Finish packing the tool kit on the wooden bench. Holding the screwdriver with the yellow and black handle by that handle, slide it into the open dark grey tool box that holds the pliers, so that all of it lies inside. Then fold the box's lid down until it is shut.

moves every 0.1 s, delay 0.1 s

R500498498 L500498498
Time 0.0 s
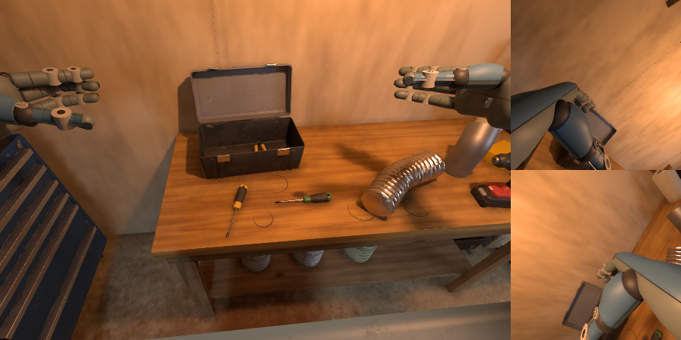C545 R590566391410510542543533584154t526483696i537667699m507668700r478668694e579469316 L412564364590515540540502408154t526517696i537333699m507332700r478331694e387461284

Li499500500m500503500
Li496500500m500531498r500517502
L500499499i493500499m501569477r500566490
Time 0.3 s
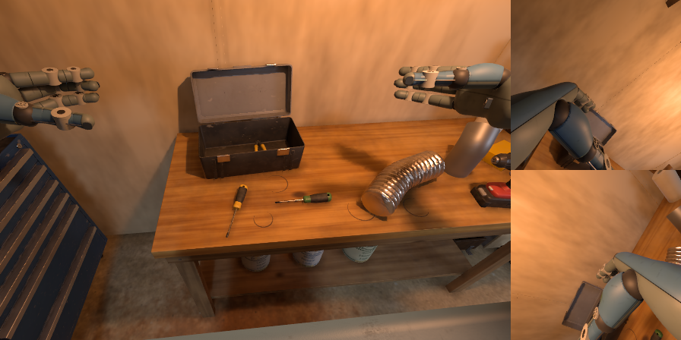C545 R590566391410510542543533584154t526483696i537667699m507668700r478668694e578469316 L412564364590515540540502408154t526517696i536333698m507336700r478332694e387461284

R500499499 Li492500499m503584440r502592454
Li494499499m503558434r504575417
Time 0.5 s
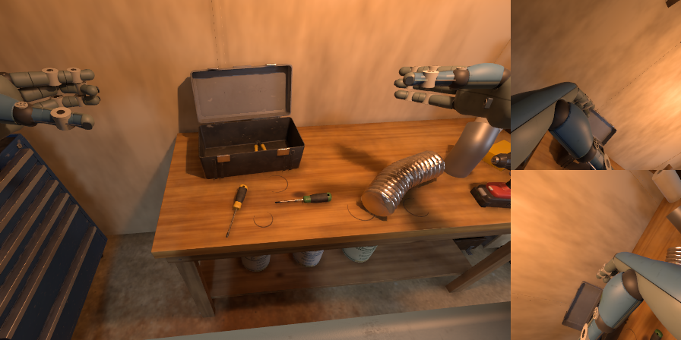C545 R590566391410510542543533584154t526483696i537667699m507668700r478668694e578469316 L412564364591515540540502408129t526517696i531334698m508390684r478383689e387461284

Lm502523456r504532429
Li499500500m501505483
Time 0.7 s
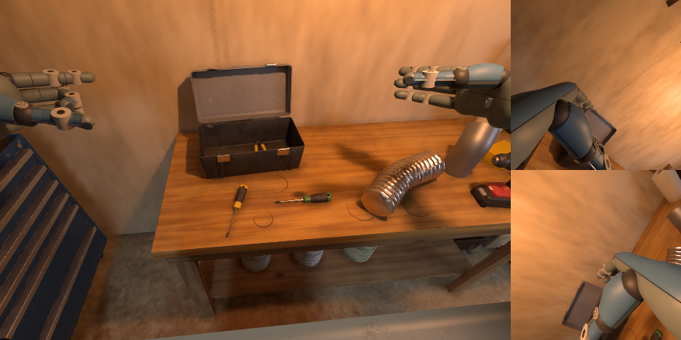C545 R590566391410510542543533584154t526483696i537667699m507668700r478668694e579469316 L412564364591515540540502408111t526517696i527332697m510428634r481435626e387461284

Lm501501491r500500491
Lt500499500i500501500m500500493r500500498
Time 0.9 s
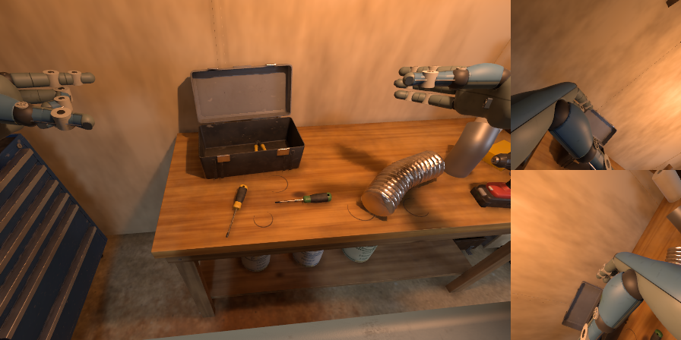C545 R590566391410510542543533584154t526483696i537667699m507668700r478668694e579469316 L412564364590515540540502408111t527518696i527332697m510430626r482435608e387461284

L503506503499497501500t500491502i500509503
L509518511497493503500t500486502i500513502m500500498
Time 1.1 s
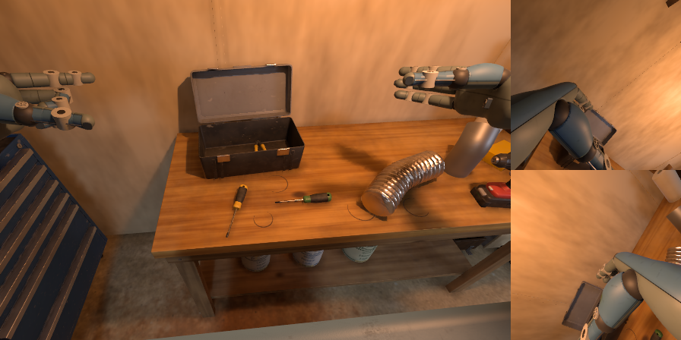C545 R590566391410510542543533584154t526483696i537667699m507668700r478668694e579469316 L412564364590515540540502408109t527517696i527334698m510430621r482435607e387461284

L519532520495489505500t500487501i500517501
L527543526493486507500i500511499e535515536
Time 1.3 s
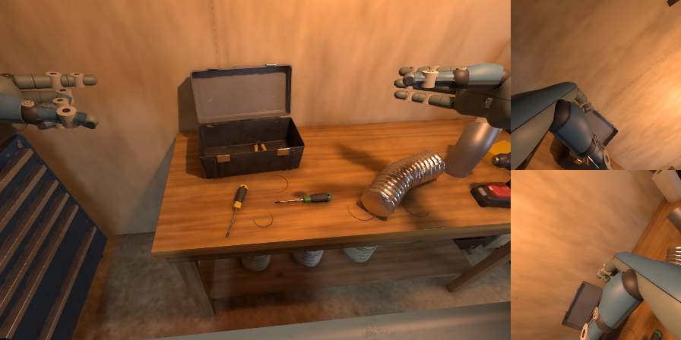C545 R590566391410510542543533584154t526483696i537667699m507668700r478668694e579469316 L413567366588517543544501410094t527508698i527345700m510430620r482435607e390462287

L533548529492484507500i499511500e545517540
L536551530491484508500t500500498i499514500e554519542
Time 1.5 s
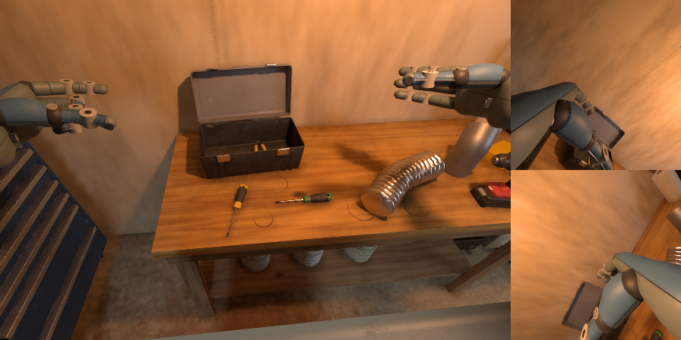C545 R590566391410510542543533584154t526483696i537667699m507668700r478668694e578469316 L417575372584522549550500414083t527501701i527353699m511430620r482435607e396465294

L540550527491484508500t500496498i500514500e561520540
L544549524491484508500t500490500i500512500e568521537
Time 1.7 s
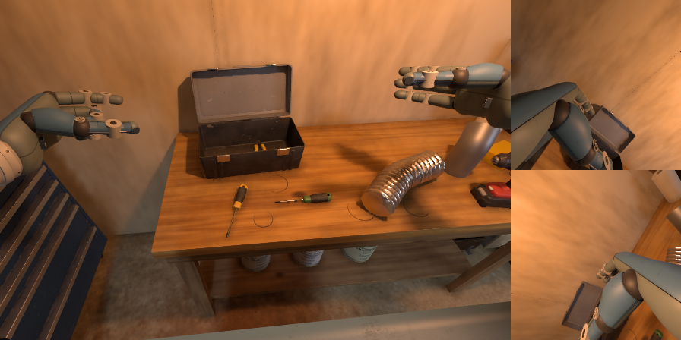C545 R590566391410510542543533584154t526483696i537667699m507668700r478668694e578468316 L422583377578528555558498419079t527502698i526363700m511430620r482435607e404468300

L548548518491483508500t500488500i500513500e576521531
L552547511491483508500t500488500i500511500e582521525
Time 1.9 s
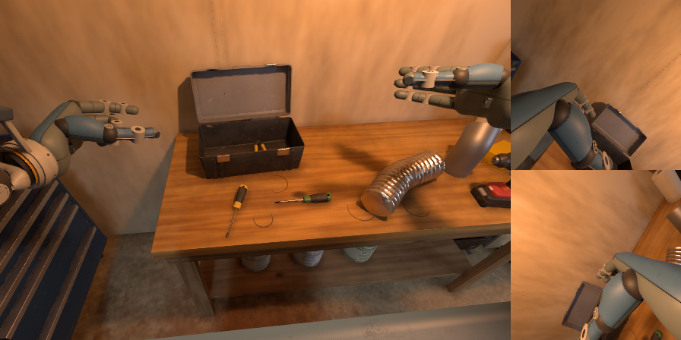C545 R590566391410510542543533584154t526483696i537667699m507668700r478668694e578469315 L429592382572534561565497424068t527494698i526370700m511430620r482435607e415471305

L555545503490483508500t500489500i500505500e588520517
L556543496490483508500t500489500i500502500e578519511
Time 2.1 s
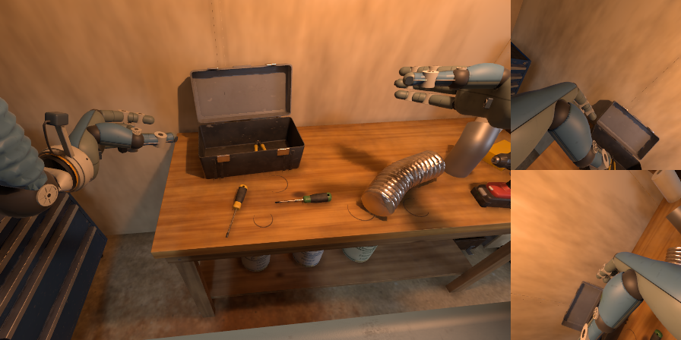C545 R590566391410510542543533584154t526483696i537667699m507668700r478668694e578468315 L437600384564540566572497431057t527487698i526378700m511430619r482435607e429474308

L556542490490483508500t500489500e556519509
L554543487490482508500t500490500e532523513
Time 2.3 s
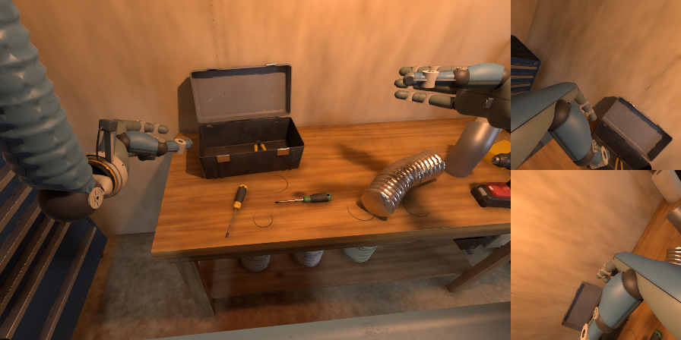C545 R590567391410510542543533584154t526483696i537667699m507668700r478668694e578468315 L445607384555546570579497439050t527480698i526378700m511430619r482435607e440477310

L552545487490482508500t500495499i501508499m500500499r500500498e514532520
L550548490489482508500t500497500i500501500m500500501r500501500e503544528
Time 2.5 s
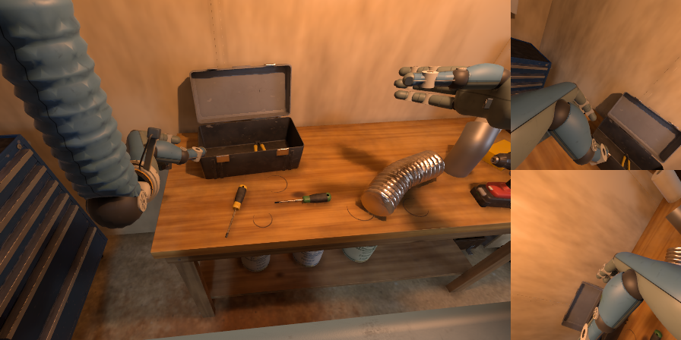C545 R590567391410510542543533584154t526483696i537667699m507668700r478668694e577468316 L453615383544552573586498449043t527473698i527379700m511430619r482435607e444482312

L548552495489484508500t500494500i500506500m500500499r500500499e493559536
L545556500490486507500t499499500i499497500m500500501r500500501e495570538
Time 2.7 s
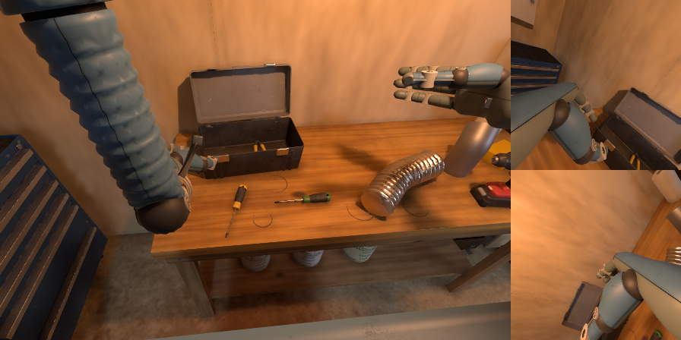C545 R590566391410510542543533584154t526483696i537667699m507668700r478668694e577468316 L461623381533558574591501459040t527472698i527381699m511430619r482436606e445489317

L541559505492488505500e508572533
L536561509494491504500t500502500
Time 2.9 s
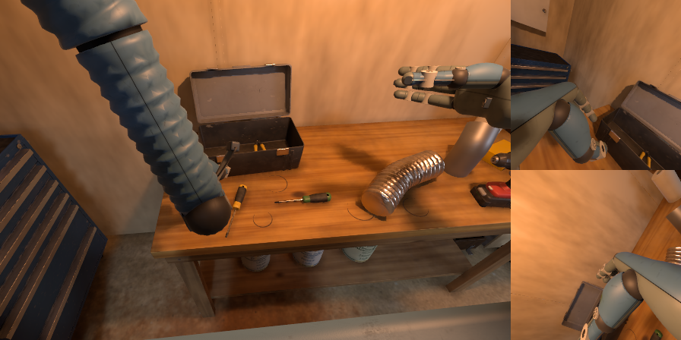C545 R590566391410510542543533584154t526483696i537667699m507668700r478668694e577468315 L468633381523564573595503468038t526470698i527382699m511430619r482435606e446501323

L533561511496493502500
L529560511497496501500e512574518
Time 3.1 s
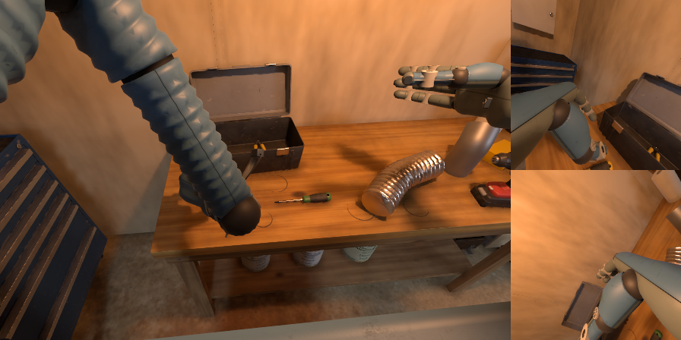C545 R590566391410510542543533584154t526483696i537667699m507668700r478668694e577468315 L474644383516567572596505474040t526471698i526379699m511430620r482435607e451512326

L524557511498497501500e493579519
L517550510e478578518
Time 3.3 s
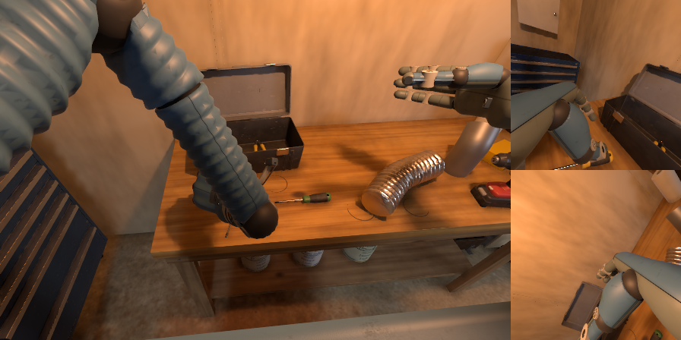C545 R590566391410510542543533584154t526483696i537667699m507668700r478668694e576468315 L478654385513569571597506477041t526471698i526379699m511430620r482435607e452525329

L510539509e476567513
L504522505e479542508
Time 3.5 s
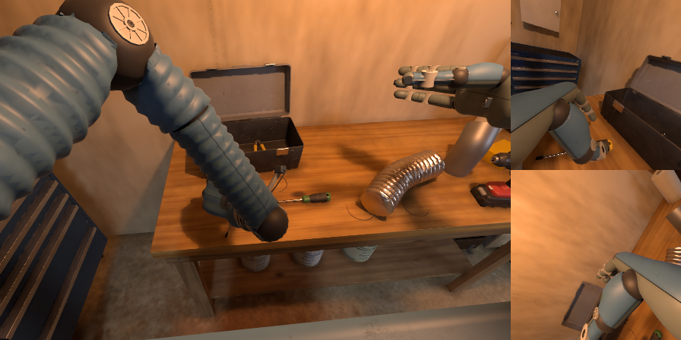C545 R589566391410510542543533584154t526483696i537667699m507668700r478668694e576468315 L481663387510570571598507479041t526471698i526379699m511430620r482435607e448537331

Re503505505 L501509502e487520504
hold
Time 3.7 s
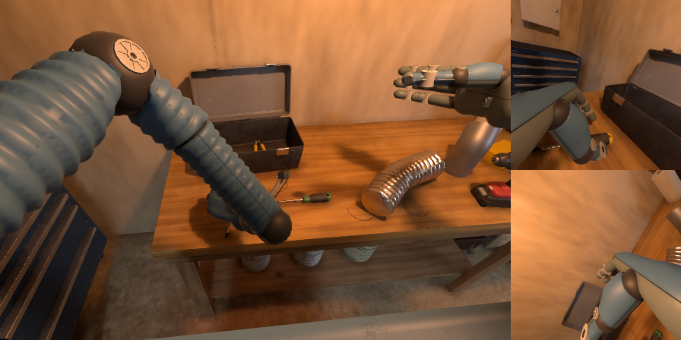C545 R589567391410510542543533584154t526483696i537667699m507668700r478668694e577468315 L483667387511570571598506479041t526471698i526379699m511430620r482435607e447542332

hold
hold
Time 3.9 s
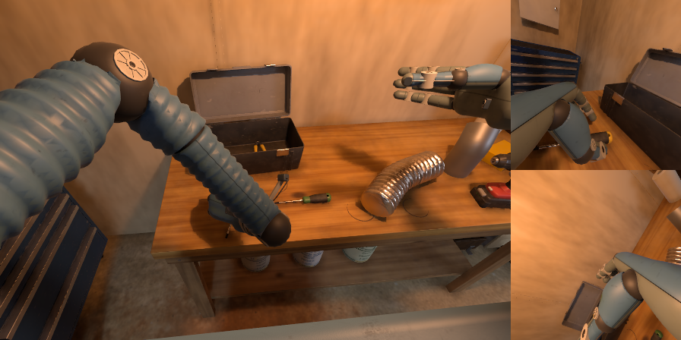C545 R590567390410510542543533584154t526483696i537667699m507668700r478668694e577468315 L483667387512570571597506478041t526471698i526379699m511430620r482435607e446542332

hold
hold
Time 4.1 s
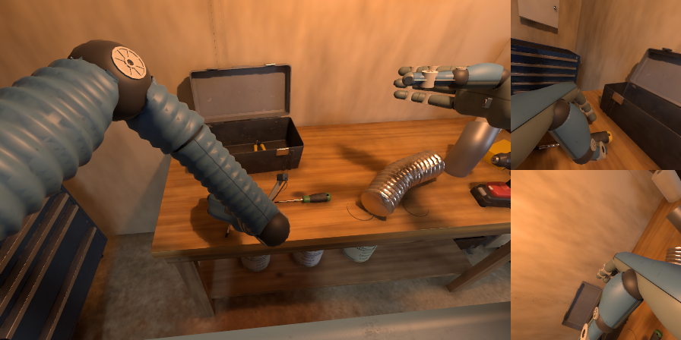C545 R590566391410510542543533584154t526483696i537667699m507668700r478668694e577468315 L483667388512569571597506478041t526471698i526379699m511430620r482435607e445542332

L498498499
L498497498
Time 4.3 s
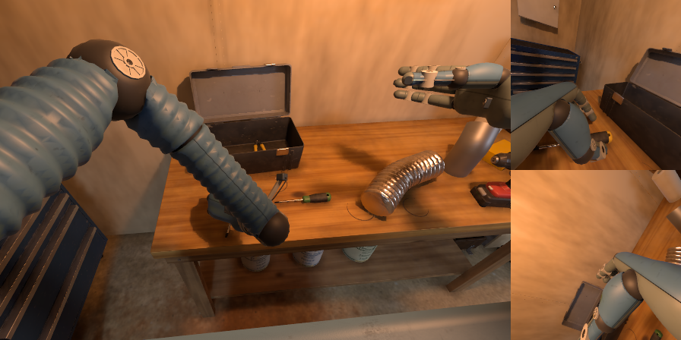C545 R589566391410510542543533584154t526483696i537667699m507668700r478668694e577468315 L483667388512569571597505478041t526471698i526379699m511430620r482435607e445541332

hold
hold
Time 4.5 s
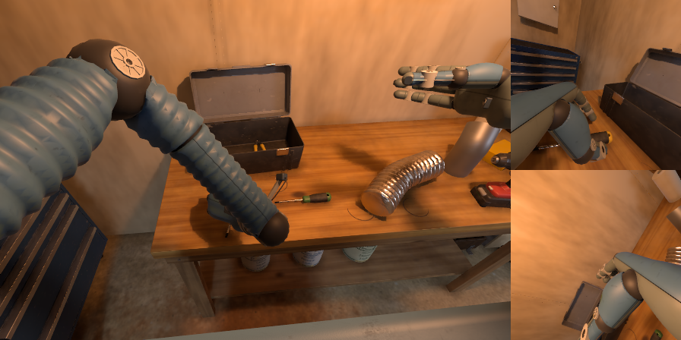C545 R589566391410510542543533584154t526483696i537667699m507668700r478668694e577468315 L482667388512569571597506478041t526471698i526379699m511430620r482435607e445541332

hold
Lt500495500i500501500
L499500499i500504500
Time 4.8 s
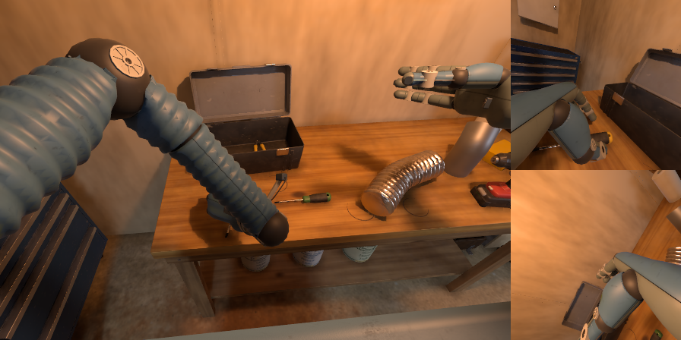C545 R590566391410510542543533584154t526483696i537667699m507668700r478668694e577468315 L482666388512569571597506478041t526471698i526379699m511430620r482435607e445541332

L499503498
L499505498t500498500i500499500e497511501
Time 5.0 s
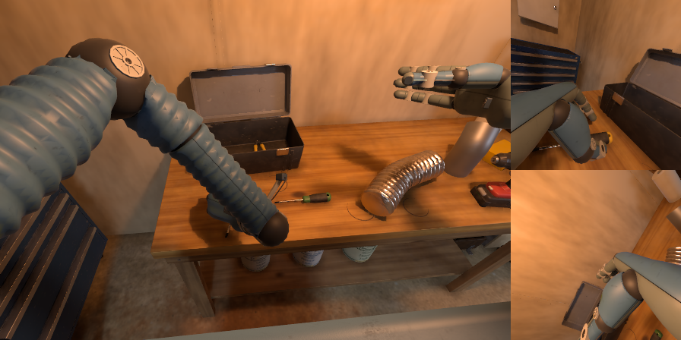C545 R590566391410510542543533584154t526483696i537667699m507668700r478668694e577468315 L482667388512569571597506478036t526467698i527381699m511430620r482435607e445542332

L499506498t500499500i500502500e495514501
L499506498e491517502
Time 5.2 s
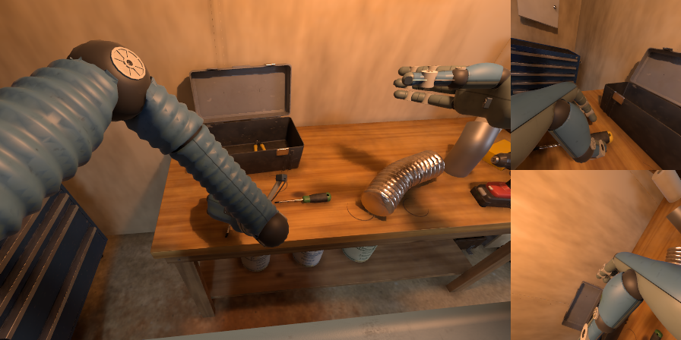C545 R589567391410510542543533584154t526483696i537667699m507668700r478668694e577468315 L482668387512569571597506478035t526466698i527381699m511430620r482435607e445544332

Re499507502 L499506498t500497500i500501500e490518502
L499505498i500503500e493516501
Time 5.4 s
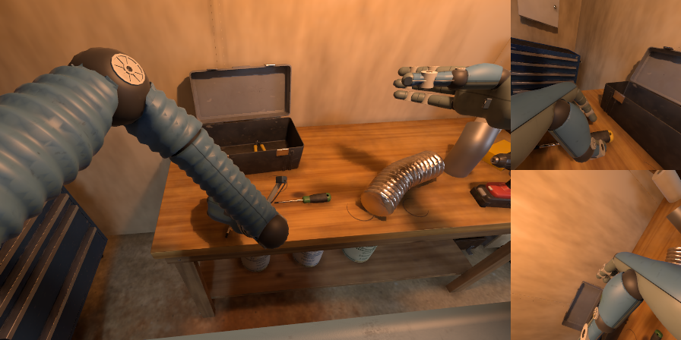C545 R589566391410510542543533584154t526483696i537667699m507668700r478668694e576468315 L482669387512569571597506478034t526466698i527383699m511430620r482435607e443545333

L498505499e497512500
Re503503505 L499506499i500503500e499510500
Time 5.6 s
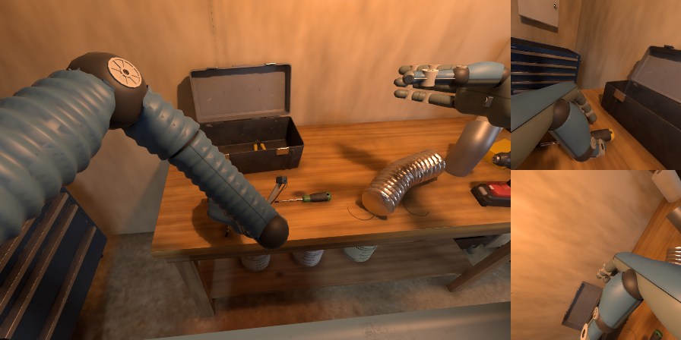C545 R590566391410510542543533584154t526483696i537667699m507668700r478668694e577468315 L482670387512569571597506478031t526464698i527384699m511430620r482435607e442547333

L499507499t500499500i499500500
L499507498t500494499i500504499m500500498r500500498
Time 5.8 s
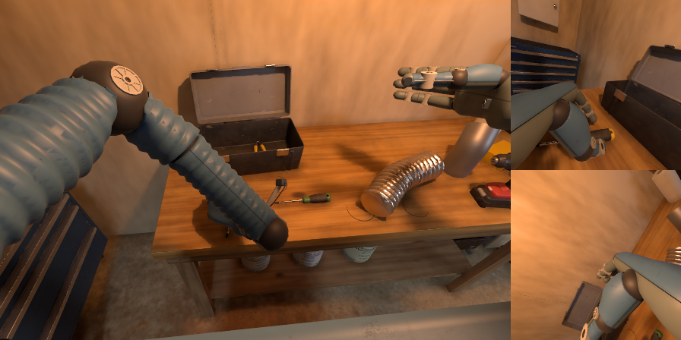C545 R590567391410510542543533584154t526483696i537667699m507668700r478668694e577469316 L482672387512569571597506478030t526463698i527385699m511430620r482435607e442550333

L499505499t501500500i500499500m500499500r499500500
L499505499t500496500i500504500m500500498r500500499
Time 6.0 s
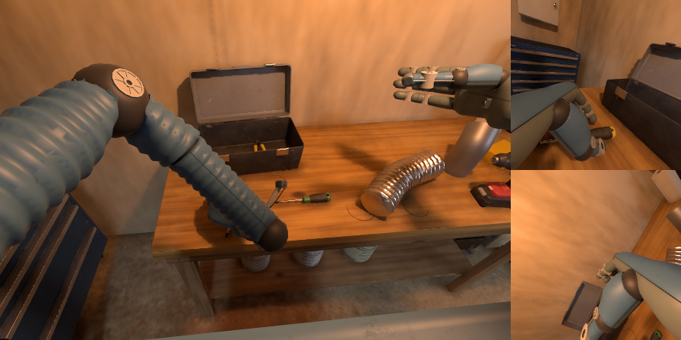C545 R590566391410510542543533584154t526483696i537667699m507668700r478668694e577468315 L482673387512569571597506478026t526460697i527386699m511430619r482435606e442550333

L499506499t501492499i501509499m500500495r500500495
L499506499t500502500i500500501m500500501r500500501
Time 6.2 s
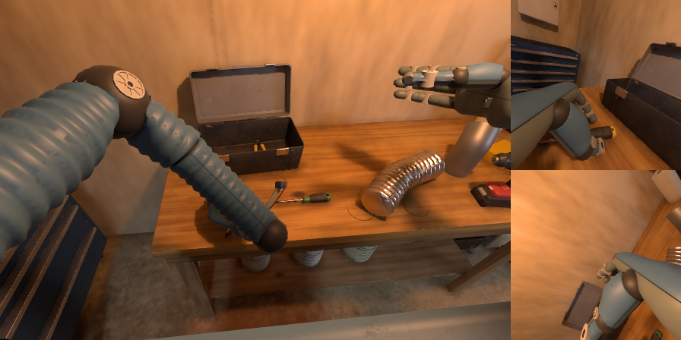C545 R590566391410510542543533584154t526483696i537667699m507668700r478668694e577468315 L482674387512569571597506478025t527460698i527387699m511430618r481435605e443551333

L499506499i500498501
L499498499t498508501
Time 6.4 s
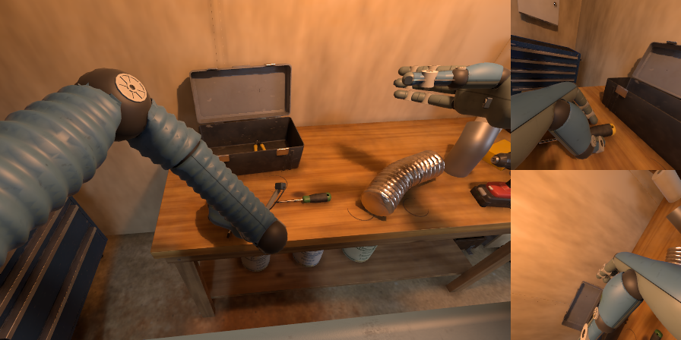C545 R590566391410510542543533584154t526483696i537667699m507668700r478668694e577468315 L482675387512569571597506478022t528457697i528388700m511430617r481436605e443552333

Lt497507501
L500497499t496508501
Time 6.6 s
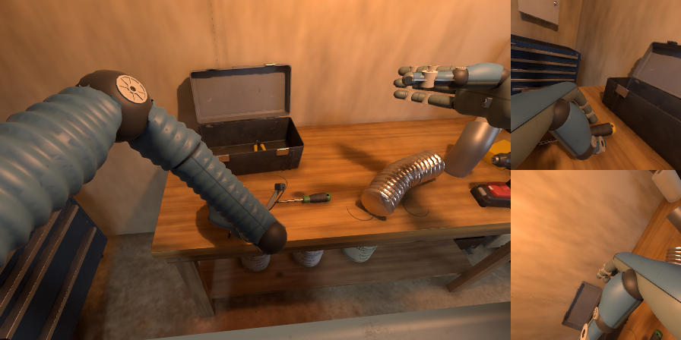C545 R590566391410510542543533584154t526483696i537667699m507668700r478668694e577468315 L482675388513569571597505478025t529460697i528387700m511430619r481435607e442551333

hold
Lt497504501
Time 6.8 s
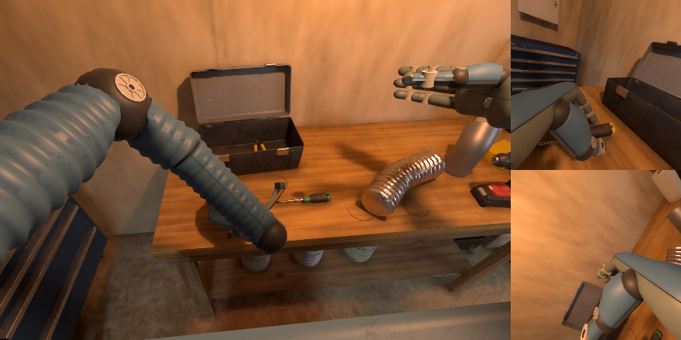C545 R590566391410510542543533584154t526483696i537667699m507668700r478668694e577468315 L482675388513569571597505478029t527463698i528387700m511430619r481435607e442551333

Lt497504501
Lt497502501i499501500
L500499498t499495500i500506500
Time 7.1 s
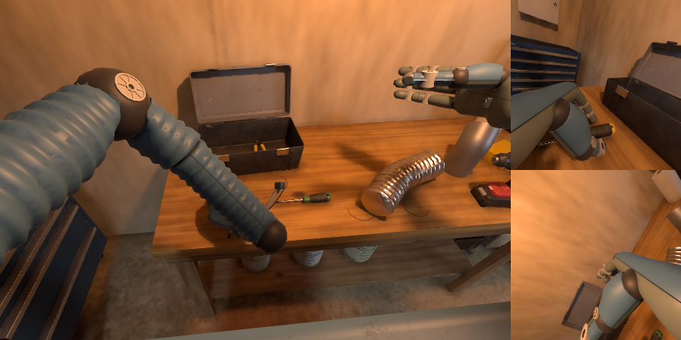C545 R590566391410510542543533584154t526483696i537667699m507668700r478668694e577468315 L482674388513569571597505478030t527464699i527387700m511430619r481435607e442551333

Lt499494500
Lt499493499i501506500
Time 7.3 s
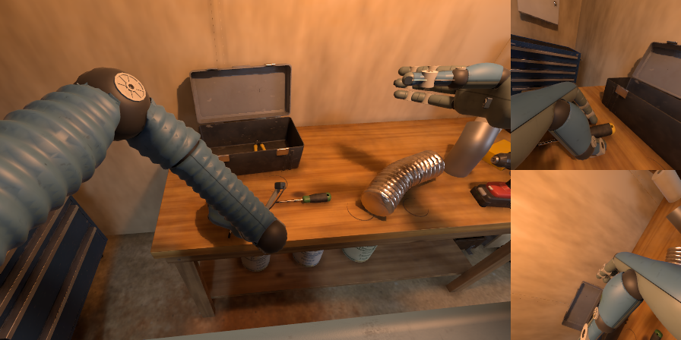C545 R590566391410510542543533584154t526483696i537667699m507668700r478668694e577468315 L482674387513569571597505478024t527461699i528391700m511430619r481435607e442551333

L499498498500499500500t499493499i501506500
Li501506500
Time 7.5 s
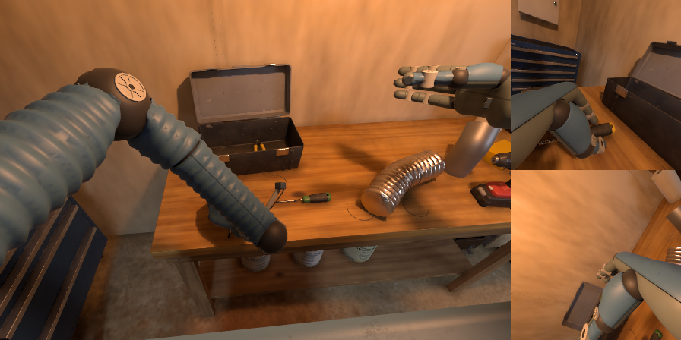C545 R590566391410510542543533584154t526483696i537667699m507668700r478668694e577468315 L482675387513569571597505478019t527457698i528395700m511430619r481435607e442551333

L499498499t499496500i500506500
Lt499497500i500506500
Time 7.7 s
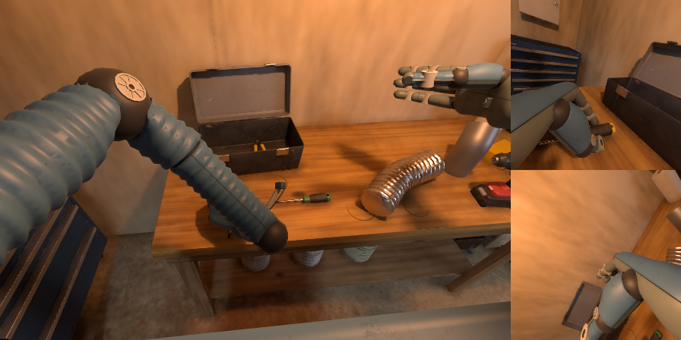C545 R589566391410510542543533584154t526483696i537667699m507668700r478668694e577468315 L482674387512569571597505478014t527454698i529398700m511430619r481435607e443551333

Lt500501500i500502500
Lt501495499i501506498m500500499r500500498
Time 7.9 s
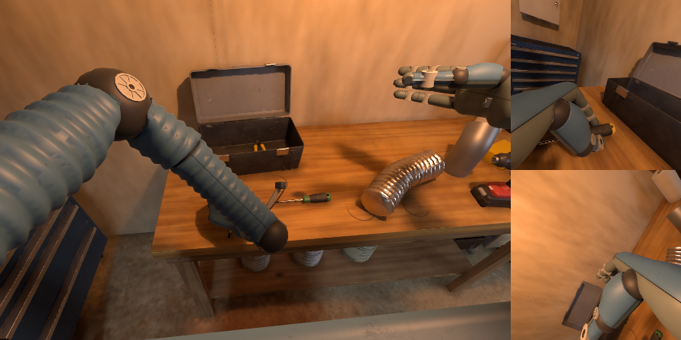C545 R589566391410510542543533584154t526483696i537667699m507668700r478668694e577468315 L482674387512569571598505478014t526454698i528400701m511430619r481435607e443551333

Lt501489497i502511496m500501495r500500495
L499496499t501484496i502515495
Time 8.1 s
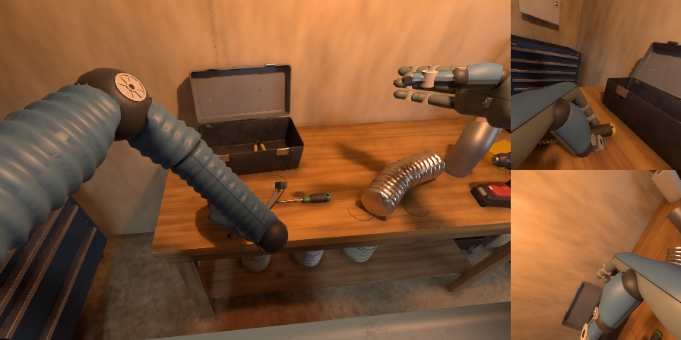C545 R590566391410510542543533584154t526483696i537667699m507668700r478668694e577468315 L482674387512569571597505478012t526454698i529401700m511430618r481435604e443551333

L499484498500501500500t502484496m500501495r500500495
L498468498500502500500m500500495r500500495
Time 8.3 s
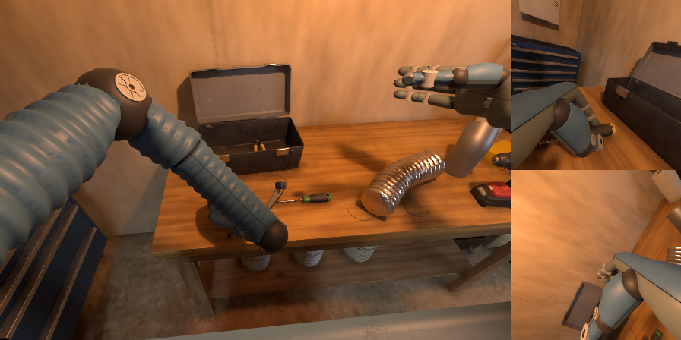C545 R590566391410510542543533584154t526483696i537667699m507668700r478668694e577468315 L482674387512569571597505478011t526453698i529402699m511431614r481435601e442550333

L498451499500508500500m500500495r500499495
L497441500500513500500m500500495r500499496
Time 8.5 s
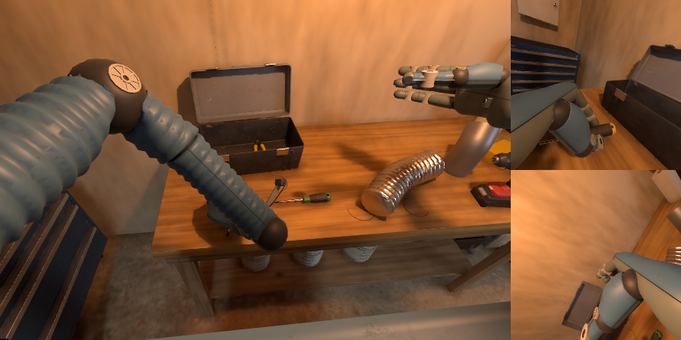C545 R589566391410510542543533584154t526483696i537667699m507668700r478668694e577468315 L482667387514569571597505476011t526453698i529402699m511431611r481435597e440544333

L496437501500519500500i502514496m500500495r500499496
L495438503500521500500m500500495r500499496
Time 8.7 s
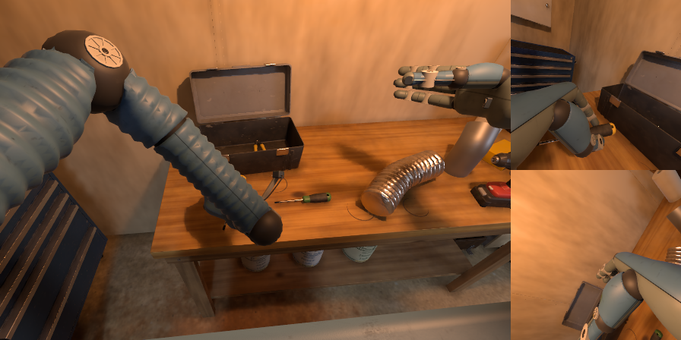C545 R589566391410510542542533584154t526483696i537667699m507668700r478668694e577468315 L482657387521569569594505466011t526453698i529402699m511430608r481434595e436533333

L497443508500523500500m500500495r500499496
L499450514499523500500
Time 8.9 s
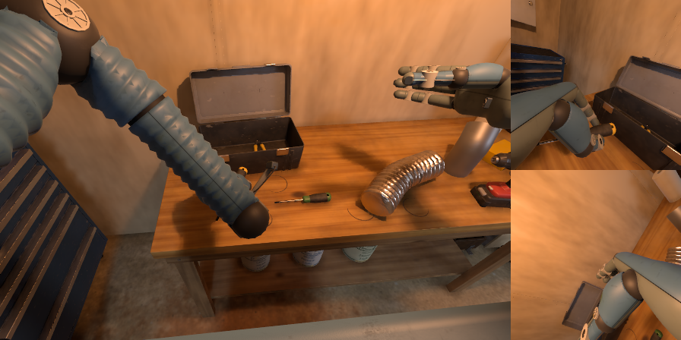C545 R590566391410510542542533584154t526483696i537667699m507668700r478668694e577468315 L482647388530569566589505454011t526453698i529402699m511430604r481433592e430522332

L502459522499523500500m500498497r500498498
L505468530499523499500
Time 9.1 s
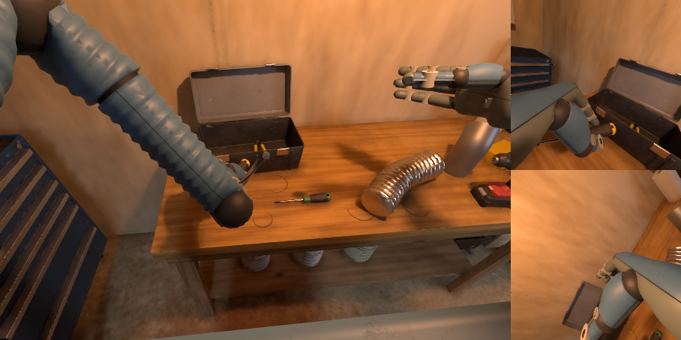C545 R590566391410510542542533584154t526483696i537667699m507668700r478668694e577468315 L483640391538570560582505443011t526453698i529402699m511430602r481433591e423513329

L508477540499523499500
L510485548499523499500
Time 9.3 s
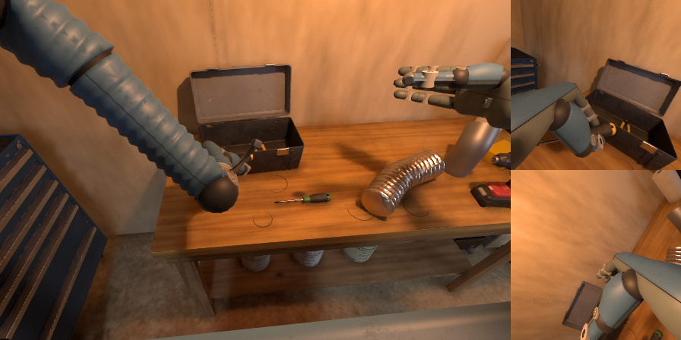C545 R590566391410510542543533584154t526483696i537667699m507668700r478668694e577468315 L485637397546570554574503432012t526453698i529402699m511428601r481432590e417508327

L512492555498523499500
L513497558498523498500
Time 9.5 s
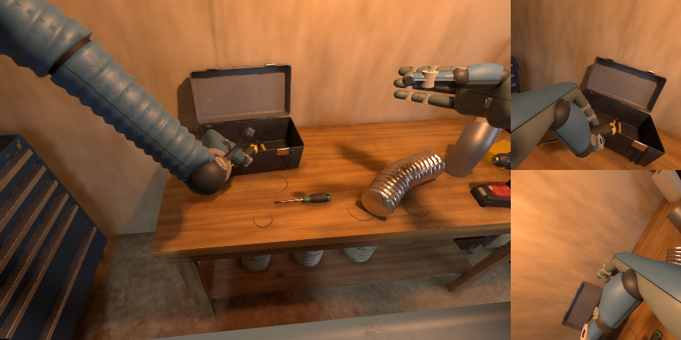C545 R590566391410510542543533584154t526483696i537667699m507668700r478668694e577468315 L488635405554570547564502423012t526453698i529402699m511428601r481431590e412506326

L514499560498523498500
L514499561498523498500
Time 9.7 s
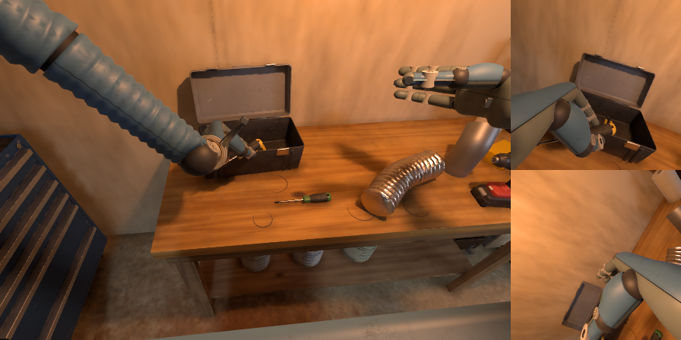C545 R590566391410510542543533584154t526483696i537667699m507668700r478668694e577468315 L492636415561570537553500415012t526453698i529402699m511428601r481431590e408508326

L514499561499523499500
L514499561499522499500
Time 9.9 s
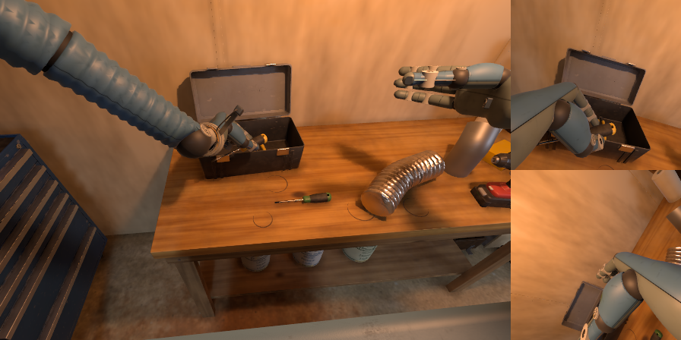C545 R590566391410510542543533584154t526483696i537667699m507668700r478668694e577468315 L496636424566570527540497408012t526453698i529402699m511428601r481431590e405512327

L513500559500520499500
L512499557500519499500
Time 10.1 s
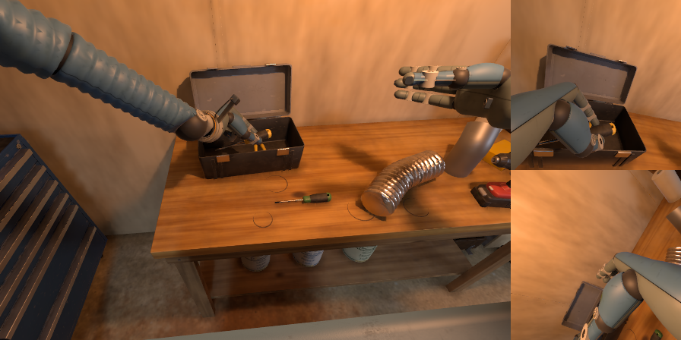C545 R590566390410510542543533584154t526483696i537667699m507668700r478668694e577468315 L499637434569570516527495404012t526453698i529402699m511428601r481431590e404519329

L510499552501516498500
L508499546501514498500
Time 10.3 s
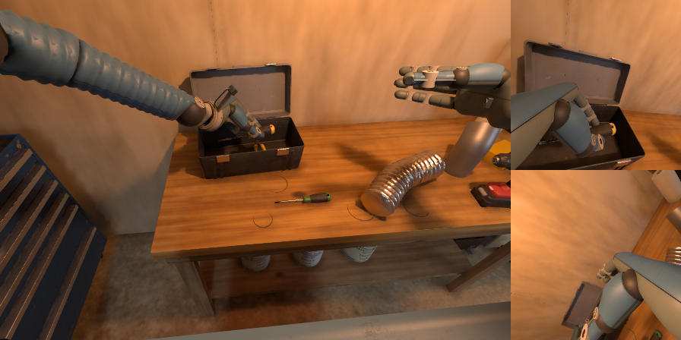C545 R590566390410510542543533584154t526483696i537667699m507668700r478668694e577468314 L502637442571570506515494401012t526453698i529402699m511428601r481431590e404529330

L504500532502508498500
L501500517502503499500
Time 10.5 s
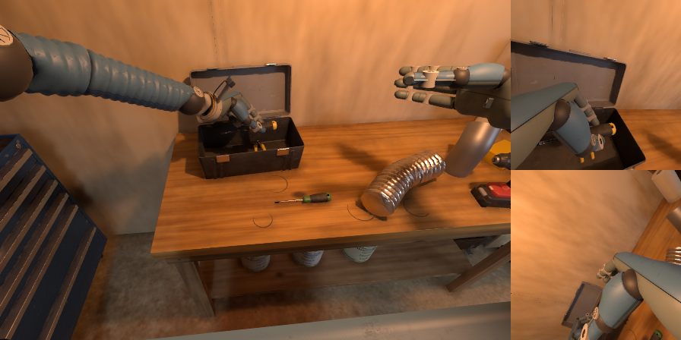C545 R590566390410510542543533584154t526483696i537667699m507668700r478668694e577468314 L503637448572570499506493400012t526453698i529402699m511428601r481431590e406538331

hold
hold
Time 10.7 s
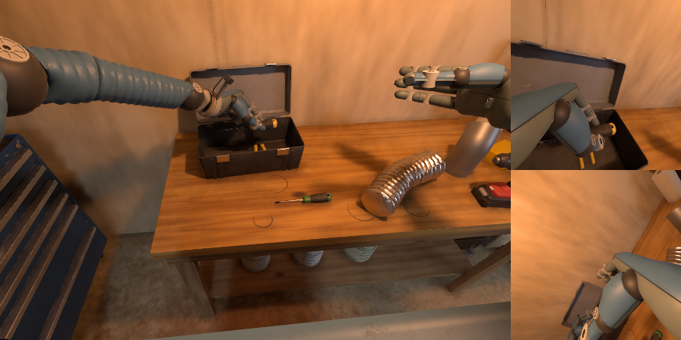C545 R590566390410510542543533584154t526483696i537667699m507668700r478668694e577468314 L503637450572570499505493400012t526453698i529402699m511428601r481431590e407540331

L498498499
L499498499502498499500
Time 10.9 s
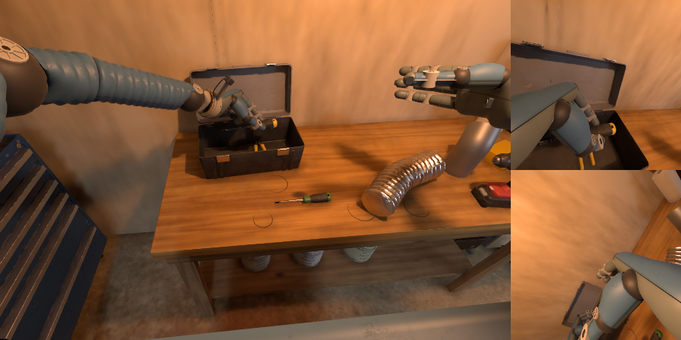C545 R590566390410510542543533584154t526483696i537667699m507668700r478668694e578468314 L503637450572569501507494400012t526453698i529402699m511428601r481431590e406540332

hold
hold
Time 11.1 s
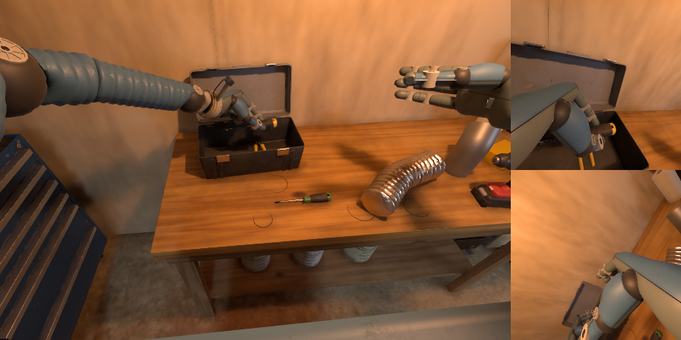C545 R590566390410510542543533584154t526483696i537667699m507668700r478668694e578468314 L503637450572569502508495400012t526453698i529402699m511428601r481431590e406540332

L499498498500500500500
L499503498
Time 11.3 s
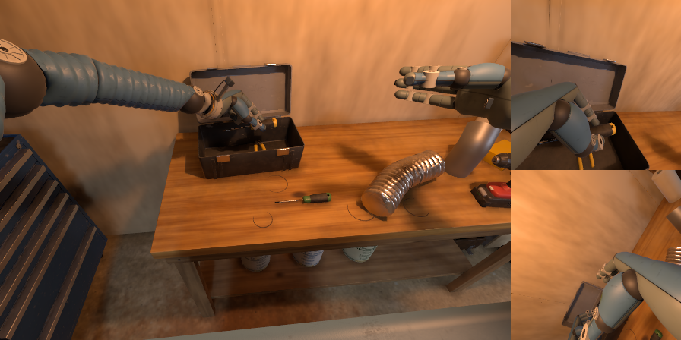C545 R590566390410510542543533584154t526483696i537667699m507668700r478668694e578468314 L503637450572569502508495400012t526453698i529402699m511428601r481431590e405540332

L499514498
L500528498t504484496
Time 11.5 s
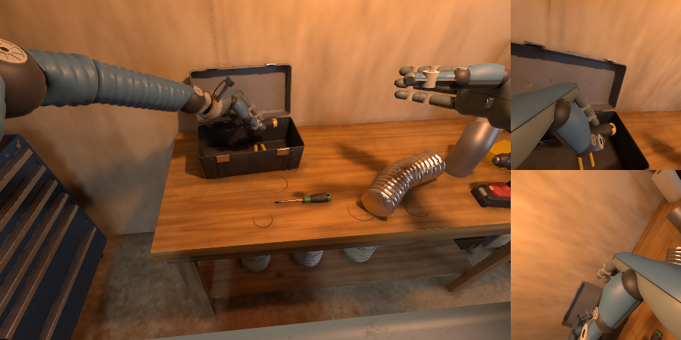C545 R590566390410510542543533584154t526483696i537667699m507668700r478668694e578468314 L503639450572569502508495400012t526453698i529402699m511428601r481431590e406542332

L500541497
L501548497
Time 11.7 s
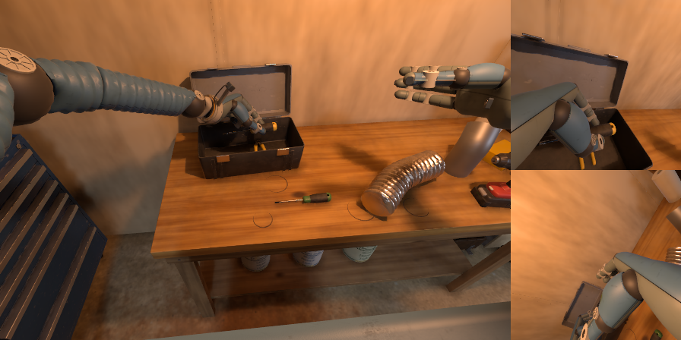C545 R590566390410510542543533584154t526483696i537667699m507668700r478668694e577468315 L503645450572569501507495400012t527453698i529401699m511428601r481431590e407547332

L500551497
L498549497
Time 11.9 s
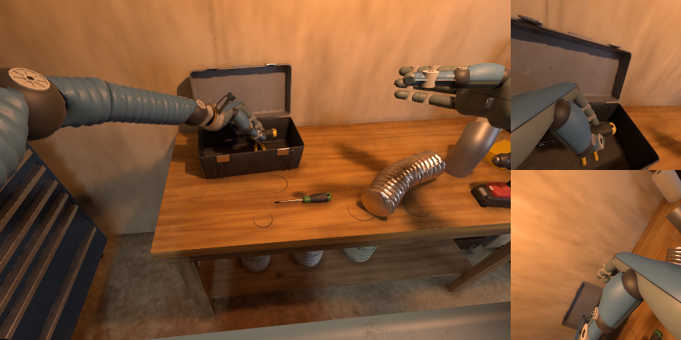C545 R590566390410510542543533584154t526483696i537667699m507668700r478668694e577468314 L504654450572569501507494400012t527453698i529401700m511428601r481431590e408555332

L493542496
L489533496
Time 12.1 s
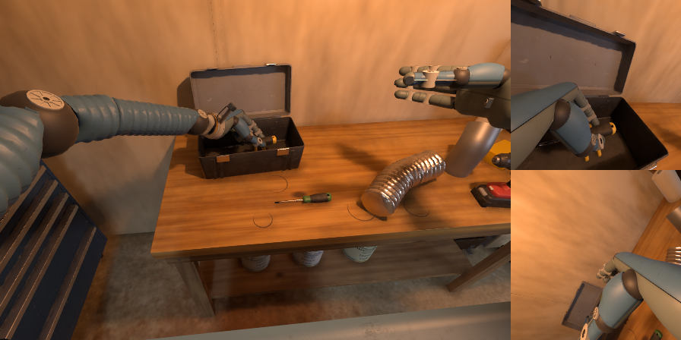C545 R590566390410510542543533584154t526483696i537667699m507668700r478668694e577468314 L503662450572569501506494400012t527453698i529401700m511428601r481431590e409563331

L484525496
L482518496
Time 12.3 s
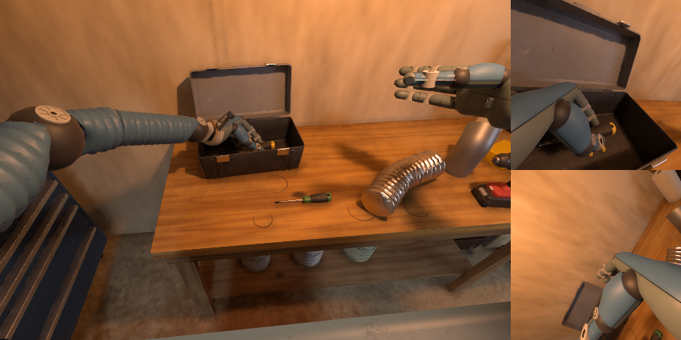C545 R590566390410510542543533584154t526483696i537667699m507668700r478668694e577468314 L501667450572569501507495400012t527453698i529401700m511428601r481431590e408568330

L484513496
L487507497
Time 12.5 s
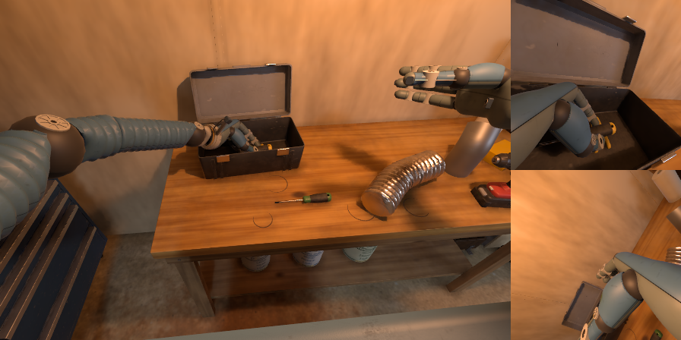C545 R590566390410510542543533584154t526483696i537667699m507668700r478668694e578468314 L499669449572569502507495400012t527453698i529401700m511428601r481431590e407571329

hold
hold
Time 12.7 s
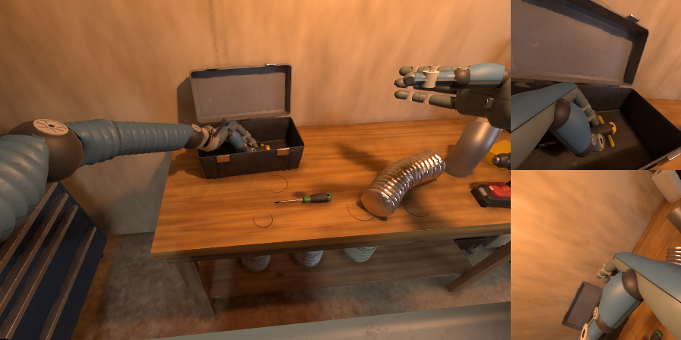C545 R590566390410510542543533584154t526483696i537667699m507668700r478668694e578468314 L497670449573569502507495400012t528453698i529401700m511428601r481431590e406572329

Lt500485496
hold
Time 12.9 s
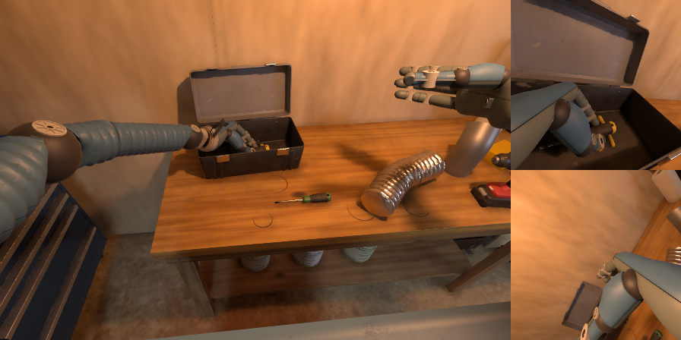C545 R590566390410510542543533584154t526483696i537667699m507668700r478668694e578468315 L497670449573569502508495400012t529453698i529401700m511428601r481431590e406572329

hold
L498499498t500491498i501508498
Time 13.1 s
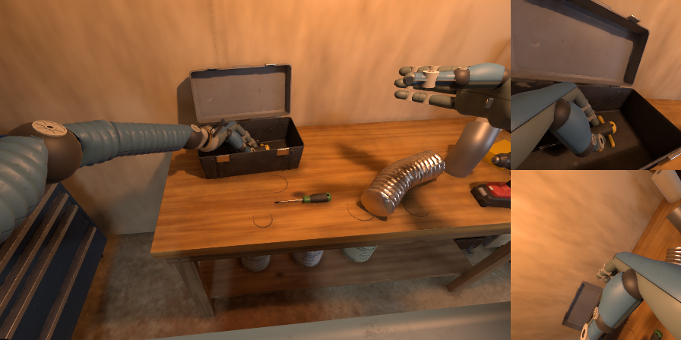C545 R590566390410510542543533584154t526483696i537667699m507668700r478668694e578468315 L497670449573569502508495400012t528453698i529401699m511428601r481431590e406572329

L498498498t500498500i500501500
L498493498t500501500i500499500
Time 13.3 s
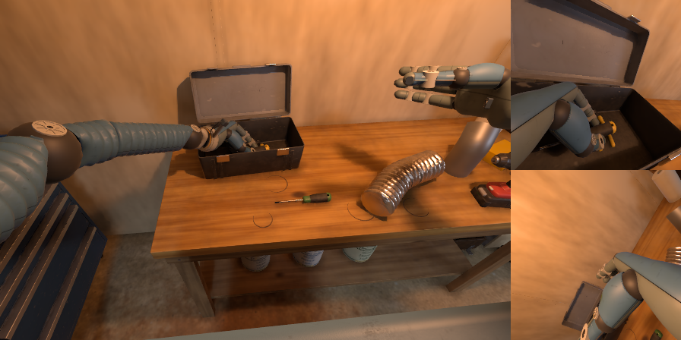C545 R590566390410510542543533584154t526483696i537667699m507668700r478668694e578468315 L497670450573569502508495400013t529453698i529401700m511428601r481431590e406572329

L499487498t500502500i500498500
L499475498t500503500i500497500
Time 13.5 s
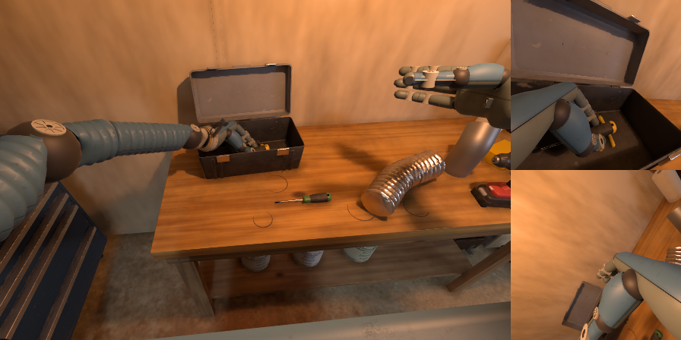C545 R590566390410510542543533584154t526483696i537667699m507668700r478668694e578468314 L496669449572569502508495400015t528455698i529399700m511428601r481431590e405571329

L500462498t498497500i500502500m499502518r500504516
L499450499503499502500t499490498i501509498m499502515r500504513
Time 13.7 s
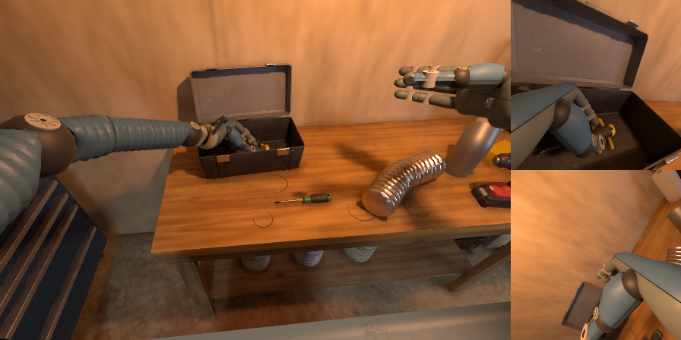C545 R590566390410510542543533584154t526483696i537667699m507668700r478668694e578468314 L497665449573569503508496400015t528455698i529398700m511430606r481434594e403566329

L497441502506498503500t498497500i500502500m499500514r500502512
L496439504511497504500t500498500i500502500m500499504r500500503
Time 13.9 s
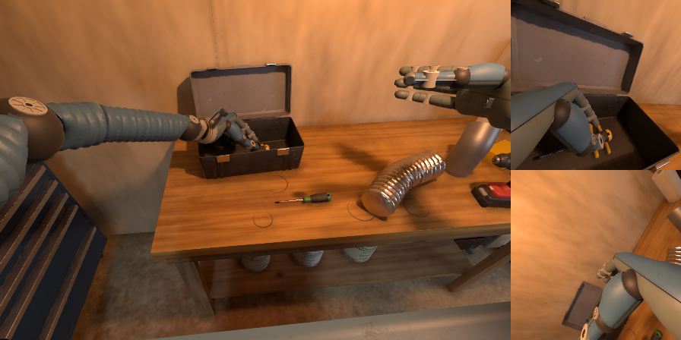C545 R590566390410510542543533584154t526483696i537667699m507668700r478668694e578468314 L496656450572569506510499401006t527449697i529404699m511431617r481436604e401557330

L495442506515496506500t500494499i501505499m500499497r500499498
L495449508518495507500t499500500i499500500m500500501r500500501
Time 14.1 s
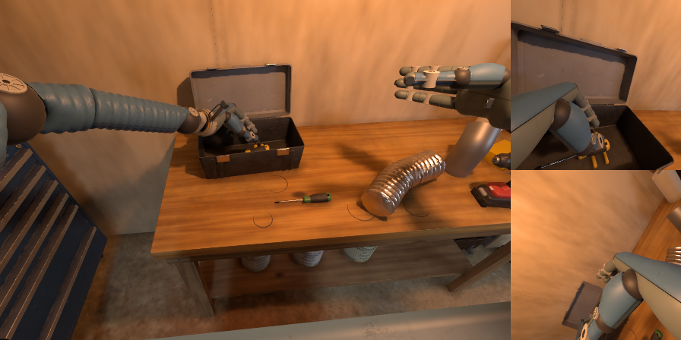C545 R590566390410510542543533584154t526483696i537667699m507668700r478668694e578468315 L495646452569571514513507401005t527449697i530405699m511430618r481435605e398548330

L495453510520494507500t499502501i499495501m500500502
L496456510520494508500i499494501
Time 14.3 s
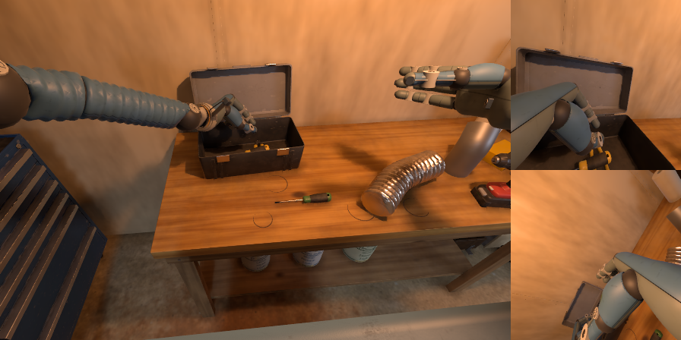C545 R590566390410510542543533584154t526483696i537667699m507668700r478668694e578468315 L494638454565572525516519403007t526449697i529403700m511430619r481436606e397542330

L496457511520494509500
L496456511519494510500
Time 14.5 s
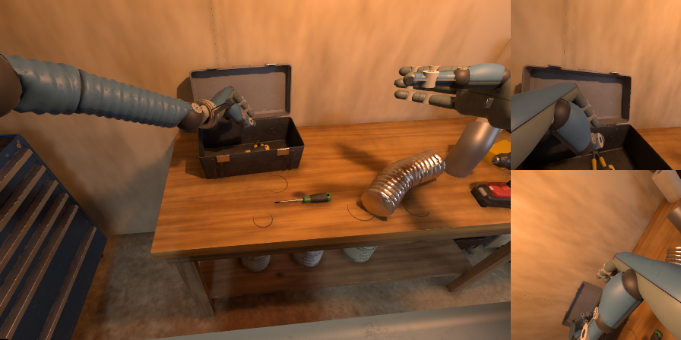C545 R590566390410510542543533584154t526483696i537667699m507668700r478668694e578468315 L493632456560571536519531407009t526451698i529401700m511430620r481436606e398538330

L497457511518494511500
L496457512517494512500
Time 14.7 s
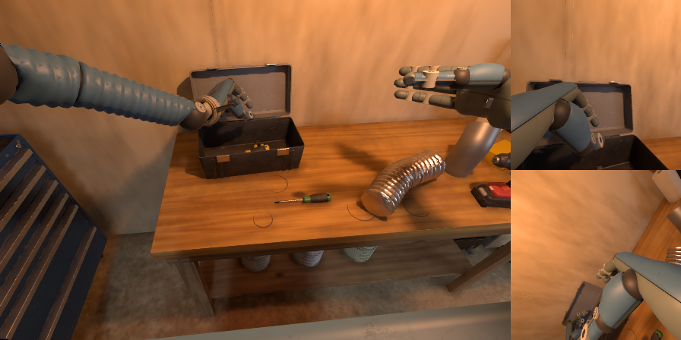C545 R590566390410510542543533584154t526483696i537667699m507668700r478668694e578468315 L492625459555570546520542412009t526451698i529401700m511430620r481436606e400534330

L496456512517493513500
L496456513516493515500e529482503
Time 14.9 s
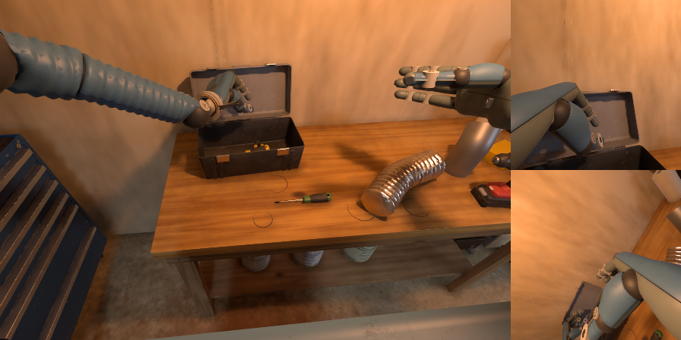C545 R590566390410510542543533584154t526483696i537667699m507668700r478668694e578468315 L491618462548569555520552417009t526451698i529400700m511430620r481436606e403529330

L496456513515493516500
L497456513514493517500
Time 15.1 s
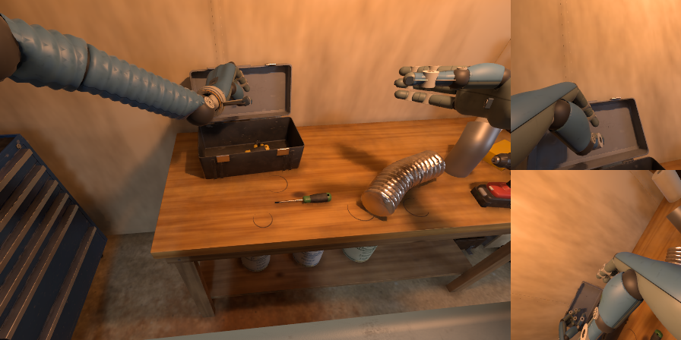C545 R590566390410510542543533584154t526483696i537667699m507668700r478668694e578468315 L490611464540567563518561423009t526451698i529400700m511430620r481436606e407525330

L496458513514492517500
L497462511512493515500
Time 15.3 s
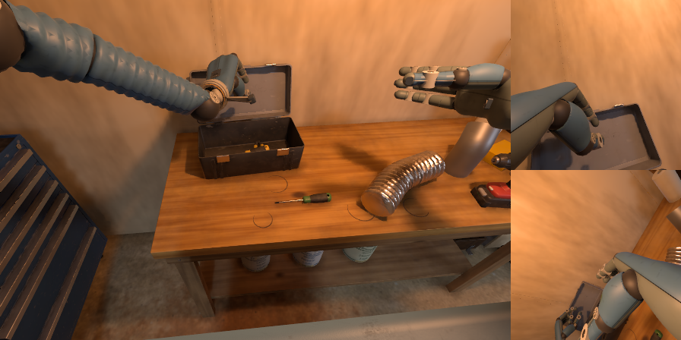C545 R590567390410510542543533584154t526483696i537667699m507668700r478668694e578468315 L489604467531565569515568429009t526451698i529400700m511430620r481436606e412521330

L498467510510494513500
L498478506507495509500
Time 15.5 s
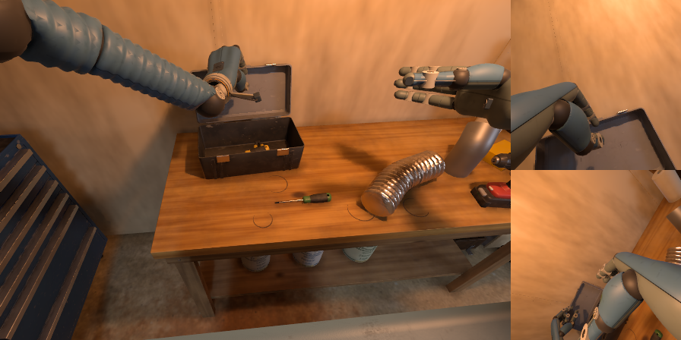C545 R590567390410510542543533584154t526483696i537667699m507668700r478668694e577468315 L488599469523563574512574434009t526451698i529400700m511430620r481436606e416518330

hold
L498495499
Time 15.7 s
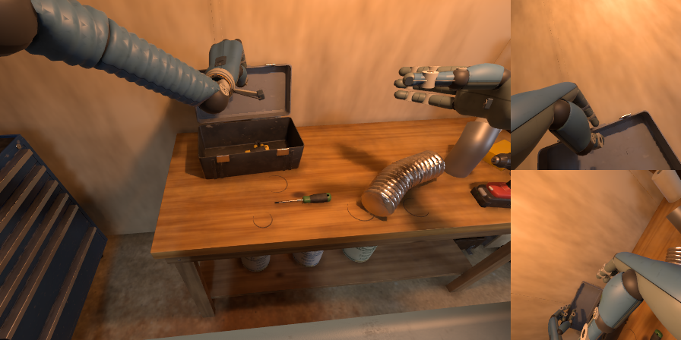C545 R590567390410510542543533584154t526483696i537667699m507668700r478668694e577468315 L488596470519562576510576436009t526451698i529400700m511430620r481436606e418517330

hold
hold
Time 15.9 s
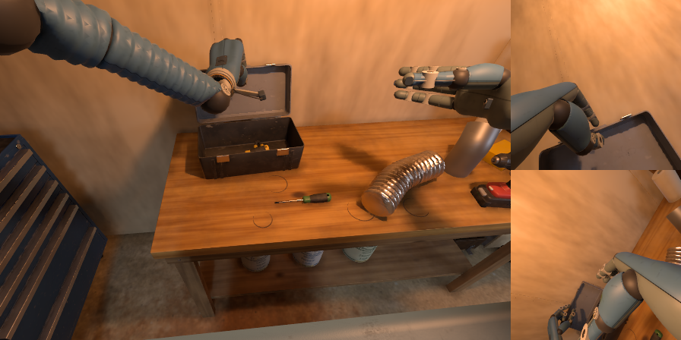C545 R590567390410510542543533584154t526483696i537667699m507668700r478668694e577468315 L487596470518561577510577437009t526451698i529400700m511430620r481436606e419517330

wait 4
L499498498
hold
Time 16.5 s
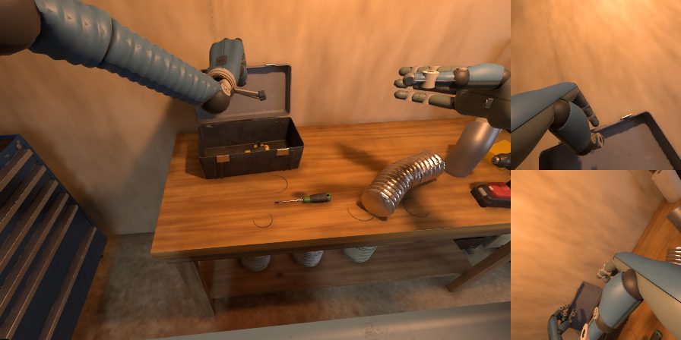C545 R590567390410510542543533584154t526483696i537667699m507668700r478668694e577468315 L488596470518561577511577437009t526451698i529400700m511430620r481436606e419517330

hold
L497499510
L495501522
L492503531
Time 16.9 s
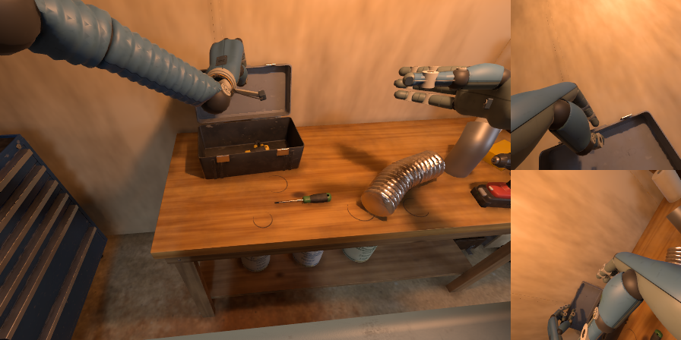C545 R590566390410510542543533584154t526483696i537667699m507668700r478668694e577468315 L487596472518561577511577437009t526451698i529400700m511430620r481436606e420519330

L492505533
L492505530
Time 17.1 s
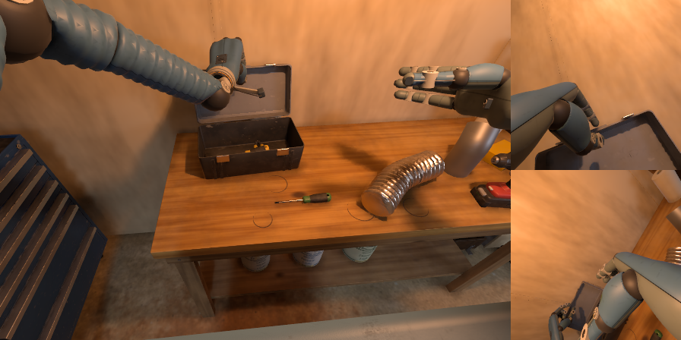C545 R590567390410510542543533584154t526483696i537667699m507668700r478668694e577468315 L486597478518562577510576436009t526451698i529400700m511430620r481436606e421523331

L493506526
L495508518
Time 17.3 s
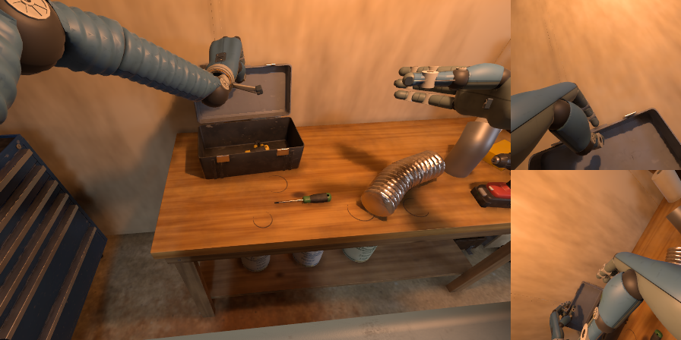C545 R590567390410510542543533584154t526483696i537667699m507668700r478668694e577468314 L485598483518562576510576436009t526451698i529400700m511430620r481436606e423527332

L496511510
L498510502
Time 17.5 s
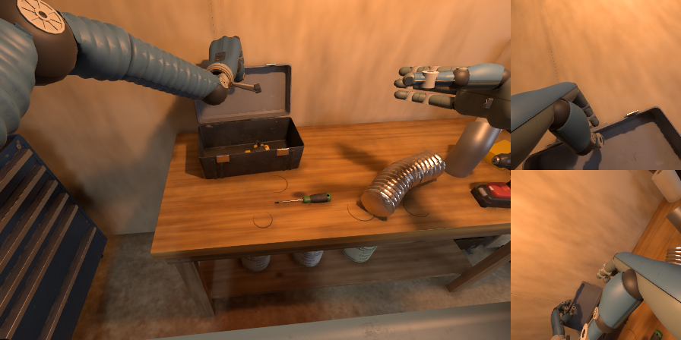C545 R590567390410510542543533584154t526483696i537667699m507668700r478668694e577468314 L485600487518562576510576436009t526451698i529400700m511430620r481436606e424530332

L499506497
L500500490501500500500
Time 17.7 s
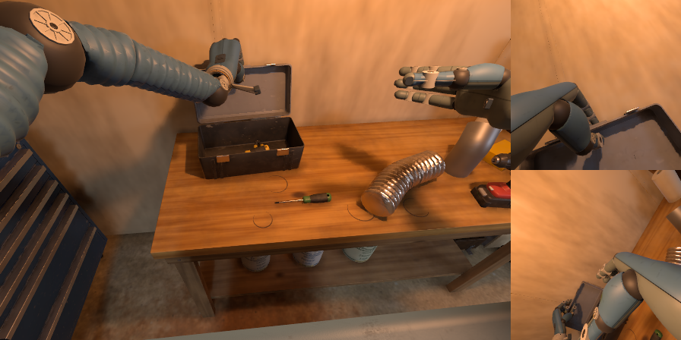C545 R590567390410510542543533584154t526483696i537667699m507668700r478668694e577468314 L485602487518562576510576436010t526451698i529400700m511430620r481436606e425532333

L501495484501501500500
L501493477501502500500e491495499
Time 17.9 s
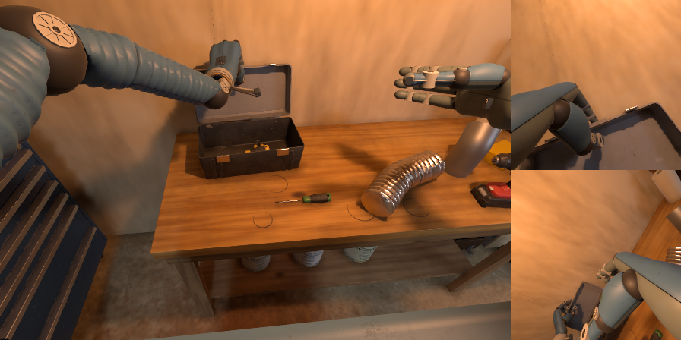C545 R590567390410510542543533584154t526483696i537667699m507668700r478668694e577468314 L485602486518561577510577437010t526451698i529399700m511430620r481436606e424531332

L502492473501503500500i500502500e488492498
L503492469501504500500e486491498
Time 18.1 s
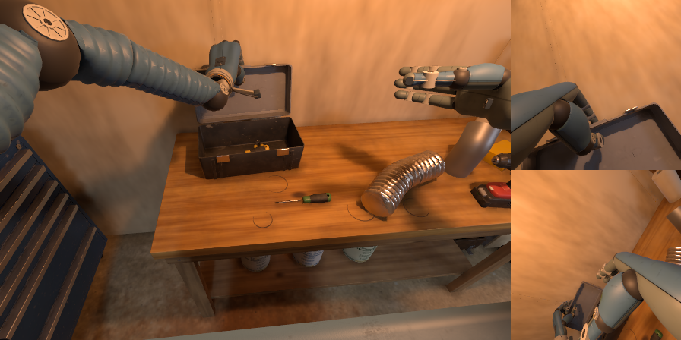C545 R590566390410510542543533584154t526483696i537667699m507668700r478668694e577468314 L485601483519560577510577437011t526451698i528398700m511430620r481436606e421528332

L503493466501505500500i500503500
L504495462502505501500i500504499
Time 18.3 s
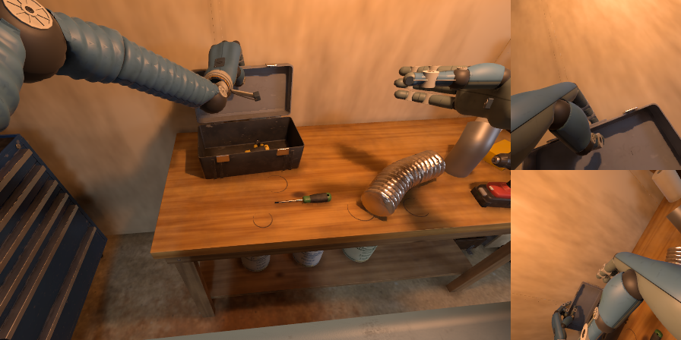C545 R590566390410510542543533584154t526483696i537667699m507668700r478668694e578468314 L486600478520559578509578438011t526451698i528398701m511430620r481436606e418524331

L504496458502506501500
L506500456502506501500i500504499
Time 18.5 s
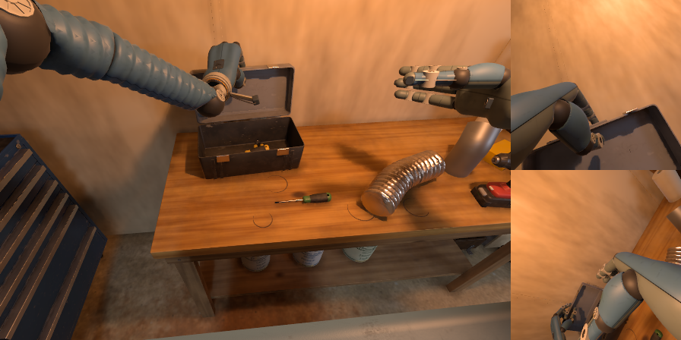C545 R590566390410510542543533584154t526483696i537667699m507668700r478668694e578468314 L487599472522558578507579439011t526451698i528398701m511430620r481436606e415521330

L505502455503507501500i500504499
L506506455503507501500
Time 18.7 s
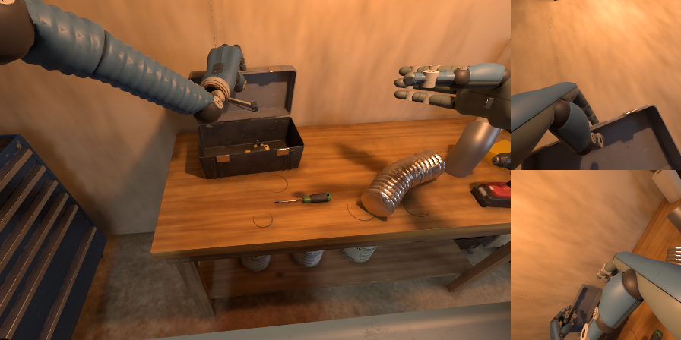C545 R590566390410510542542533584154t526483696i537667699m507668700r478668694e578468315 L488598465524557579504580440010t526451698i528399700m511430620r481436606e413518330

L505509454504507501500i500504499e486504499
L507512454505507501500e487509500
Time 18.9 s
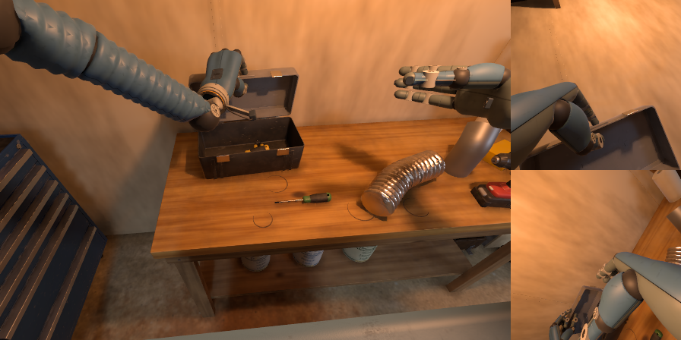C545 R590566390410510542543533584154t526483696i537667699m507668700r478668694e578468315 L489599457526555579501582442009t526451698i529401700m511430620r481436606e410517329

L509513454506508502500t501503500i500498499
L511516455508507503500t500504500i499495500
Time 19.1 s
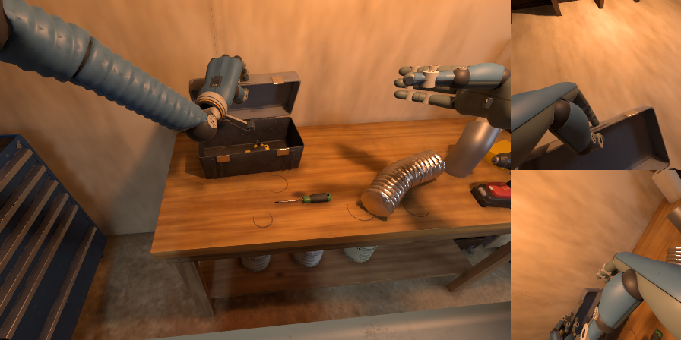C545 R590566390410510542543533584154t526483696i537667699m507668700r478668694e578468315 L490601450529553580499584445009t526451698i529402700m511430620r481436606e408519329

L512518458510507504500t500503500
L512523461510505504500t500507500i499490501
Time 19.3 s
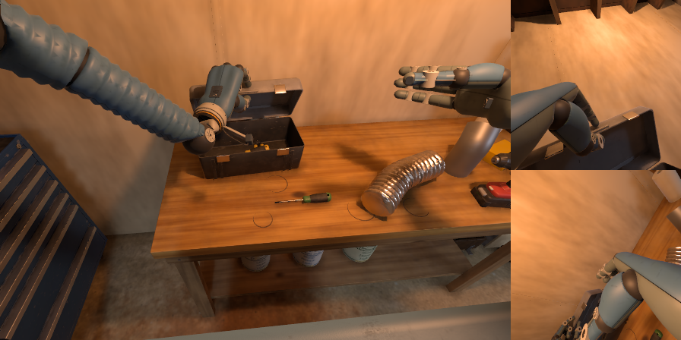C545 R590566390410510542543533584154t526483696i537667699m507668700r478668694e578468315 L492604442531550581495586449014t526455698i529399699m511430620r481436606e408521330

L510527465508504504500t500503499i499495500
L508531469505502503500t501511499i499489500
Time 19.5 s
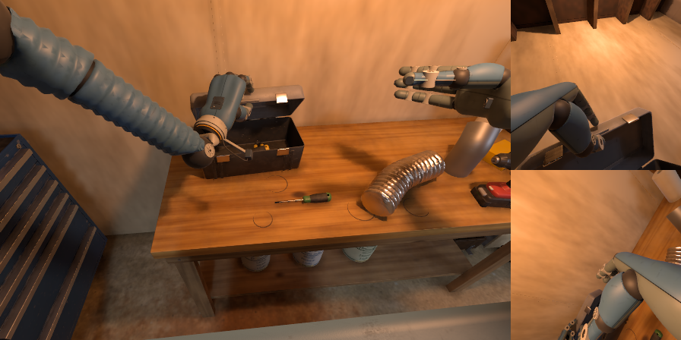C545 R590566390410510542543533584154t526483696i537667699m507668700r478668694e578468315 L494607436532546583491589455021t526459698i528394700m511430620r481436606e410525331

L507534474502501503500t501503499i500497500
L506536479499500503500t501511499i499490500
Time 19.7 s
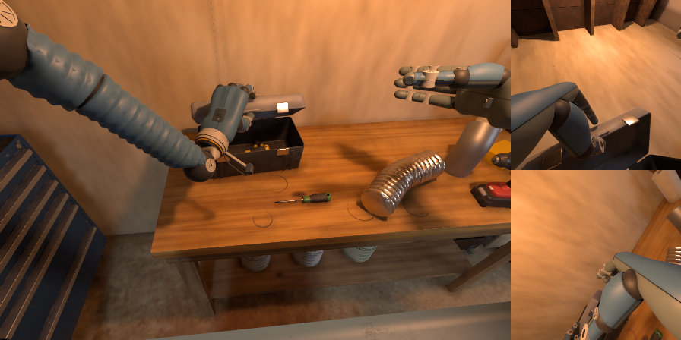C545 R590566390410510542543533584154t526483696i537667699m507668700r478668694e577468315 L495613431532544584489590457029t526465698i528389700m511430620r481436606e411529332

L506536484498499504500t500505500i499496500
L505533489497499504500t501511500i499490500
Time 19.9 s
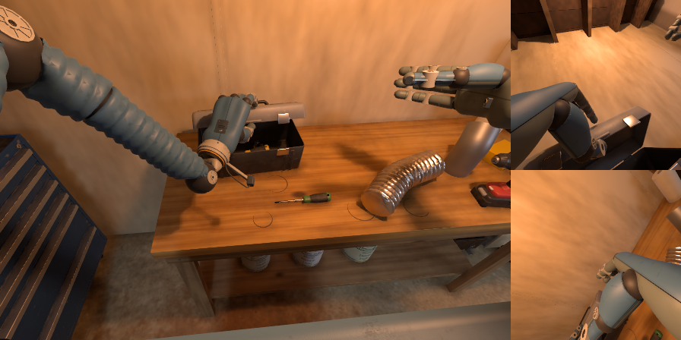C545 R590566390410510542543533584154t526483696i537667699m507668700r478668694e577468315 L496619428531545584488589457037t527471697i527385700m511430620r481436606e413532332

L504531492496499504500t500507500
L502526493497499503500
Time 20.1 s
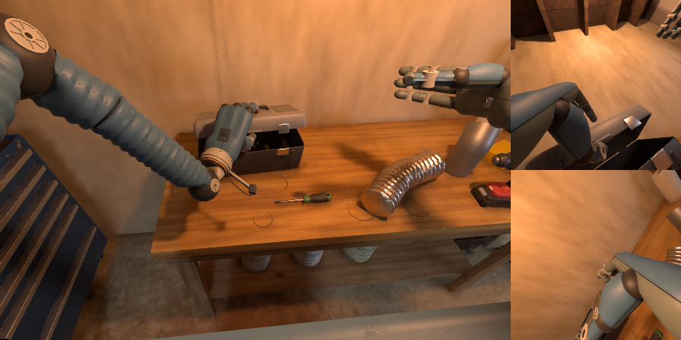C545 R590566390410510542543533584154t526483696i537667699m507668700r478668694e577468315 L497625426529547583486588455047t527478698i527380700m511430620r481436606e415535333

L502523492497499502500t500499500
L501517491t499495500
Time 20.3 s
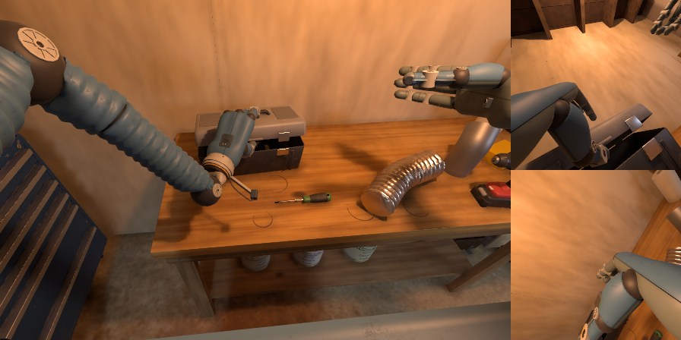C545 R590566390410510542543533584154t526483696i537667699m507668700r478668694e577468315 L498630425528549583485587453052t527482698i527378700m511430620r481436606e416538333

L501512490t499493500
L501509488t500492500e502513501
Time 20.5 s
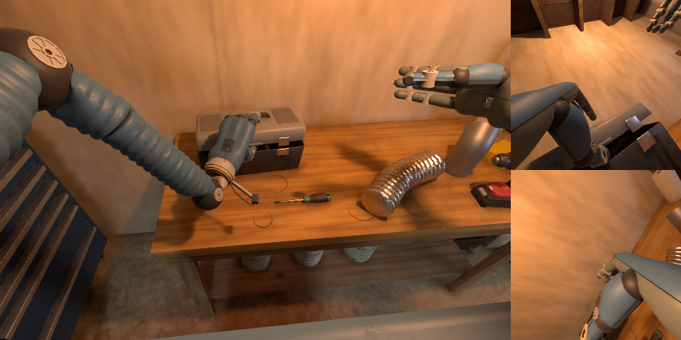C545 R590566390410510542543533584154t526483696i537667699m507668700r478668694e577468315 L498633424527550582485587453051t526480698i527377700m511430620r481436606e417540333

Re500505505 L501506487t500493500e500510500
L501504487t500494500
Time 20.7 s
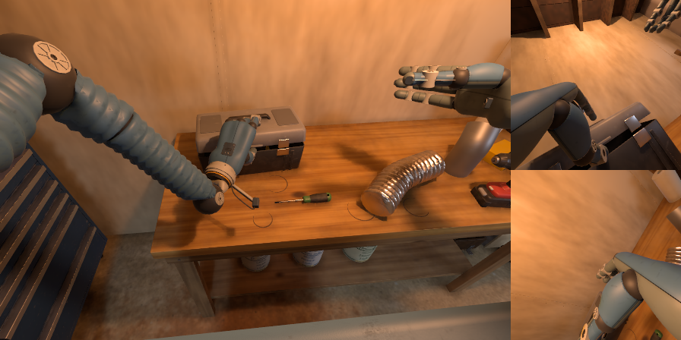C545 R590567390410510542543533584154t526483696i537667699m507668700r478668694e578468315 L498636422527550582485587453047t526476698i527377700m511430620r481436606e417542333

L501503488t500494500
L500501491t500495500
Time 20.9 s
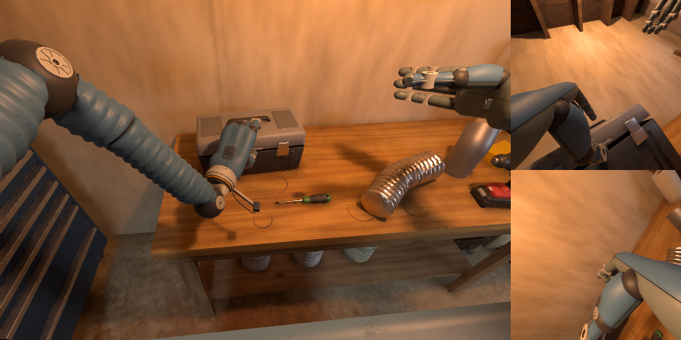C545 R590567390410510542543533584154t526483696i537667699m507668700r478668694e577469315 L498636420527550582485587453044t526473698i527377700m511430620r481436606e417542334

Lt500500501
Lt500502500
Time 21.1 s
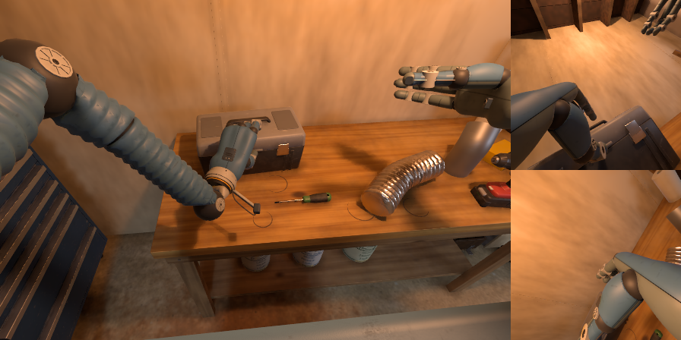C545 R590566390410510542543533584154t526483696i537667699m507668700r478668694e577468315 L499636419527550582485587452041t526471698i527377700m511430620r481436606e417542334

hold
hold
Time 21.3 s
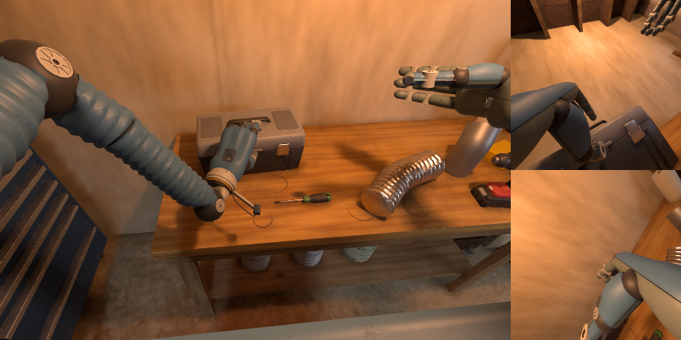C545 R590566390410510542543533584154t526483696i537667699m507668700r478668694e577468315 L499636419527550582484587452043t527473698i527377700m511430620r481436606e417542334

L497488490498502500500t500507500i500494500
L494477481496503499500t500510500i500490500
L488463472494505499500t500509500
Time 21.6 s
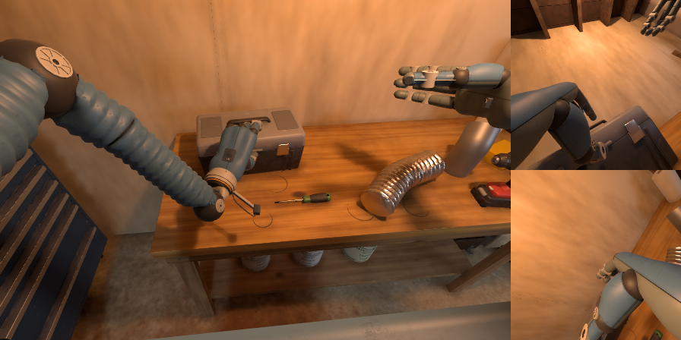C545 R590566390410510542543533584154t526483696i537667699m507668700r478668694e577468315 L498635418528551582484586452049t526476698i527374700m511430620r481436606e415538333

L484454468492506498500
L479449469492506498500
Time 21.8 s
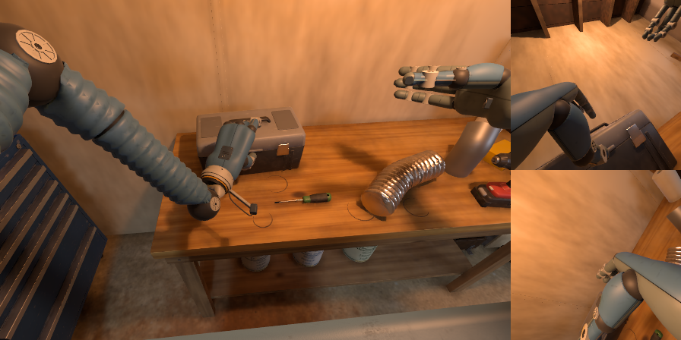C545 R590566390410510542542533584154t526483696i537667699m507668700r478668694e577468315 L497629413530553579483585449057t526482698i527368700m511430620r481436606e411529332

L476447471492507498500
L475448473492506498500e458439474
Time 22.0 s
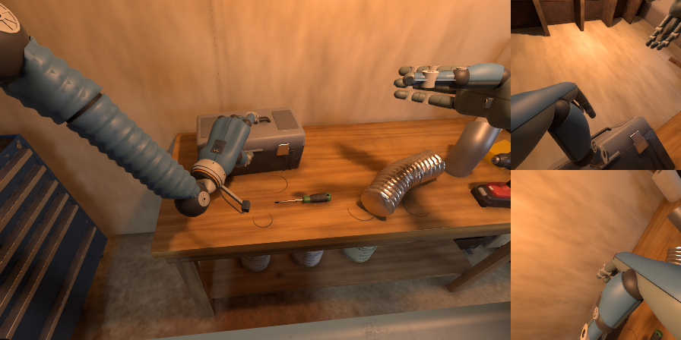C545 R590566390410510542542533584154t526483696i537667699m507668700r478668694e577468315 L494621408533557575483582446058t526483698i527368700m511430620r481436606e405519329

L475449475492506498500
L478456478493505499500
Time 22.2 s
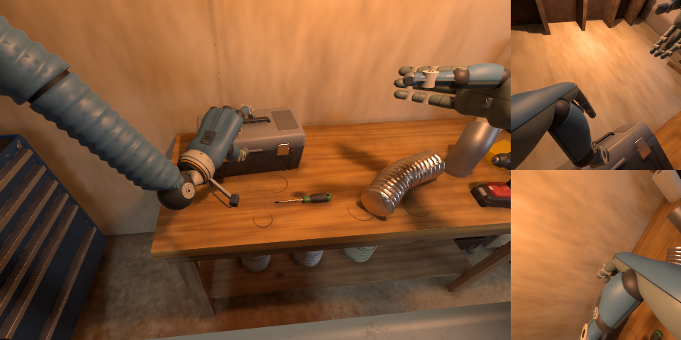C545 R590566391410510542542533584154t526483696i537667699m507668700r478668694e578469315 L490613404536560572482580443058t526483698i527368700m511430620r481436606e398509324

L483464482495505499500
L489477488497503499500
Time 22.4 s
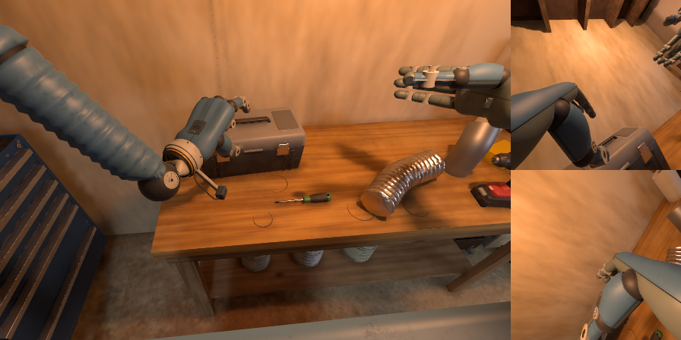C545 R590566391410510542542533584154t526483696i537667699m507668700r478668694e578469315 L487606400538562568480578440058t526483698i527368700m511430620r481436606e393501319

hold
hold
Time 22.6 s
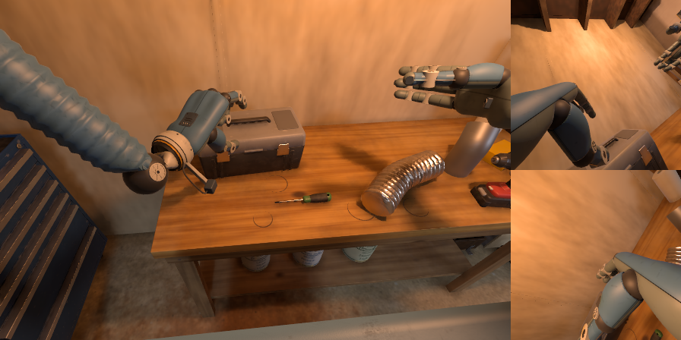C545 R590566391410510542543533584154t526483696i537667699m507668700r478668694e578469316 L485603398540563566479577439058t526483698i527368700m511430620r481436606e391498317

hold
L499498499500500500500
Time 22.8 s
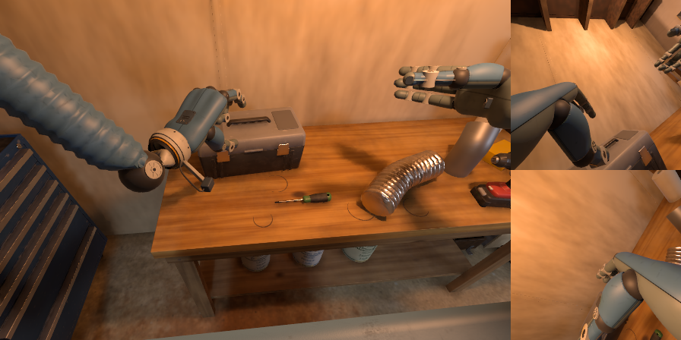C545 R590566391410510542543533584154t526483696i537667699m507668700r478668694e578469315 L485602398540563566480577439058t526483698i527368700m511430620r481436606e390498317

hold
hold
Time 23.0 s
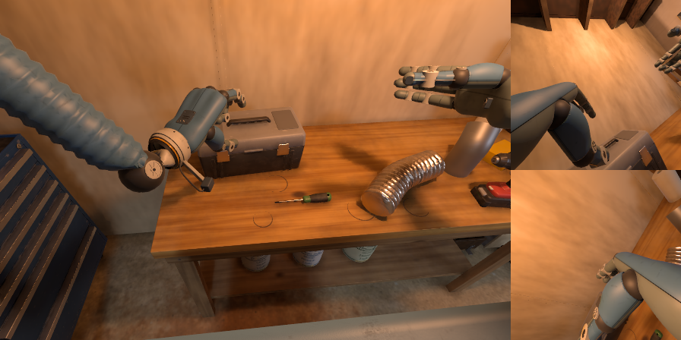C545 R590566391410510542543533584154t526483696i537667699m507668700r478668694e578468315 L485602398540563566480576439058t526483698i527368700m511430620r481436606e390498317

hold
hold
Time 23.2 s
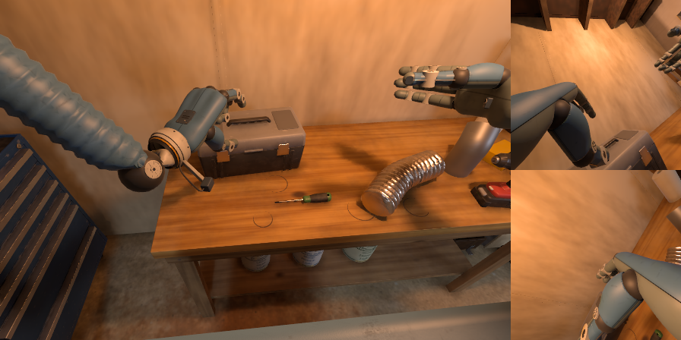C545 R590566391410510542543533584154t526483696i537667699m507668700r478668694e578468315 L485602398540564566480576439058t526483698i527368700m511430620r481436606e390498317

hold
hold
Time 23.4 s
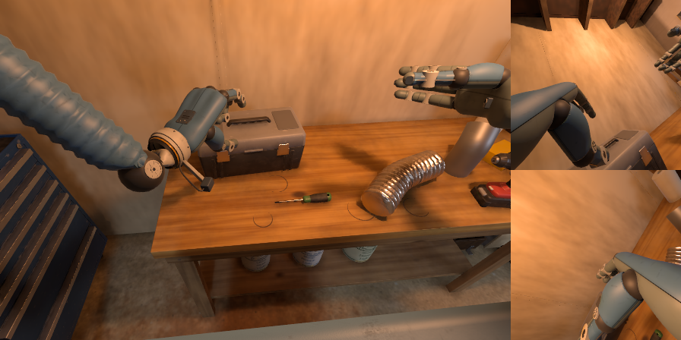C545 R590566391410510542543533584154t526483696i537667699m507668700r478668694e578468315 L485602398540564566480576439058t526483698i527368700m511430620r481436606e390498317

hold
L499498498
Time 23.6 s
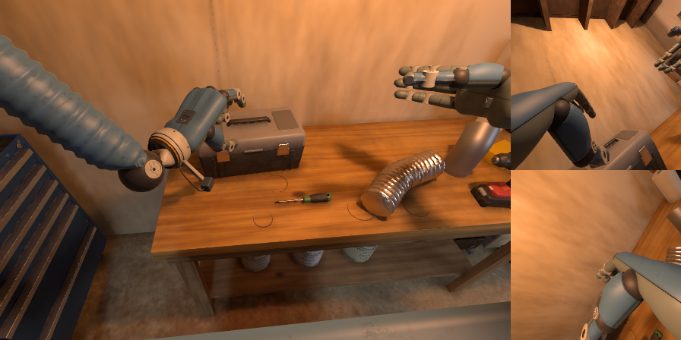C545 R590566391410510542543533584154t526483696i537667699m507668700r478668694e578468315 L485602398540564566480576439058t526483698i527368700m511430620r481436606e390498317

hold
hold
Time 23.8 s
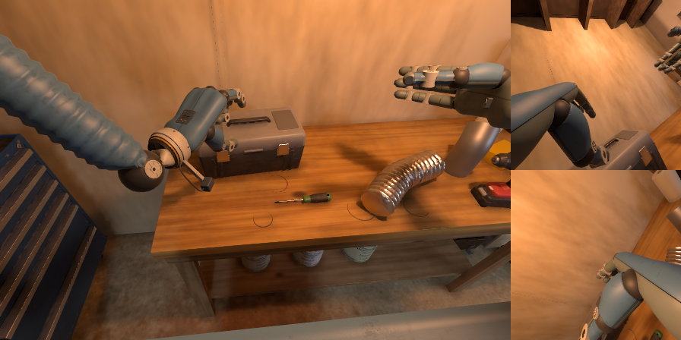C545 R590566391410510542543533584154t526483696i537667699m507668700r478668694e578468315 L485602398540564566480576439058t526483698i527368700m511430620r481436606e390498317

hold
hold
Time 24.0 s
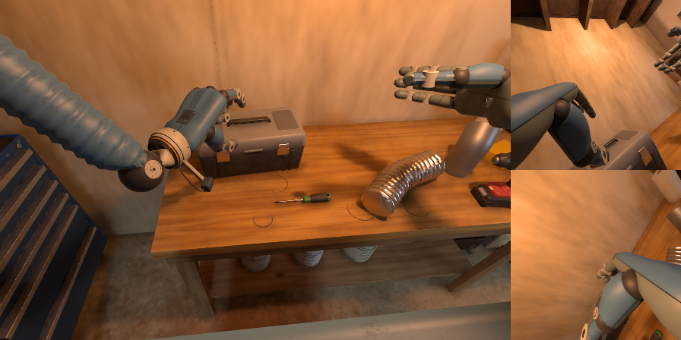C545 R590566391410510542543533584154t526483696i537667699m507668700r478668694e578468315 L485602398540564566480576439058t526483698i527368700m511430620r481436606e390498317

done
